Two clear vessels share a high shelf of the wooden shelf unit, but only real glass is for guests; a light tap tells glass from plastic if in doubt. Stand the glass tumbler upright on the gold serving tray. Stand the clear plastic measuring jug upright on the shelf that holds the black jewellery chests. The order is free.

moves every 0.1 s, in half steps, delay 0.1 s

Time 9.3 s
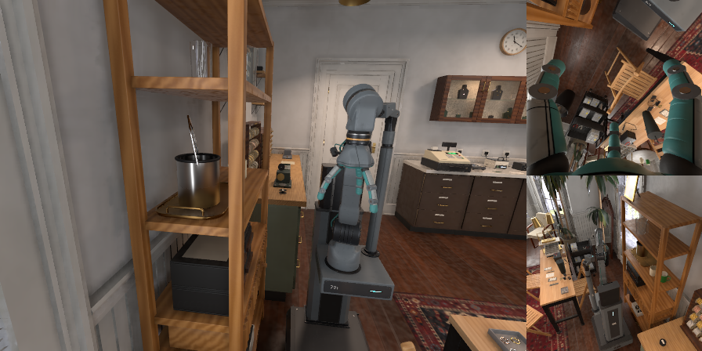C514 R560553417500600500599500488142t500418647i571541647m429541647e585532479

hold
R500496500
R500488500e500488500
R500476500e500476500
R500460500e501460502
R498446501e499452498
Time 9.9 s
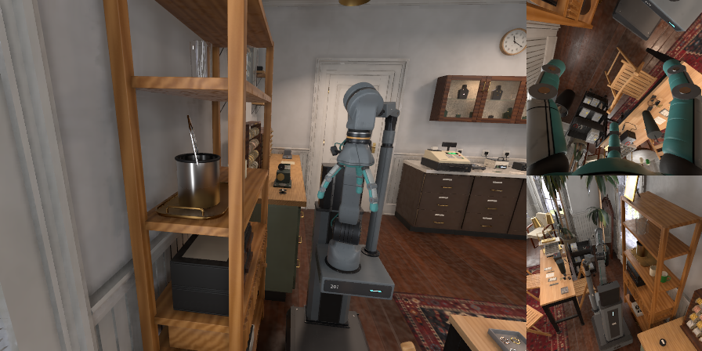C514 R560552417500600500599500488142t500418647i571541647m429541647e585530479

R498434501e498448492
R498432501e496446493
R500436500e497444495
R500440500e499444498
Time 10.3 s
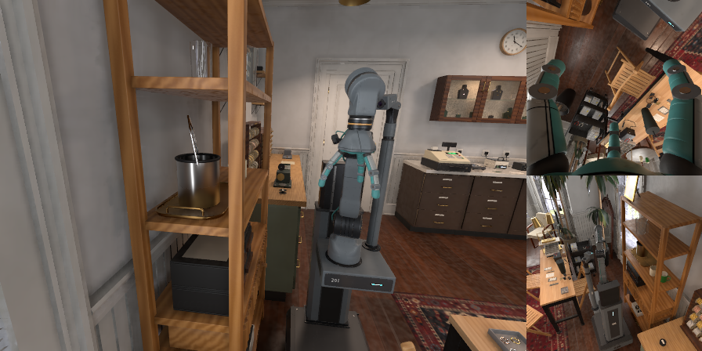C514 R560542417500600500599500488142t500418647i571541647m429541647e584522478

R500442500e500444500
R500442500e500444500
R500440500e500444500
R500440500e500442500
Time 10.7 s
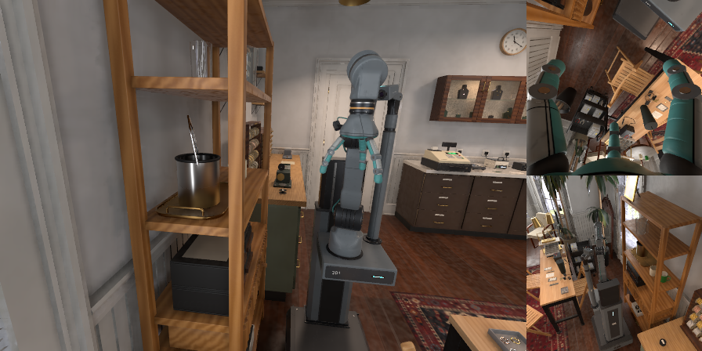C514 R560533417500600500599500488142t500418647i571541647m429541647e584513478

R500438500e501442502
R498440501e500440500
R498438501e501442502
R498440501e500440500
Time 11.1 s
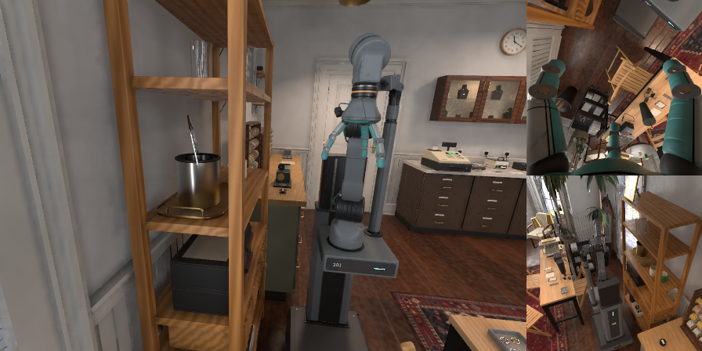C514 R560523417500600500599500488142t500418647i571541647m429541647e584504478

R500438500e500442500
R500438500e500442500
R500440500e500440500
R500446500e502440503
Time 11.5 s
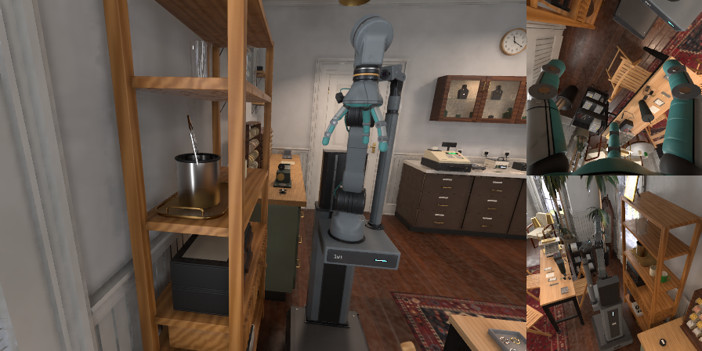C514 R560513417500600500599500488142t500418647i571541647m429541647e584494478

R500456500e503442510
R500468500e503456510
Re501476506
hold
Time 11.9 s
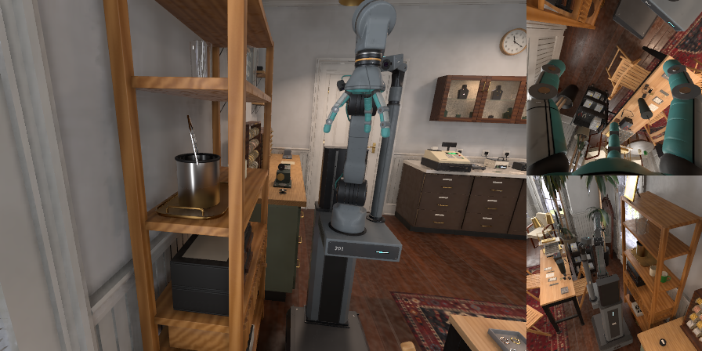C514 R560506416500600500599500488142t500418647i571541647m429541647e585484479

hold
R492494507498510501500
R486490512495522503500
R475484521491540505500
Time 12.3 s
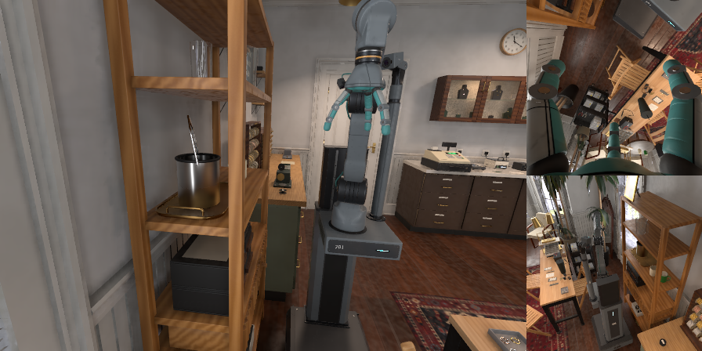C514 R560505417500600500599500487142t500418647i571541647m429541647e585483479

R466478529488556507500
R459472533485568506500
R455470535482574505500
R454470536480578505500
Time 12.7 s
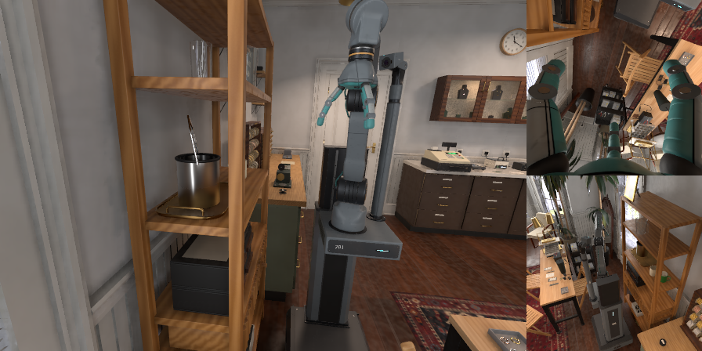C514 R555502420496600494592502461142t500418647i571541647m429541647e585482484

R456470536478578506500t500501500i499500500m501500500
R456468536475578505500t500504501i494497502m506497502
R456468536475578505500t500503500i498499500m502499500
R455468535471578502500t500506502i493496503m507496503
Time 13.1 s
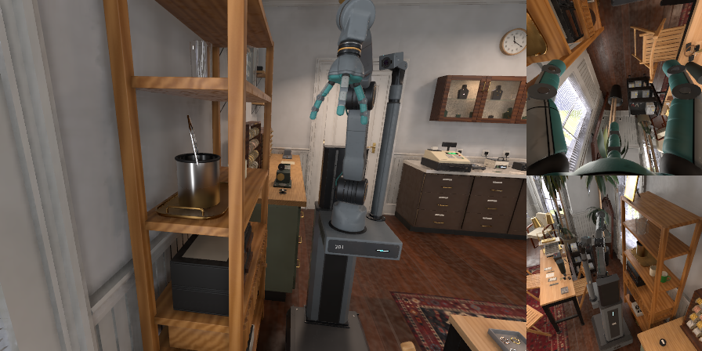C514 R548497426489598486567497425142t500420647i569540647m431540647e586480491

R455468535471578502500t500502499i500499499m500499499
R455468535469578502500t500505501i494496502m506496502
R455466535468578500500t500501499i501500498m499500498
R457468534465576499500t500503501i496498501m504498501
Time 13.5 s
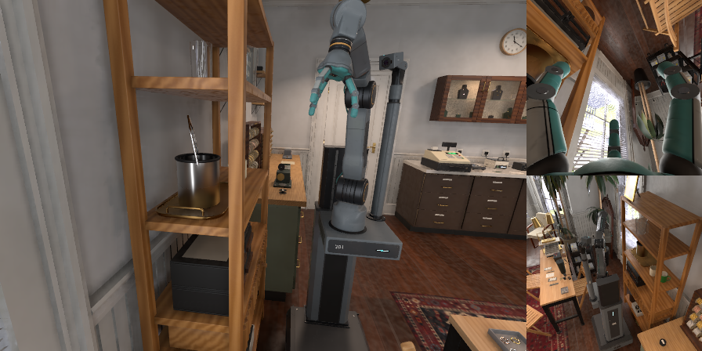C514 R540492431479595477529484406134t500425647i565537648m435537648e589479498

R457466534465574499500t500510502i487493502m513493502
R457466534463574500500t500501500i499500500m501500500
R457464534461572499500t500507500i491495501m509495501
R454464533458572499500t500497498i504502498m496502498
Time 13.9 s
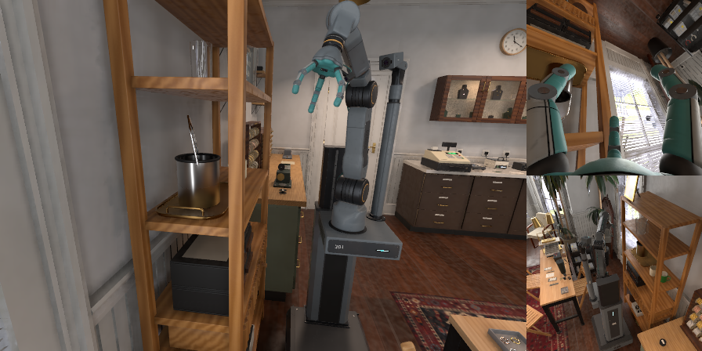C514 R533487437468590470488465407116t500432649i557533650m443533650e592478503

R455464535455570498500t500507500i492495500m508495500
R454464533455570498500t500500499i503502498m497502498
R455462535453568499500t500508500i493496500m507496500
R453462534452568500500t500497499i505503498m495503498
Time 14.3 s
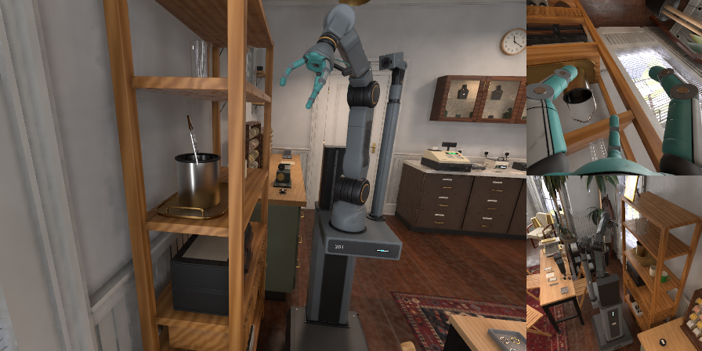C514 R525481442456582464454445430111t500435648i554531649m446531649e596478508

R453460534449566499500t500499499
R453460534447564500500t500497499i504502498m496502498
R453460534445562501500t500501499i502501499m498501499
R452458537442560503500t500506500i495497500m504497500
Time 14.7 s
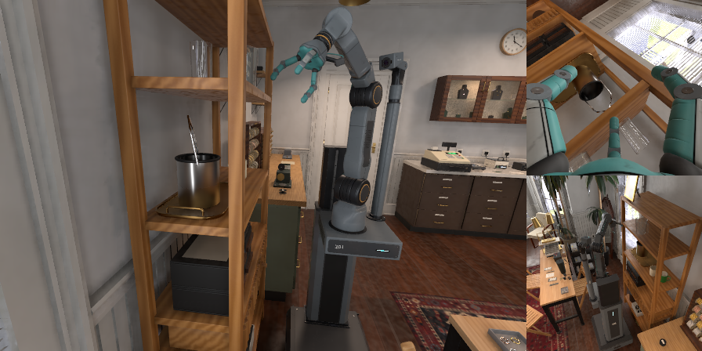C514 R517474448442572462434431469117t500434647i558533647m442533647e600478512

R449458536440558504500t500502500i497499500m503499500
R448458539438556505500t500505501i495497501m505497501
R447458537438554505500t500508501i491495501m510495501
R447458537436552504500t500499500i498498500m502499500
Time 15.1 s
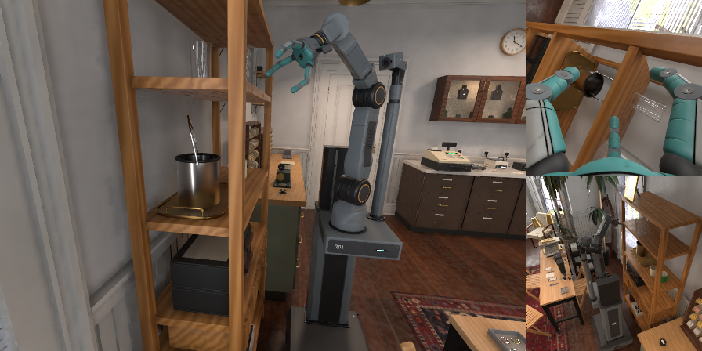C514 R509467454428558462433428516109t500438647i554532647m445532647e604478514

R446460538437548506500i503502499m497502499
R444462539435546507500
R446466538433542508500
R446468538433538508500
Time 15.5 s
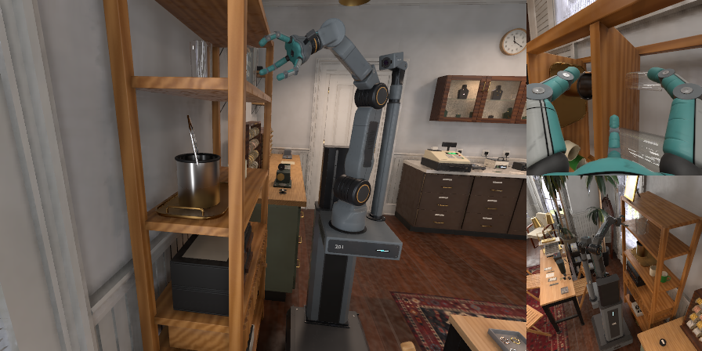C514 R499460460417543465445440558108t500437647i553531647m447531647e607479515

R447470540433536508500
R444474539433532508500
R446476538434530510500
R451480535439524510500
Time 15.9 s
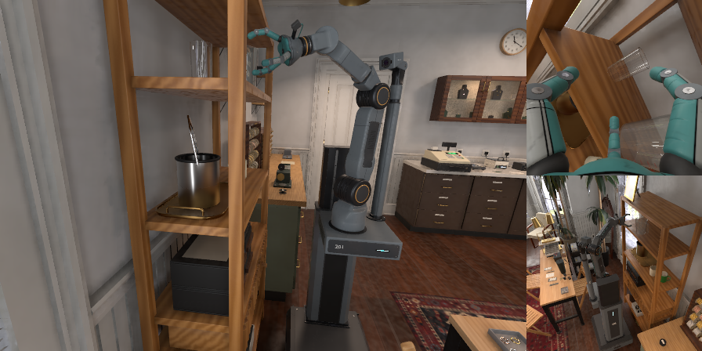C514 R490455467408527470462465586111t500437647i555532646m445532646e608479514

R458484531448520509500
R467488523458514508500
R475492517471510505500
R485496511481504504500
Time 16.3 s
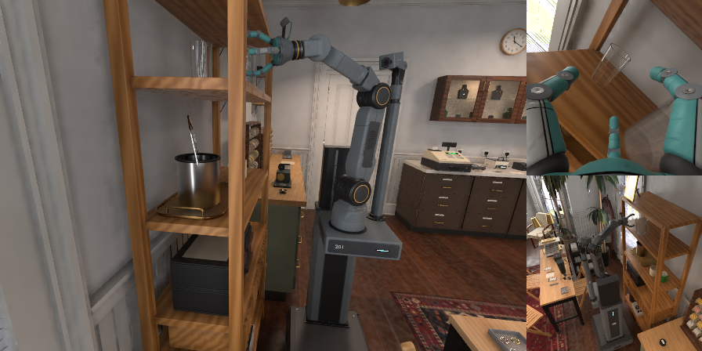C514 R483452473404514475474493596111t500437647i555532646m445532646e608479513

R493498504
R498498501
hold
hold
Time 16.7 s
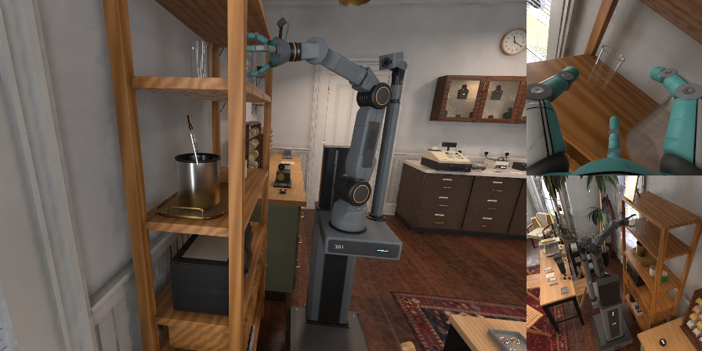C514 R481451474403510476476500597111t500437647i555532646m445532646e608479513

hold
hold
hold
R498498497
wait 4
R481504495500502500500
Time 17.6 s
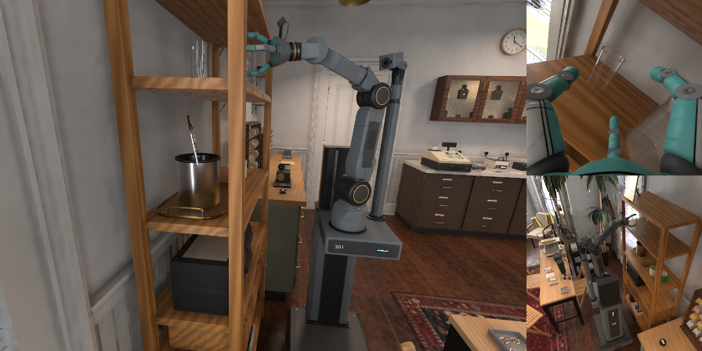C514 R481451474403510476476500597111t500437647i555532646m445532646e608479513

R460510490
R426522480
R400530474
R386532470502500499500
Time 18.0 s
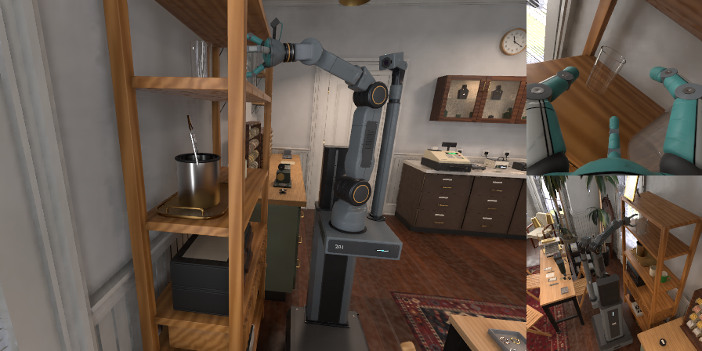C514 R474453472403510477477500597111t500437647i555532646m445532646e604478511

R386528470
R400524474
R417518480
R438514484
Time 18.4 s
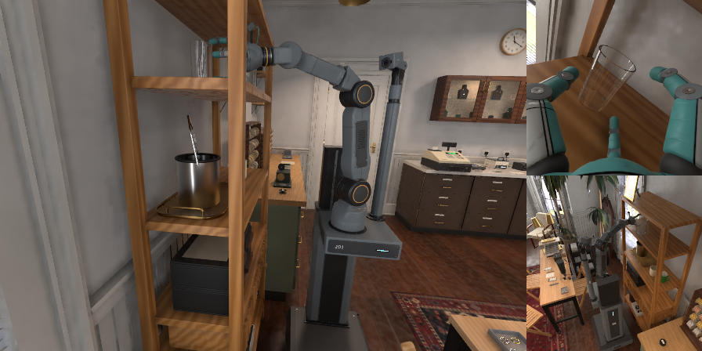C514 R456458468403511477477500597111t500437647i555532646m445532646e588478506

R454508487
R472506491
hold
hold
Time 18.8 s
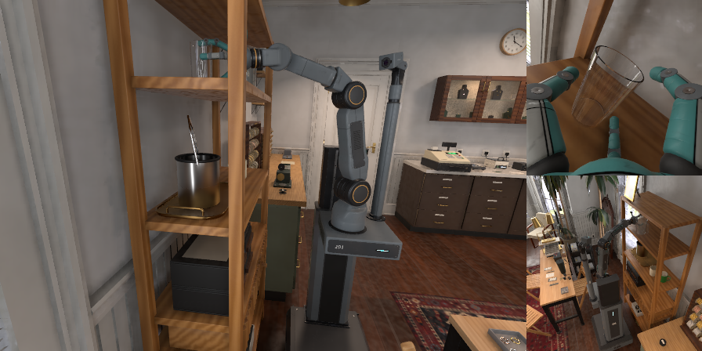C514 R449459466403511477477500597111t500437647i555532646m445532646e580479503

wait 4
R503498501
hold
hold
hold
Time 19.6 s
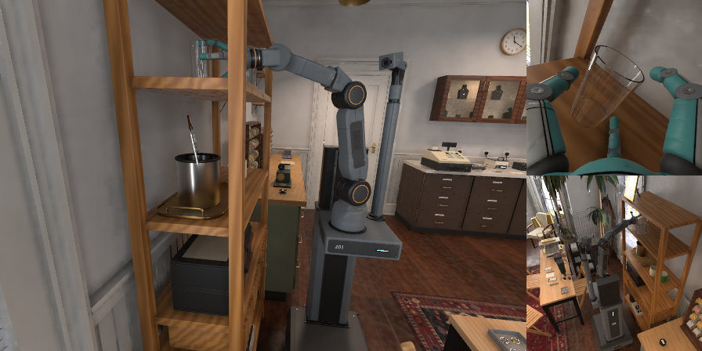C514 R449459466403511477477500597111t500437647i555532646m445532646e580479503

hold
Rt500514500i489494500m511494500
hold
Ri490494500m510494500
Rt500493500i490494500m510494500
Ri501500500m510494500
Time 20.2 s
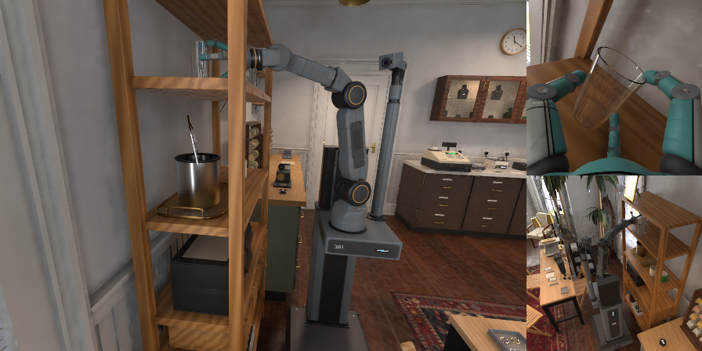C514 R449459466403511477477500597089t500448647i546527646m455526646e580479503

Rm510494500
R501498497t500507500i492495499m507495499
Rt500518499i479487496m515491496
Rt500525497i471483492m522487492
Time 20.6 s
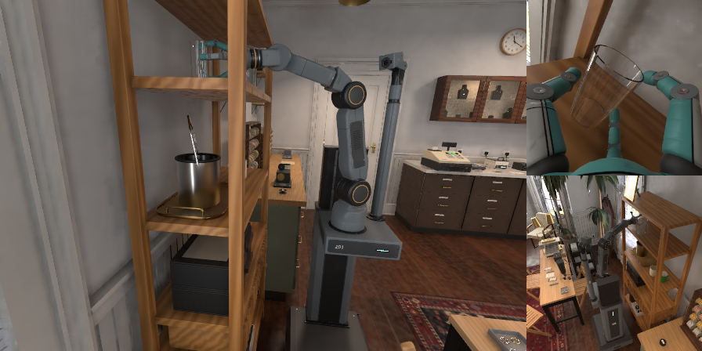C514 R449459466403511477477500597084t500441647i543526646m465521647e580479503

Ri479487494m520487493
R502496499t500529495i483484494m519483492
R502492499t500530495i489483496m513482494
R502486499t500527495i491483496m511482494
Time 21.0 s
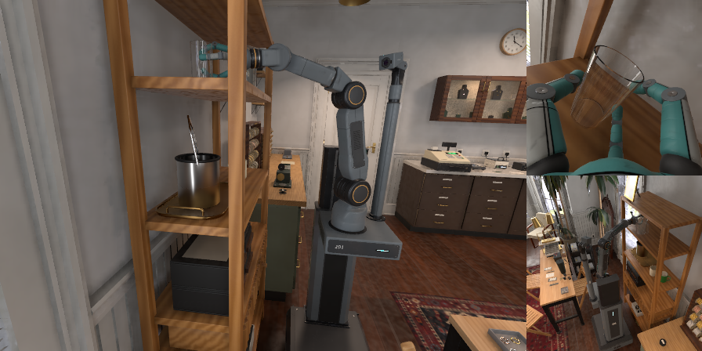C514 R449459466403511477477500597062t500446647i525521644m476520644e579480503

R502482499i492482495m510481494
R500482500
Ri492481495m509480494
R500492500
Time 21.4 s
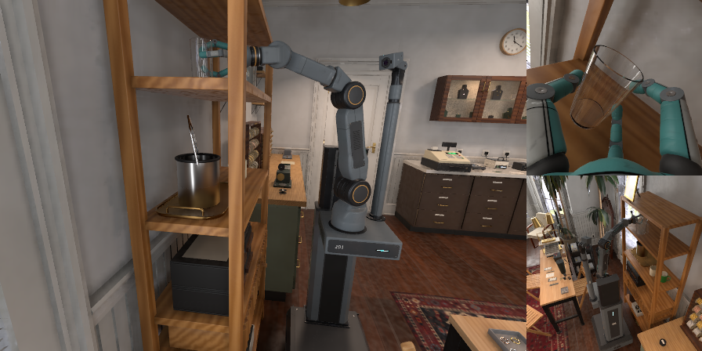C514 R449457466403511477477500597062t500445647i525520645m476519644e579480503

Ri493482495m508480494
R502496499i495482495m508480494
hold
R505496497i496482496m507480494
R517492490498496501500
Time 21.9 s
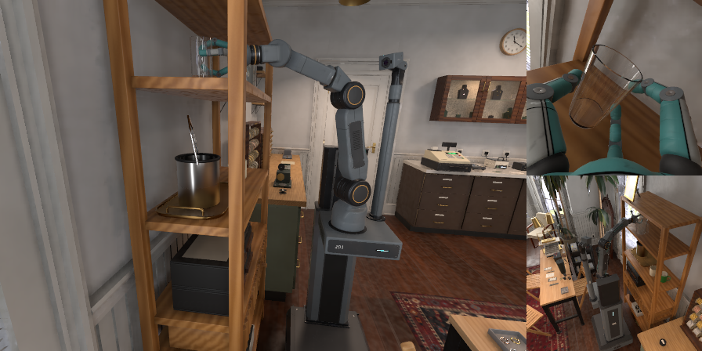C514 R449456466403511477477499597062t500444646i525519644m476517644e578480503

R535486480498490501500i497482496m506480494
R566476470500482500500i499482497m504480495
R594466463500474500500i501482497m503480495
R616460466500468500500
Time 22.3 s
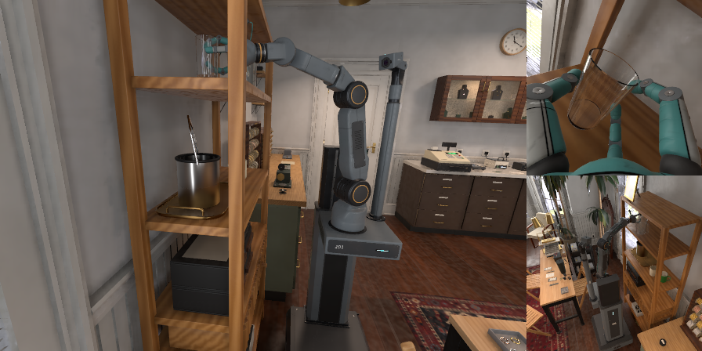C514 R455454462405511471471500596061t500443646i524518644m477517644e582479504

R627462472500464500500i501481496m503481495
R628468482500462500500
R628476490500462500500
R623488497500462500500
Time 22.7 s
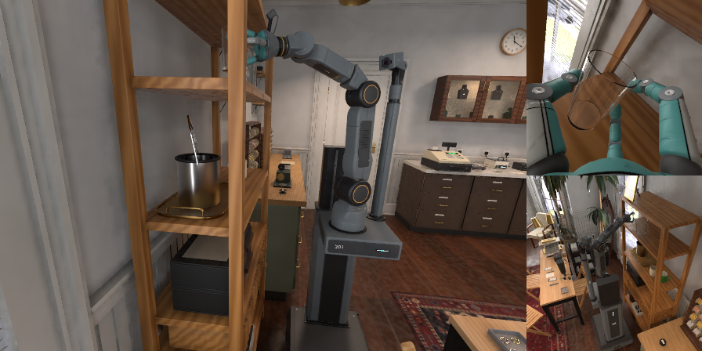C514 R475449458412511454453499588061t500443646i525518645m477516644e595478508

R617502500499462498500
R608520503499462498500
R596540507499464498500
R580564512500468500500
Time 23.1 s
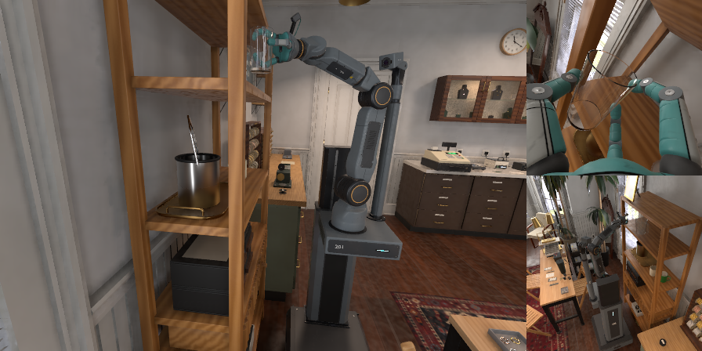C514 R494450457424511436436500577061t500442646i525517644m477516644e609479512

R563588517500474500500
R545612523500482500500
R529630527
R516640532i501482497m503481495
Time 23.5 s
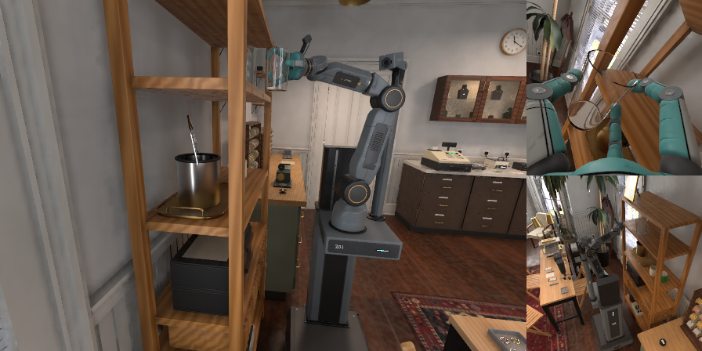C514 R505465460433510427426499567061t500442646i525517644m477516644e621481511

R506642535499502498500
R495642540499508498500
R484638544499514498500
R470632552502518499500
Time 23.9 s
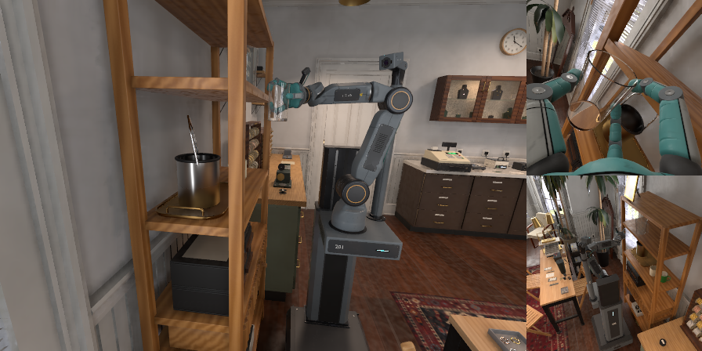C514 R506488466432509427427500568061t500442646i525517645m477516644e627483507

R456626557502522499500
R443618565502526499500
R433612568501528497500
R426602572501532497500
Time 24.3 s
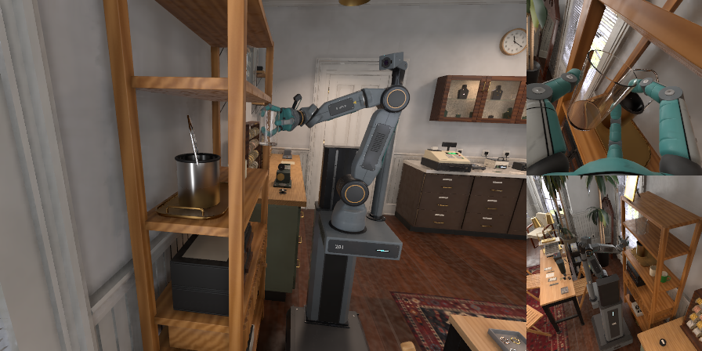C514 R499508476424510436436500577061t500442646i525517645m477516644e623482505

R422596577499534498500
R420592578500536500500
R417588581500536500500
R415586581502536499500
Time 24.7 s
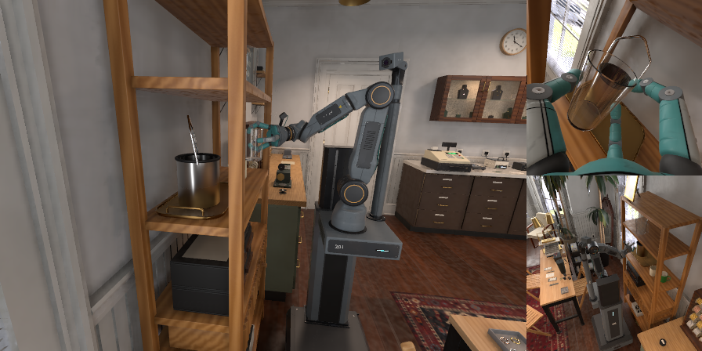C514 R486524489413510451451501587061t500442646i525517645m477516644e609479506

R413584582502538499500
R411584578500540500500
R411586574500540500500
R412588568500538500500
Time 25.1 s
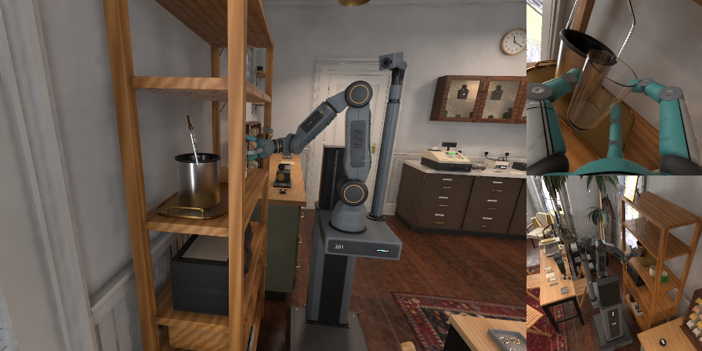C514 R472538503405510470470500595061t500442646i525517645m477516644e590478510

R418588563500536500500t499531496i502483497m504482495
R434586549500530500500
R449580536500524500500
R470566520500516500500
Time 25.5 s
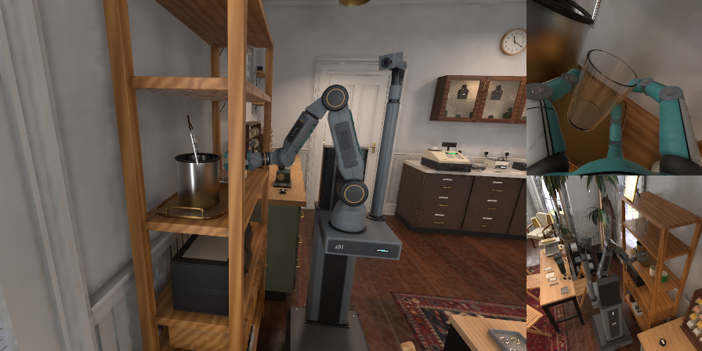C514 R459553514401511488488500599061t500442646i525517645m478517644e569482513

R484550509
R497530502
R500514500
hold
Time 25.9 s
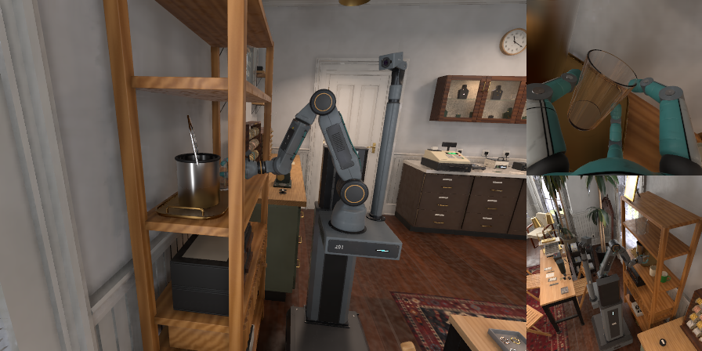C514 R456561516401511493493500600061t500442646i525517645m478517644e557486514

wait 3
R501502497
R501508497
R501512497
R502498499
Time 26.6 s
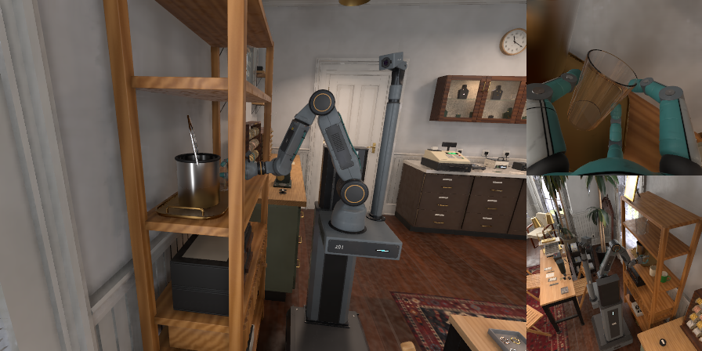C514 R456562516401510493493500600061t500443646i526517645m478517644e556487514

hold
hold
hold
hold
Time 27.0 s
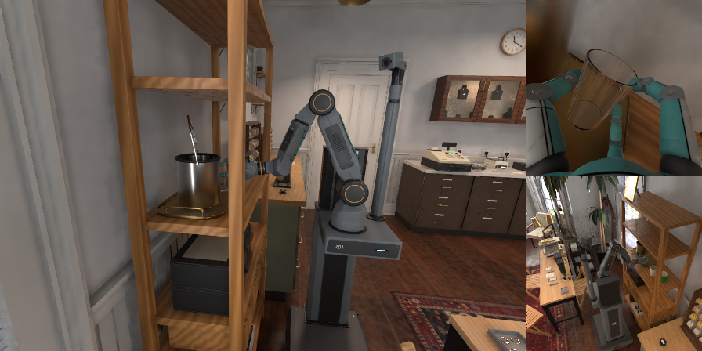C514 R456562516401511493493501600061t500442646i526517645m479517644e556487514

hold
Rt499528496i498488497m504486496
Rt499513500i500493499m501493499
Rt500499500i501500500m499500500
Rt500497500i503501500m498501500
Rt500496500i505502500m496502500
Rt500488500i521510501m478510502
Rt500485500i532516500m468514502
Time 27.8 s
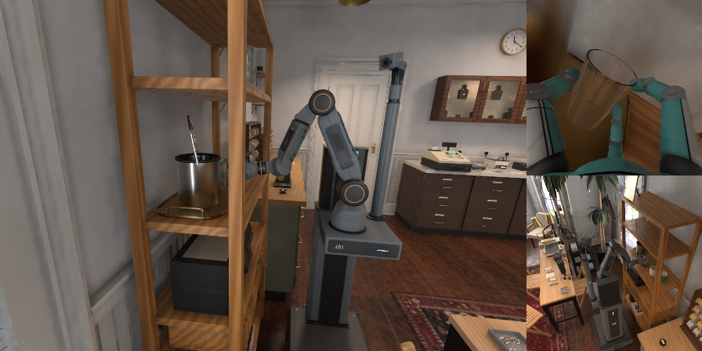C514 R456562516401511493493500600067t500439646i528519645m477519644e556487514

Rt500490500i523512501
Rt500501500i511505500m485506500
Rt500508500
Rt500510500m498500500
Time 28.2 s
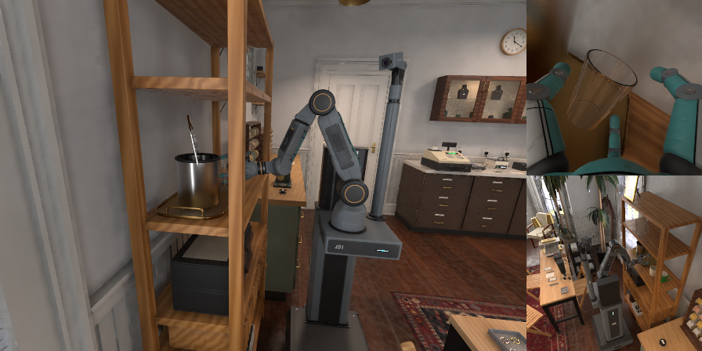C514 R456562516401511493493500600117t500426646i555532646m447532646e556487514

hold
hold
hold
R515490498
R531478498
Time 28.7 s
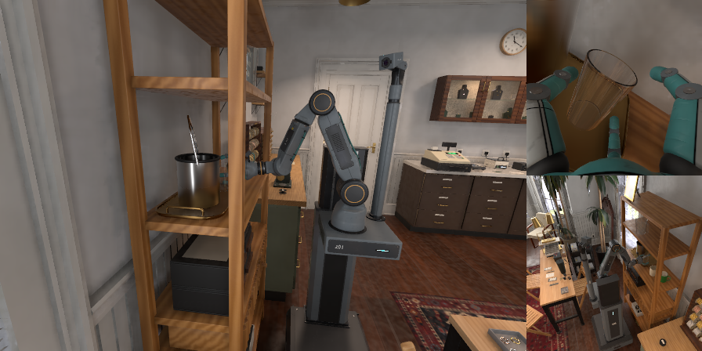C514 R456562516401511493493500600111t500436646i555532646m446532646e556487514

R555458496501498502500
R570438494504496502500
R572414493510488501500
R568396494517480502500t500498500i502501500m497501500
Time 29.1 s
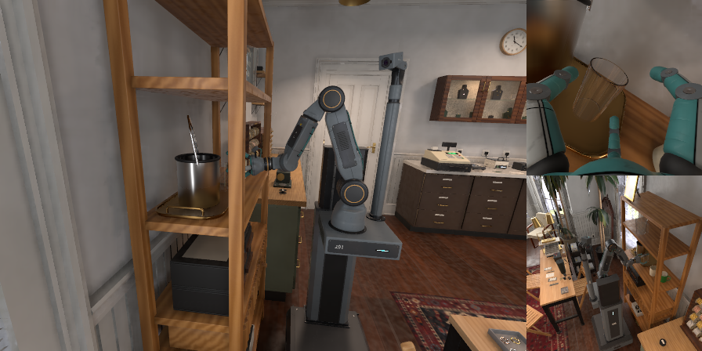C514 R465555515401510492492499600111t500436646i555532646m446532646e566483514

R570394494519474501500
R579406497519474501500t500496500i504502500m496503500
R588418496516476500500m497502500
R593428498516478500500t500496500i504502500m496502500
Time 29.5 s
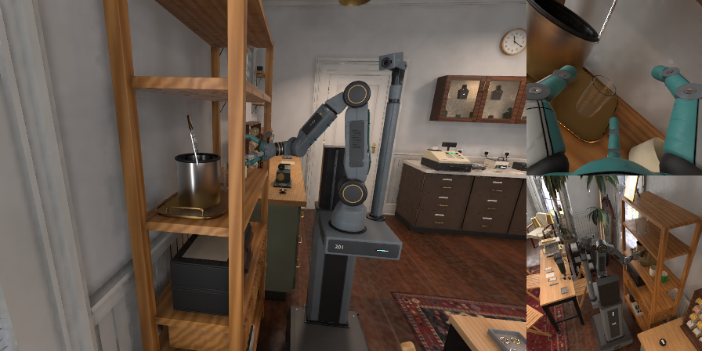C514 R477539514403510480479489597117t500433646i558533646m442533647e589478511

R597430496514480501500t500497500i503502500m497502500
R599428497514482501500t500496500i503502500m497502500
R601422496514484501500t500496500i503502500m497502500
R603416495515486503500t500496500i503502500m496502500
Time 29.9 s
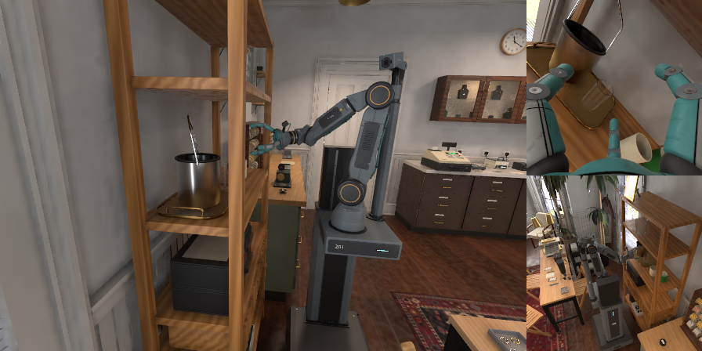C514 R493527514405512470468481593126t500429646i562535646m439536647e610479502

R598406495517490502500t500496500i504502500m496502500
R588396496517494502500t500497500i504502500m497502500
R567382501517496502500t500496500i503502500m497502500
R547372506515496503500t500496500i503502500m497502500
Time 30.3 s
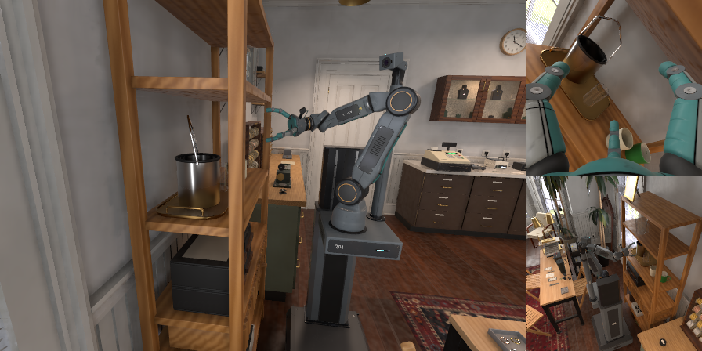C514 R509512513407514467464472589137t500424646i566538646m434538647e624485486

R529364511514496504500t500496500i503502500m497502500
R520360514513496502500t500497500i503502500m497502500
R512358516513496502500
R505358518513496502500
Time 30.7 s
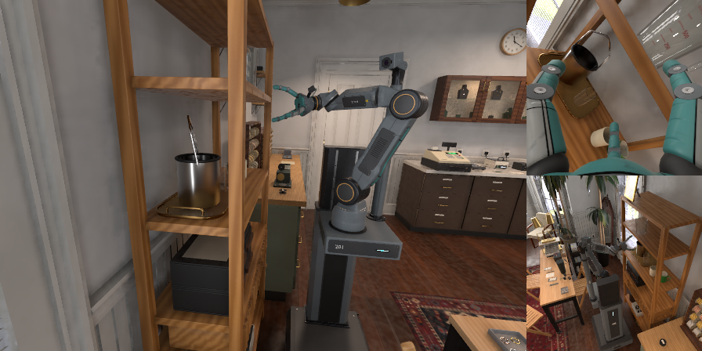C514 R514490515407515466463465586142t500419646i570541646m430541646e625487478

R500358521513494502500
R494360522512494505500
R488360523512492505500
R482366522512490505500
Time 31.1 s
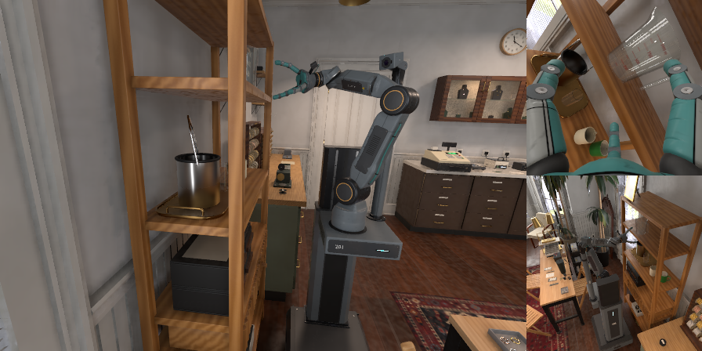C514 R514467518408517465461458582142t500418646i571541646m429541646e618484481

R480380521510490506500
R480398518507490505500
R485424513506492506500
R489446509505494504500
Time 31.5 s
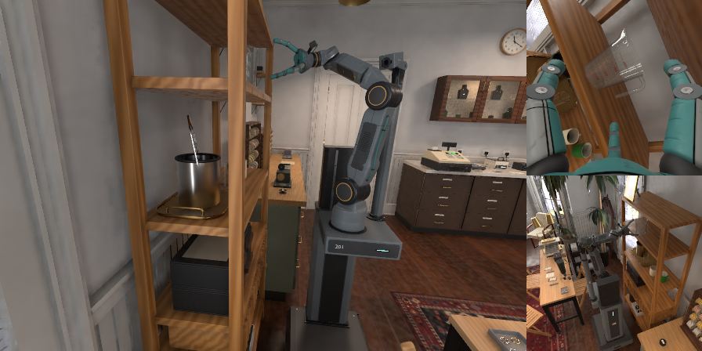C514 R512448522410518461457453577142t500418646i571541646m429541646e609480493

R491468505
hold
R497494499499498503500
hold
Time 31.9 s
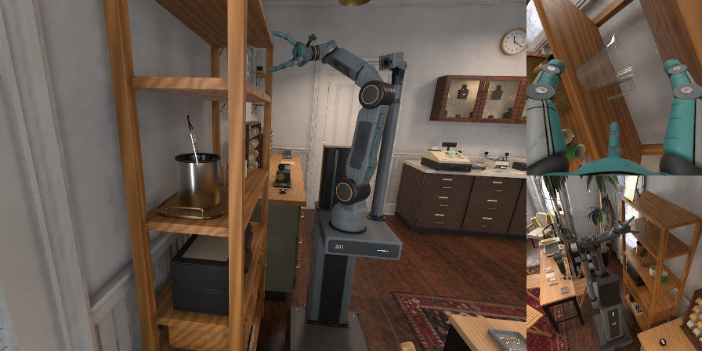C514 R511443523410518460456451575142t500418646i571541646m429541646e604479498

hold
hold
R484500493
R467500487
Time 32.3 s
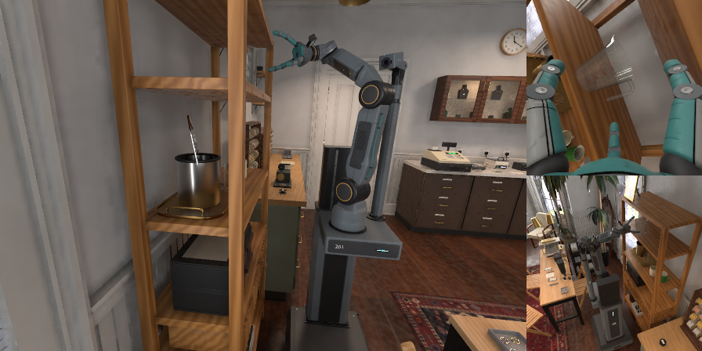C514 R511442523410517459456451575142t500418646i571541646m429541646e604479498

R441498476
R418498466
R402498457
R394498452
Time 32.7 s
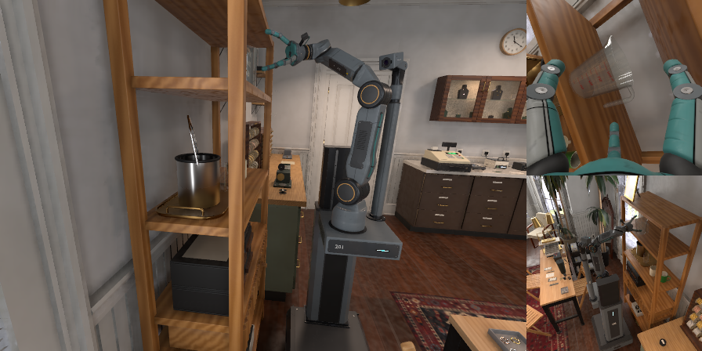C514 R501442519411517459456451575142t500418646i571541646m429541646e604478501

R399498452
R409498457
R424500463
R438498468
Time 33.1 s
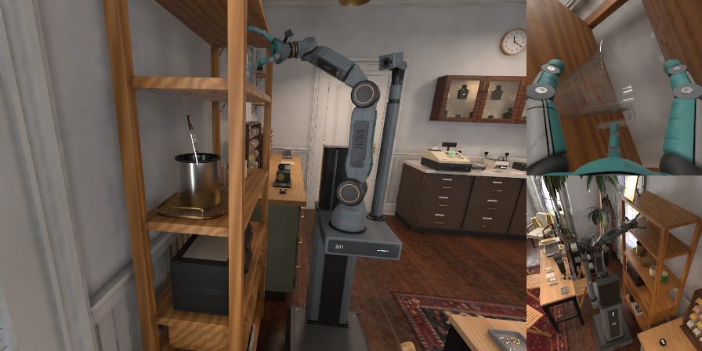C514 R485442512411517459456451575142t500418646i571541646m429541646e598478508

R453498474
R464500481
R479500487
hold
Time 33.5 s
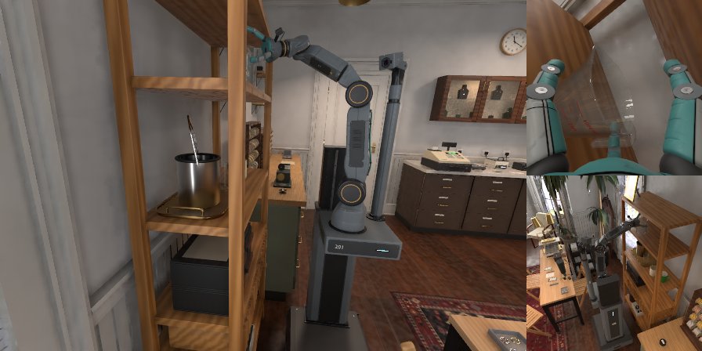C514 R477442509410517459456451575142t500418646i571541646m429541646e592478510

hold
R499498498
hold
hold
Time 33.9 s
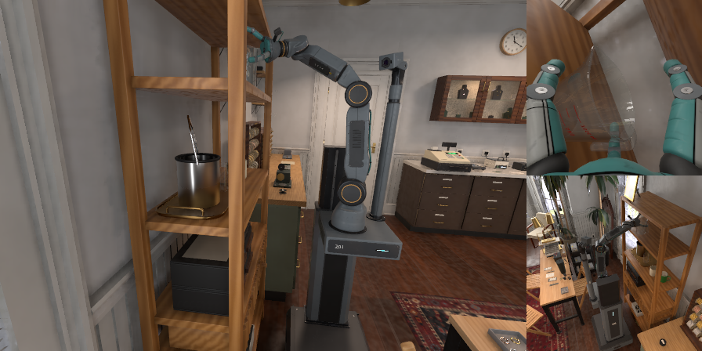C514 R477442508410517459456451575142t500418646i571541646m429541646e592478511

hold
Rt500512500i489494500m511494500
Rt500513500
Rt500512500i490494500m510494500
Rt500496500i490494500m498500500
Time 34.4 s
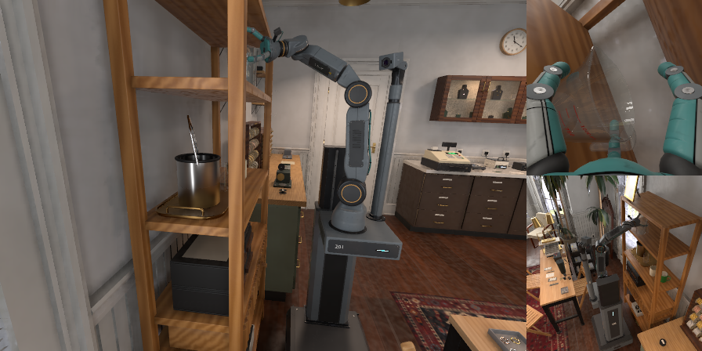C514 R476442508410517459456451575130t500426646i562536647m436538647e591478511

Ri490494500
Ri490494500
Ri490494500
Rt500506501i498499500m504498501
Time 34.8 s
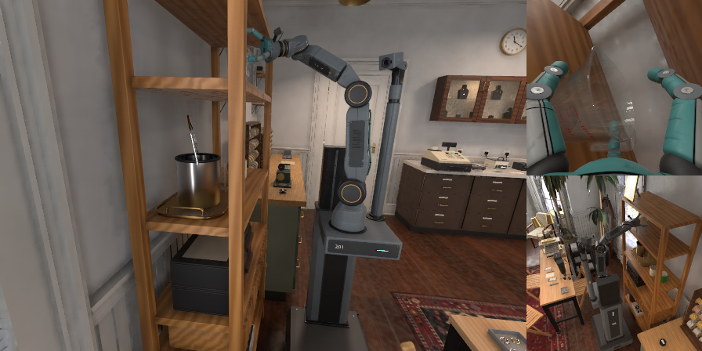C514 R477442508410517459456451575125t500422646i551529647m434538646e591478511

Rt500512502i493496500m512493502
Rt500514500i496498500m509495500
Rt500501500m499500500
Rt500505501i497498500m505494502
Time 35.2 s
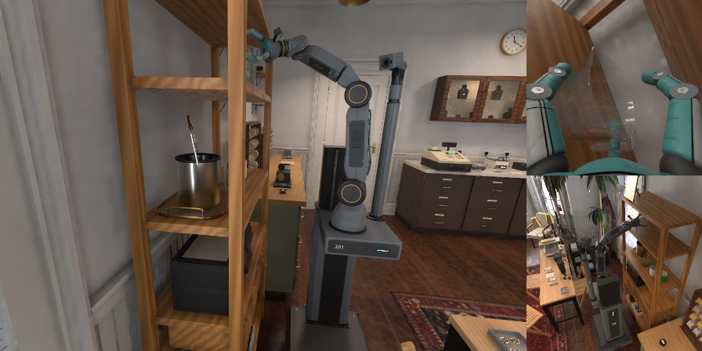C514 R476442508410517459456451575115t500428647i544525647m438538646e591478511

Rt500509502i491495499m514489504
Rt500516502i486492498m521487504
R501496497m519488503
R501494497t500520501i489494498m520484501
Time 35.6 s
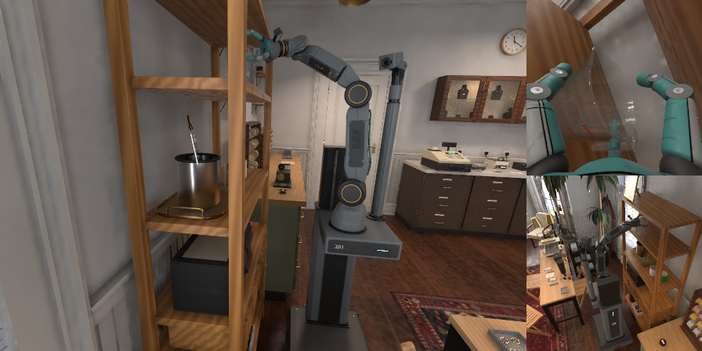C514 R476442508410517459456451575107t500428647i536521646m439538647e591478511

R499488498m518481501
R499484498i496498499m516480501
R499482498
Rt500517501m516478502
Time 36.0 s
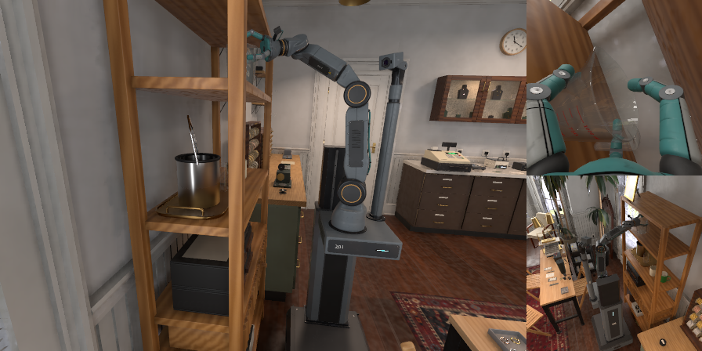C514 R476441508410517459456451575098t500431647i526515644m441541646e590478511

hold
hold
hold
R521494497502502499500
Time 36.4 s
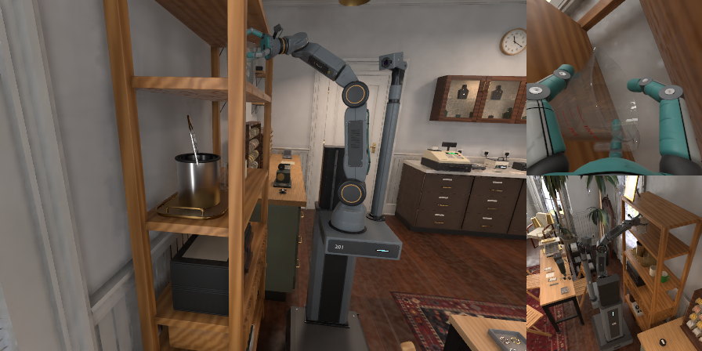C514 R476440508410517459456451575098t500431646i525515644m440540646e589478512

R544490496502504499500m516478502
R580482491502506499500
R609476489500510500500
R630470490501514502500
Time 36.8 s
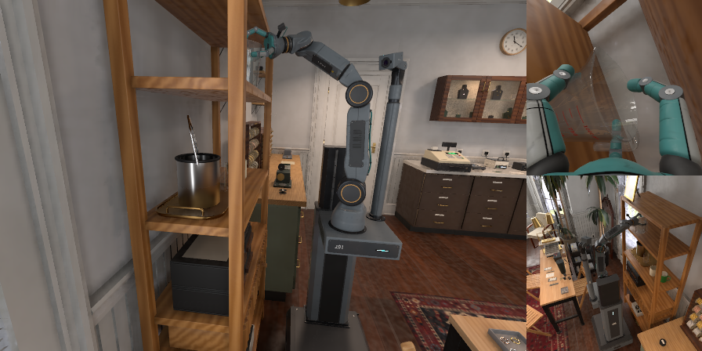C514 R482439508410517460457451576098t500431646i525515644m440540646e594478510

R642472491501518502500
R645490496500524500500
R641518501501528497500
R622556509501532497500
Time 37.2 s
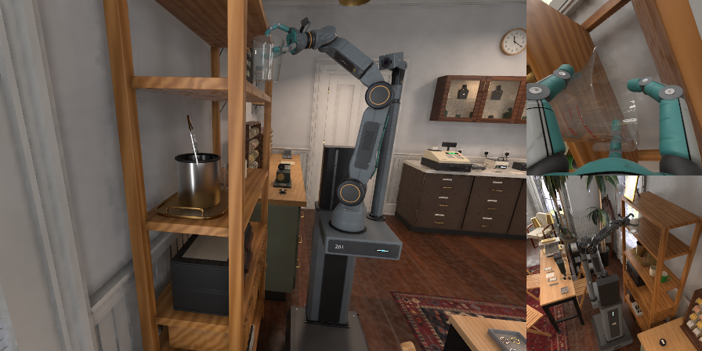C514 R504434507406516469465450579098t500431646i525515644m439540646e612479501

R600590514501534497500m516478502
R572618521501532497500
R552634523501530497500
R536642528501526497500
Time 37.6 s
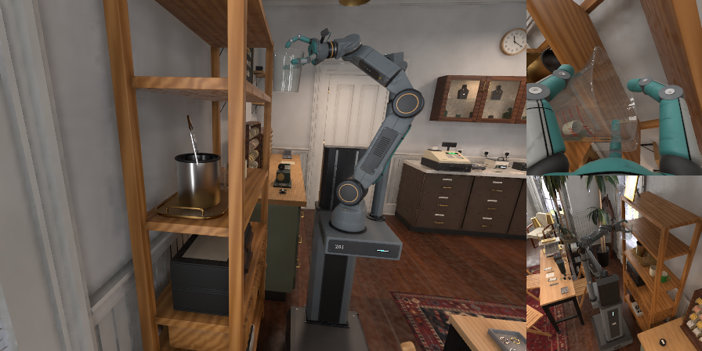C514 R522446510402516486480451584098t500431646i525515644m439539646e631487485

R526644526501522497500
R517646530501520497500
R505644529501516497500
R494630531499512498500
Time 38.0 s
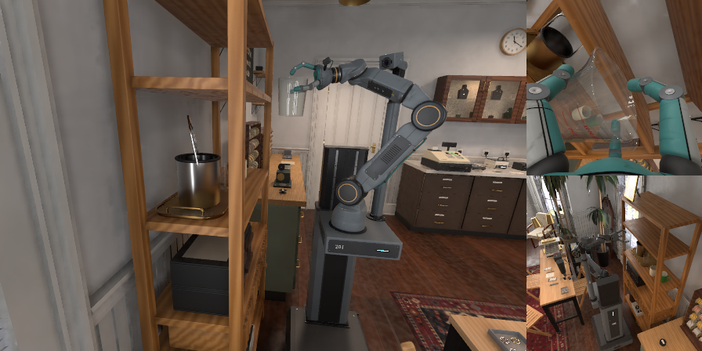C514 R527470514401517499491450586099t500431646i525515644m438539646e643497473

R486612528499510498500
R482584524
R483560519502504499500
R488534511
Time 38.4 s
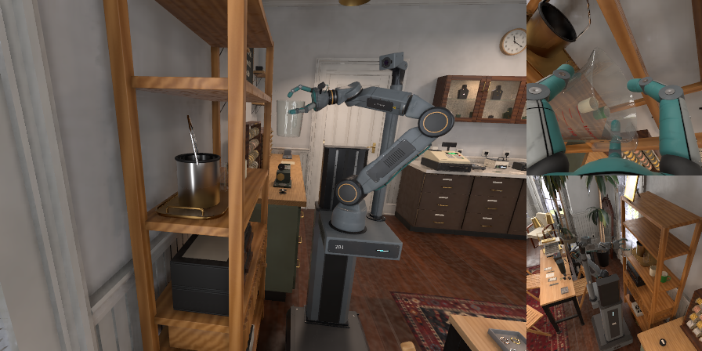C514 R526489519402517505496451587099t500431646i525515644m438539646e647501470

R492516507
hold
hold
hold
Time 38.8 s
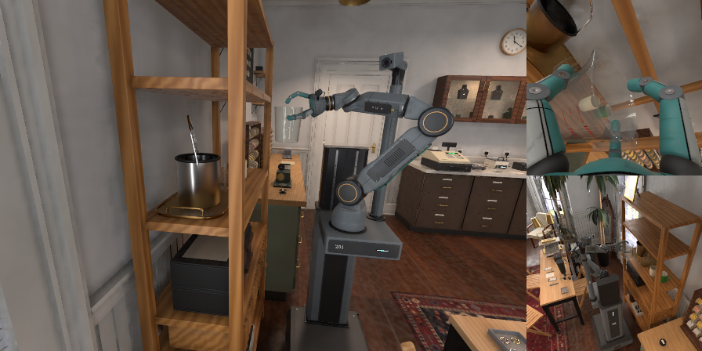C514 R524494521402517506497450587099t500431646i525515644m438539646e646501470

hold
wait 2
R496498498
R495500498
hold
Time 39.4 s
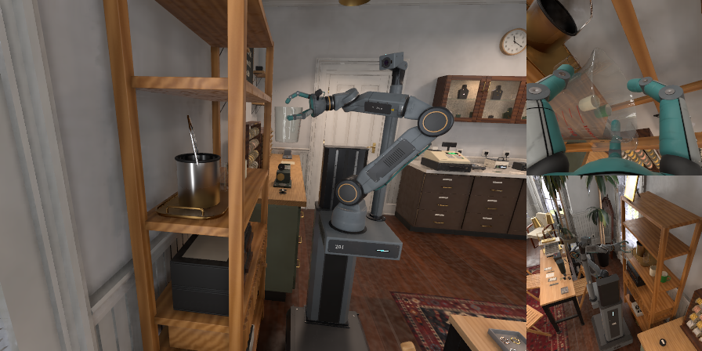C514 R524494521402517506497450587099t500431646i525515644m438539646e646501470

hold
hold
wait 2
R500504500m517478502
R499512498e499514498
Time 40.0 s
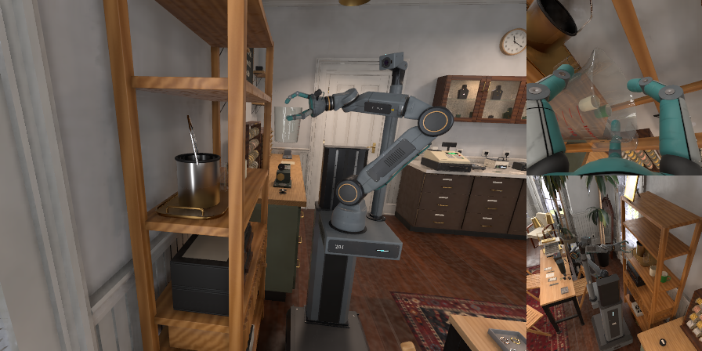C514 R524494521402517506496450587099t500431646i525515644m438539646e647500471

R499520498e500524500
R497530499e501534502
R498536501e498540501
R497546499e500548500
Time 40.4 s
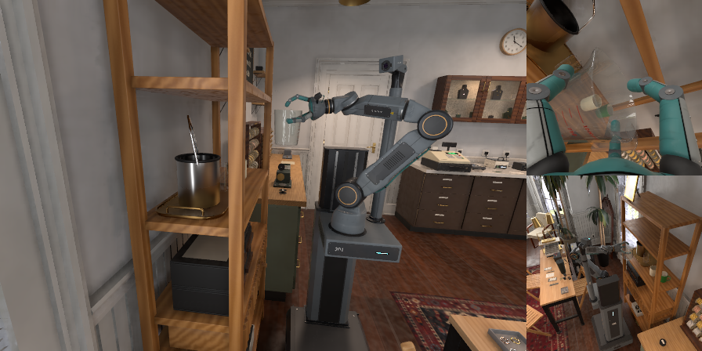C514 R524498521402517506496450587099t500430646i525515644m438539646e647503471

R497552499e500554500
R499560498e502558499
R499568498e501558497
R499564498e501556497
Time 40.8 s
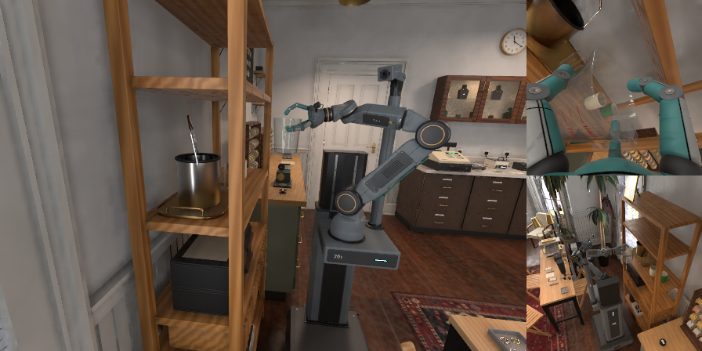C514 R524507521402517506496450587099t500430646i525515644m438539646e647512471

R498558501e500554500
R498556501e500554500
R498552501e500554500
R497552499e500554500
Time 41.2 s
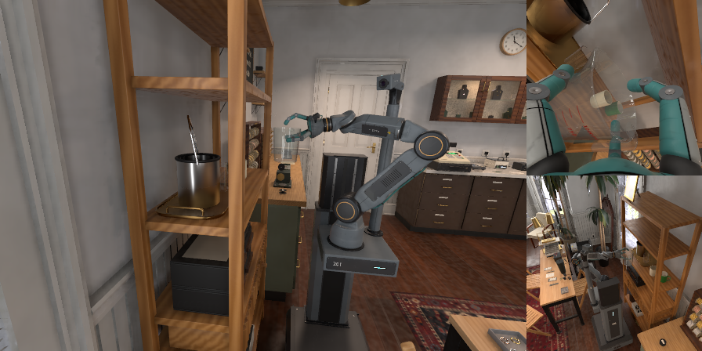C514 R524517521402517506497450587099t500430646i525515644m438539646e647521471

R499552498e500554500
R497552499e500554500
R499554498e500556500
R497554499e500556500
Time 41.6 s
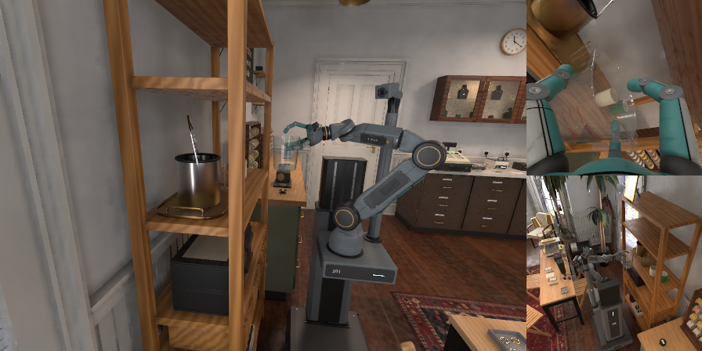C514 R524525521402517506496450587099t500430646i525515644m438539646e647530471

R497556499e500556500
R498554501e500556500
R500556500e499556498
R500554500e499556498
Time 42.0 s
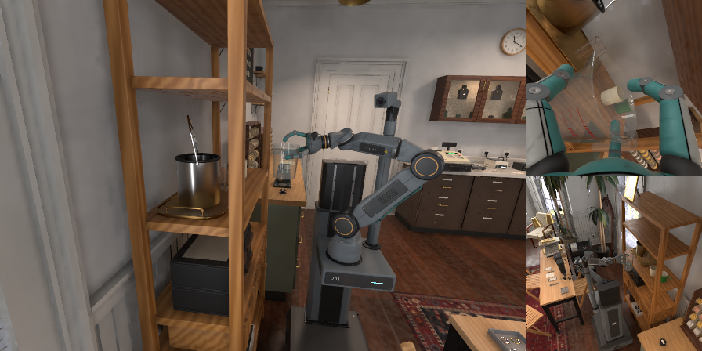C514 R524535521402517506496450587099t500430646i525515644m438539646e647539471

R499554498e500556500
R497552499e500556500
R497556499e500556500
R497556499e500556500
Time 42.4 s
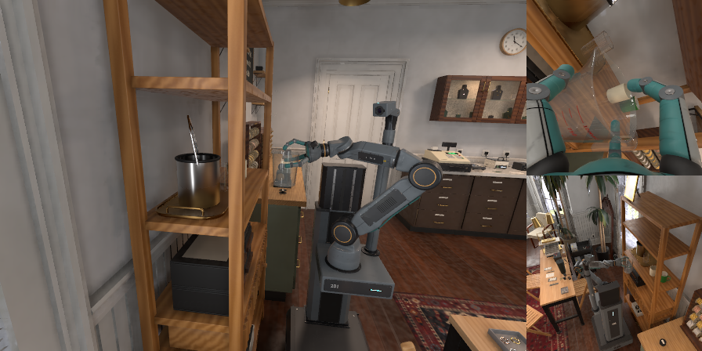C514 R524543521402517506496450587099t500430646i525515644m438539646e647548471

R499554498e500556500
R499556498e500556500
R500554500e500556500
R498554501e500556500
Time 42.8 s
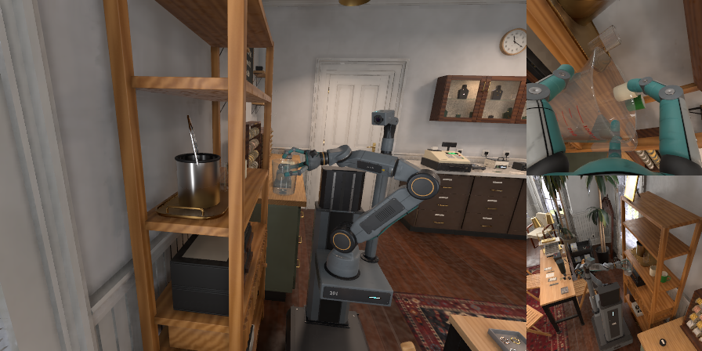C514 R524553521402517506496450587099t500430646i525515644m437539646e647557471

R498554501e500556500
R497556499e500556500
R499556498e500556500
R499554498e500556500
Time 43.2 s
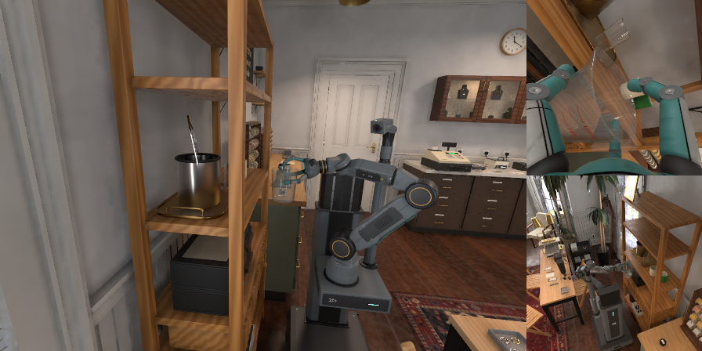C514 R524562521402517506497450587099t500430646i525515644m437539646e647566471

R499554498e500556500
R498554501e500556500
R498556501e500556500
R498554501e500556500
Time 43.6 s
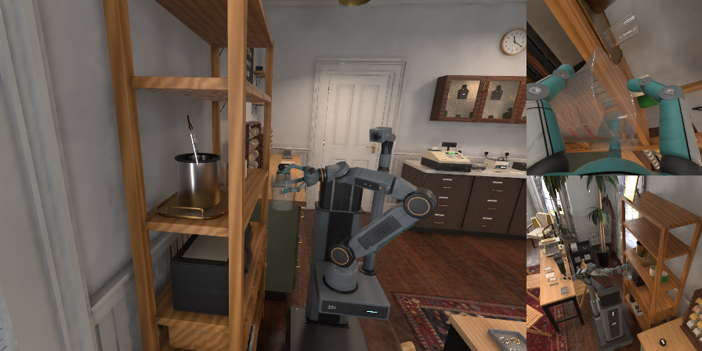C514 R524571521402517506496450587099t500430646i525515644m437539646e647575471

R499556498e500556500
R499554498e500556500
R499556498e500556500
R498554501e500556500
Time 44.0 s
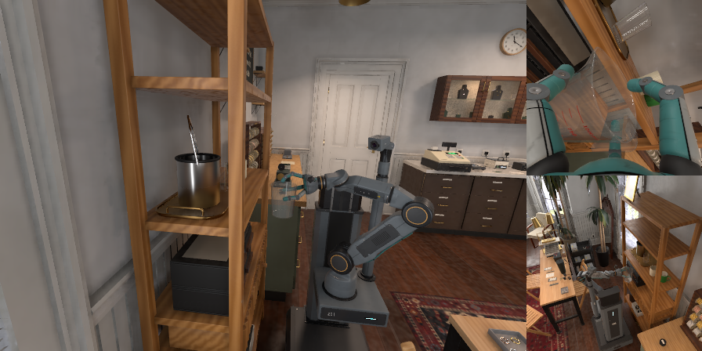C514 R524580521402517506496450587099t500430646i525515644m437539646e647584471

R498554501e500556500
R498550501e498556501
R499544498e498556501
R499534498e498546501
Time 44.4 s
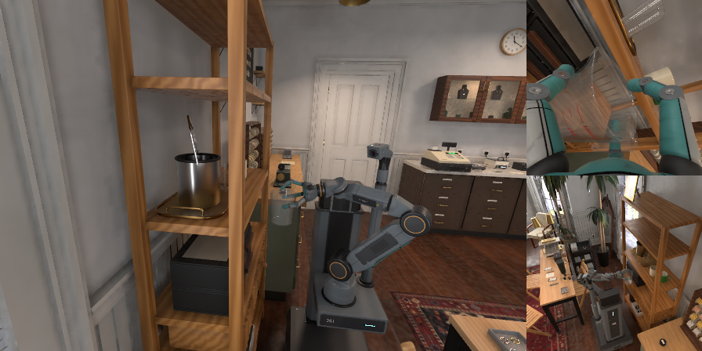C514 R524589521402517506497450587099t500430646i525515644m437539646e647594471

R499526498e498534501
R497518499e500520500
hold
hold
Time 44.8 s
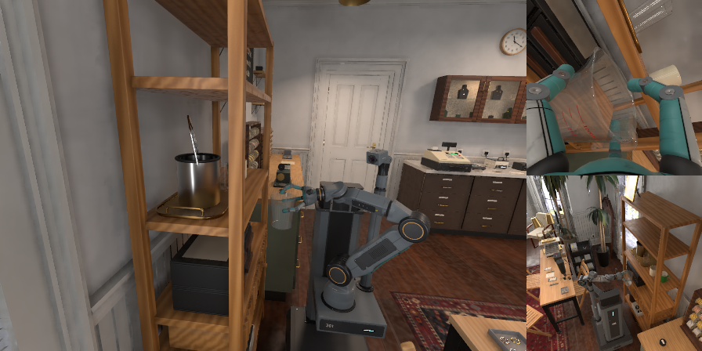C514 R524593521402517506496450587099t500430646i525515644m437539646e647600471

hold
R500500500
hold
hold
hold
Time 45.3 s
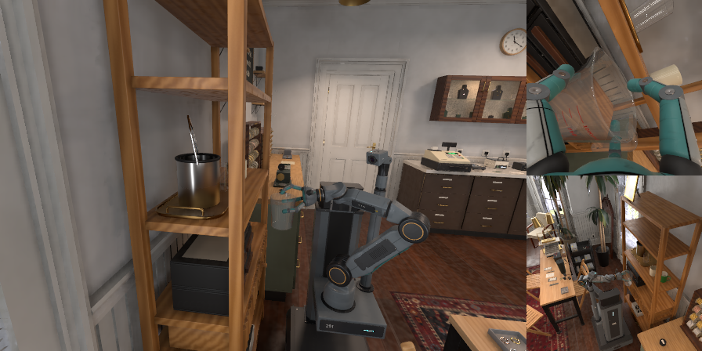C514 R524594521402517506496450587099t500430646i525515644m437539646e646600471

R491514505498500501500
R482530513
R459552525497502499500
R441564538
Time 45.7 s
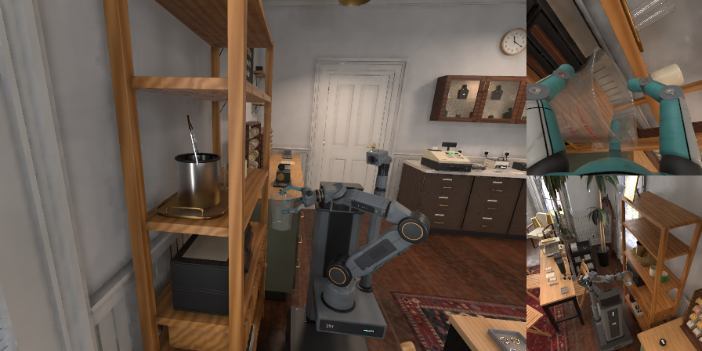C514 R523595522402517506497450587099t500430646i525515644m437539646e646600471

R425566547500506500500
R417560552500506500500
R413552554500508500500
R411546558499510498500
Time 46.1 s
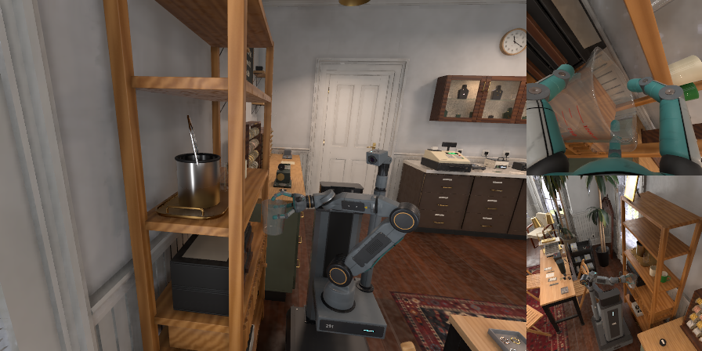C514 R513605528402517508498451587099t500430646i525515644m437538646e640592480

R405544563501510497500
R398544567501510497500
R391544571500508500500
R387542573501508502500
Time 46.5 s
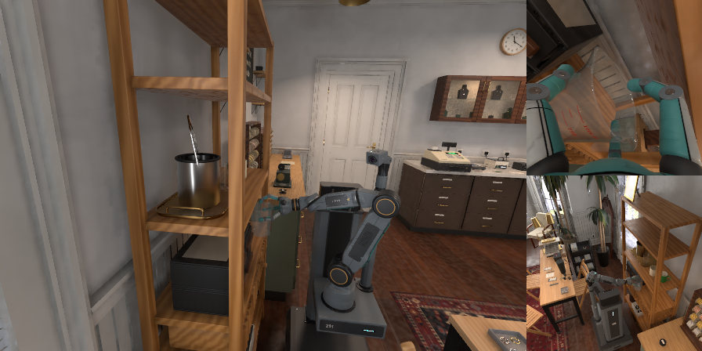C514 R497613539402518512502451587099t500430646i525515644m437538646e625583492

R388544575501508502500
R390548574501508502500
R394554569501508502500
R401558565501508502500
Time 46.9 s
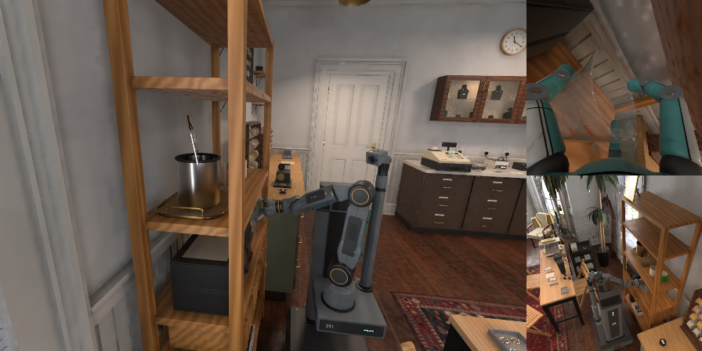C514 R479621551403518516505451587099t500430646i525515644m437538646e603578505

R418558554
R437556543501504502500
R462550526501504502500m519479502
R480540514
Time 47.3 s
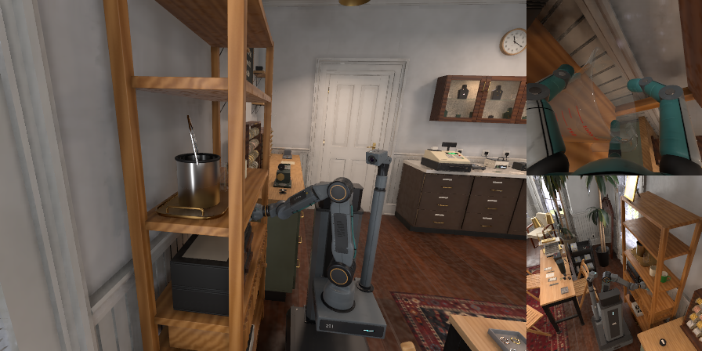C514 R465631561404518519508451587099t500430646i525515644m437538646e584579515

R493526504
hold
hold
R501500497
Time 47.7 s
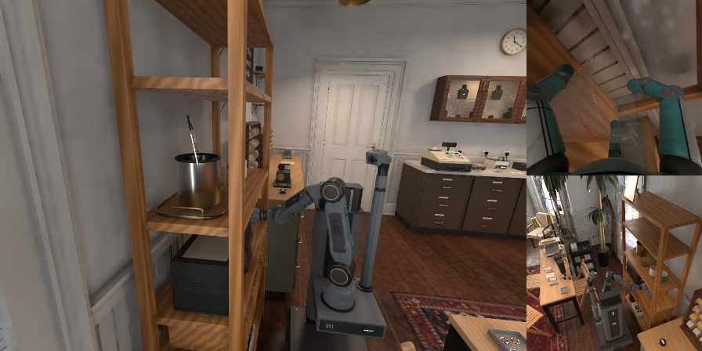C514 R462636563404517521510451586099t500430646i525515644m437538646e579580518

hold
hold
R501500497
R499504498
R499510498
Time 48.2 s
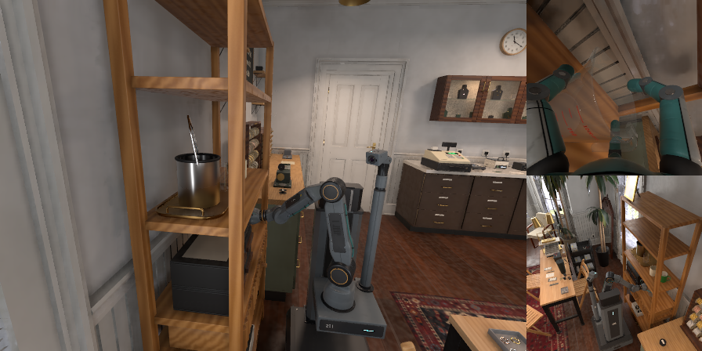C514 R463636562404517521510451587099t500430646i525515644m437538646e579580518

R500514500
R502514499
R502514499
R499498498
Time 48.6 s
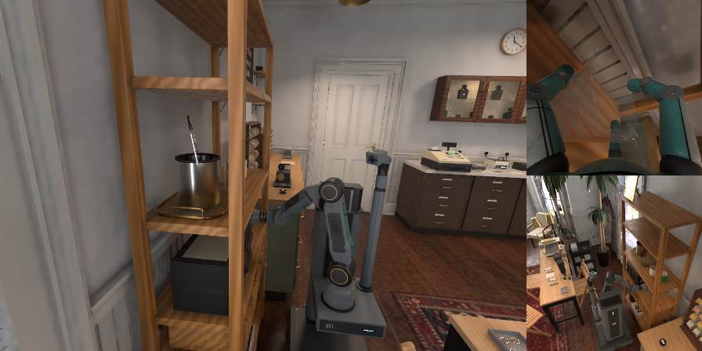C514 R462638563404517521510451587099t500431646i525515644m438539646e578580519

R499496498
hold
hold
hold
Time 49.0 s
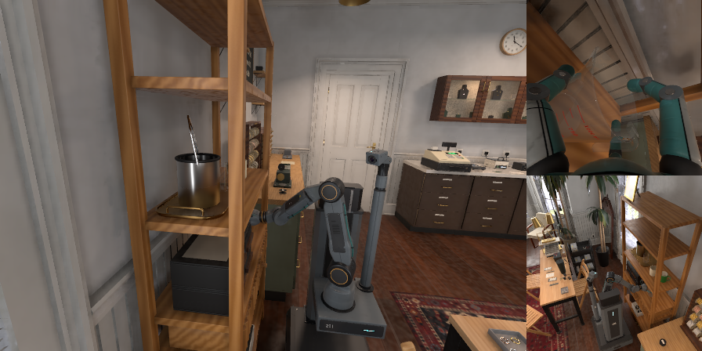C514 R462638562404517521510451587098t500431646i525515644m439539646e578580519

hold
R502498499t500512502m515487503
Rt500504501m504495502
Rt500499500i501501500m499500500
Rt500497499i503502500m497501500
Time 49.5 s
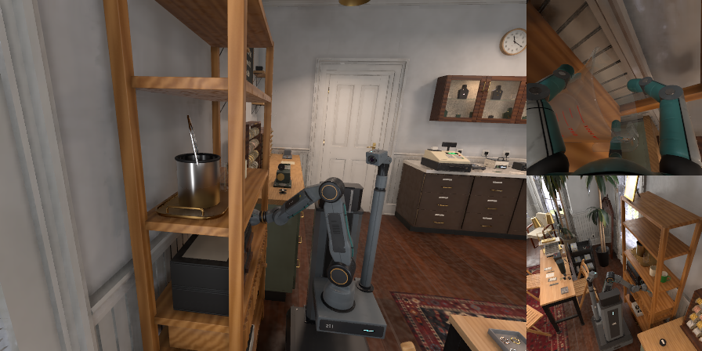C514 R462638562404517521510451587100t500430646i525515644m438540646e578580519

Rt500495499i505503500m496502500
Rt500488499i526515502m491502500
Rt500490501i541523504m493501501
Rt500495502i534519503m497499501
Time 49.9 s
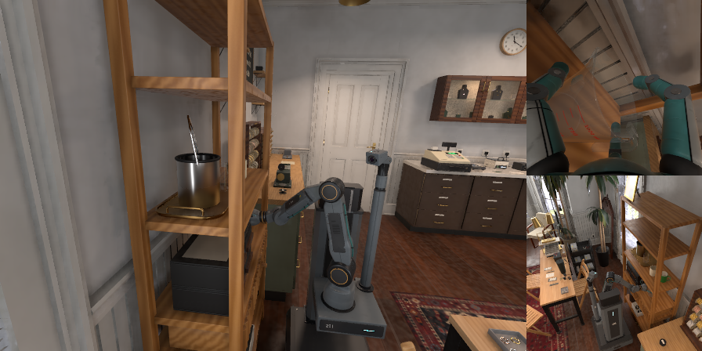C514 R463638562404517521510451587123t500421645i540524646m430543646e578580519

Rt500498501i522512499
hold
hold
Rt500501500i502501499m500499500
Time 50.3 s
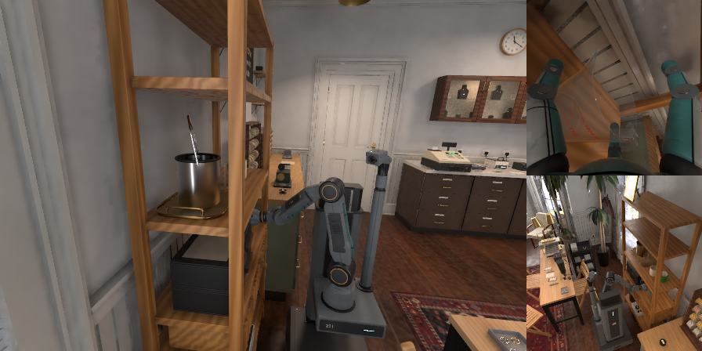C514 R463638562404517521510451587142t500417646i569540648m429542647e578580519

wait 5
R502498499
hold
hold
hold
R515498494
R534498490
R563494485
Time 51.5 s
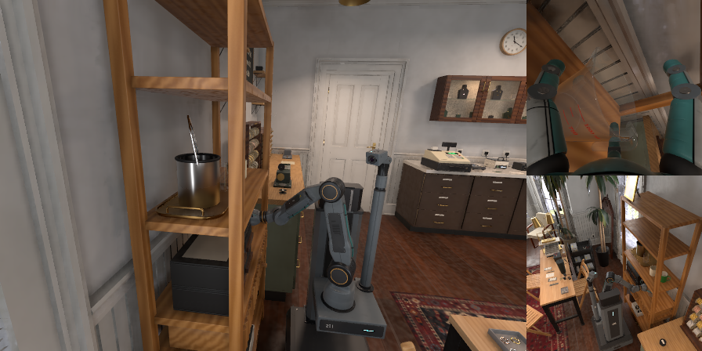C514 R463638562404517521510451587142t500418647i571541647m429541647e579580519

R586488481
R604478477500502500500
R614470474501504502500
R613464473502508499500
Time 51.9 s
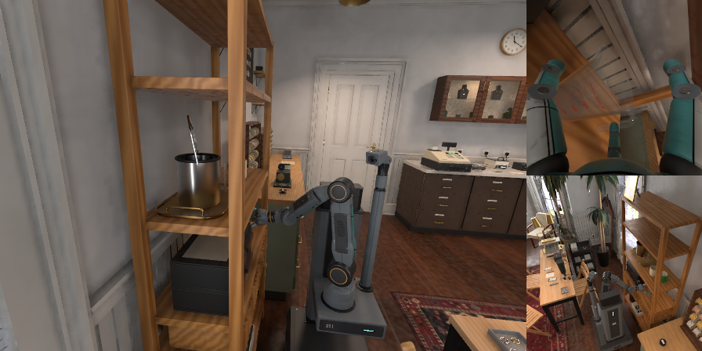C514 R475636560404517521510451586142t500418647i571541647m429541647e589578513

R603462474503514498500
R582464479502518495500
R562468483501520493500
R546474488499516494500
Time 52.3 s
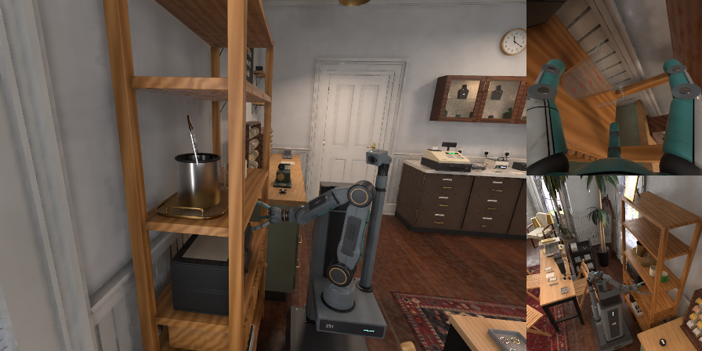C514 R492631556405517527515450585142t500418647i571541647m429541647e607579501

R534480490500512496500
R521488493
hold
hold
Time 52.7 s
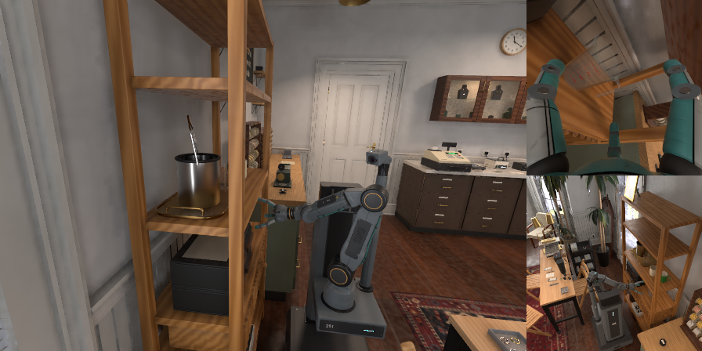C514 R499627554408520534521449584142t500418647i571541647m429541647e617581496

hold
hold
hold
hold
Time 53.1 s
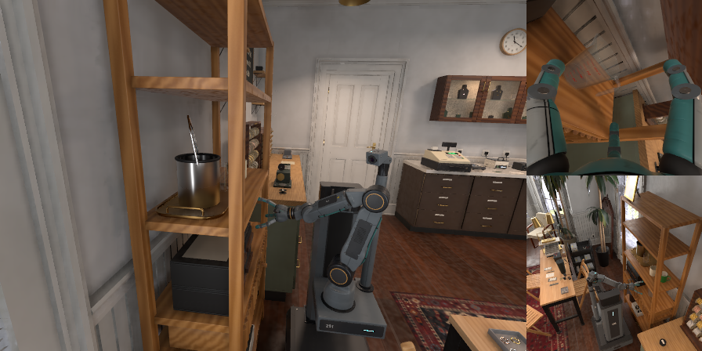C514 R499627554408520535521449584142t500418647i571541647m429541647e618581496

R498498501
hold
hold
hold
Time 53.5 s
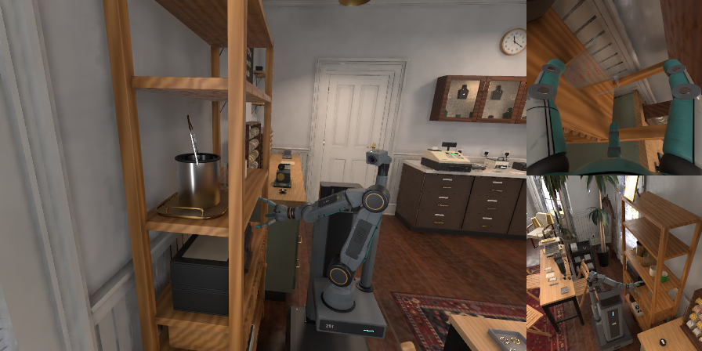C514 R499627554408520535521449584142t500418647i571541647m429541647e618581496

done
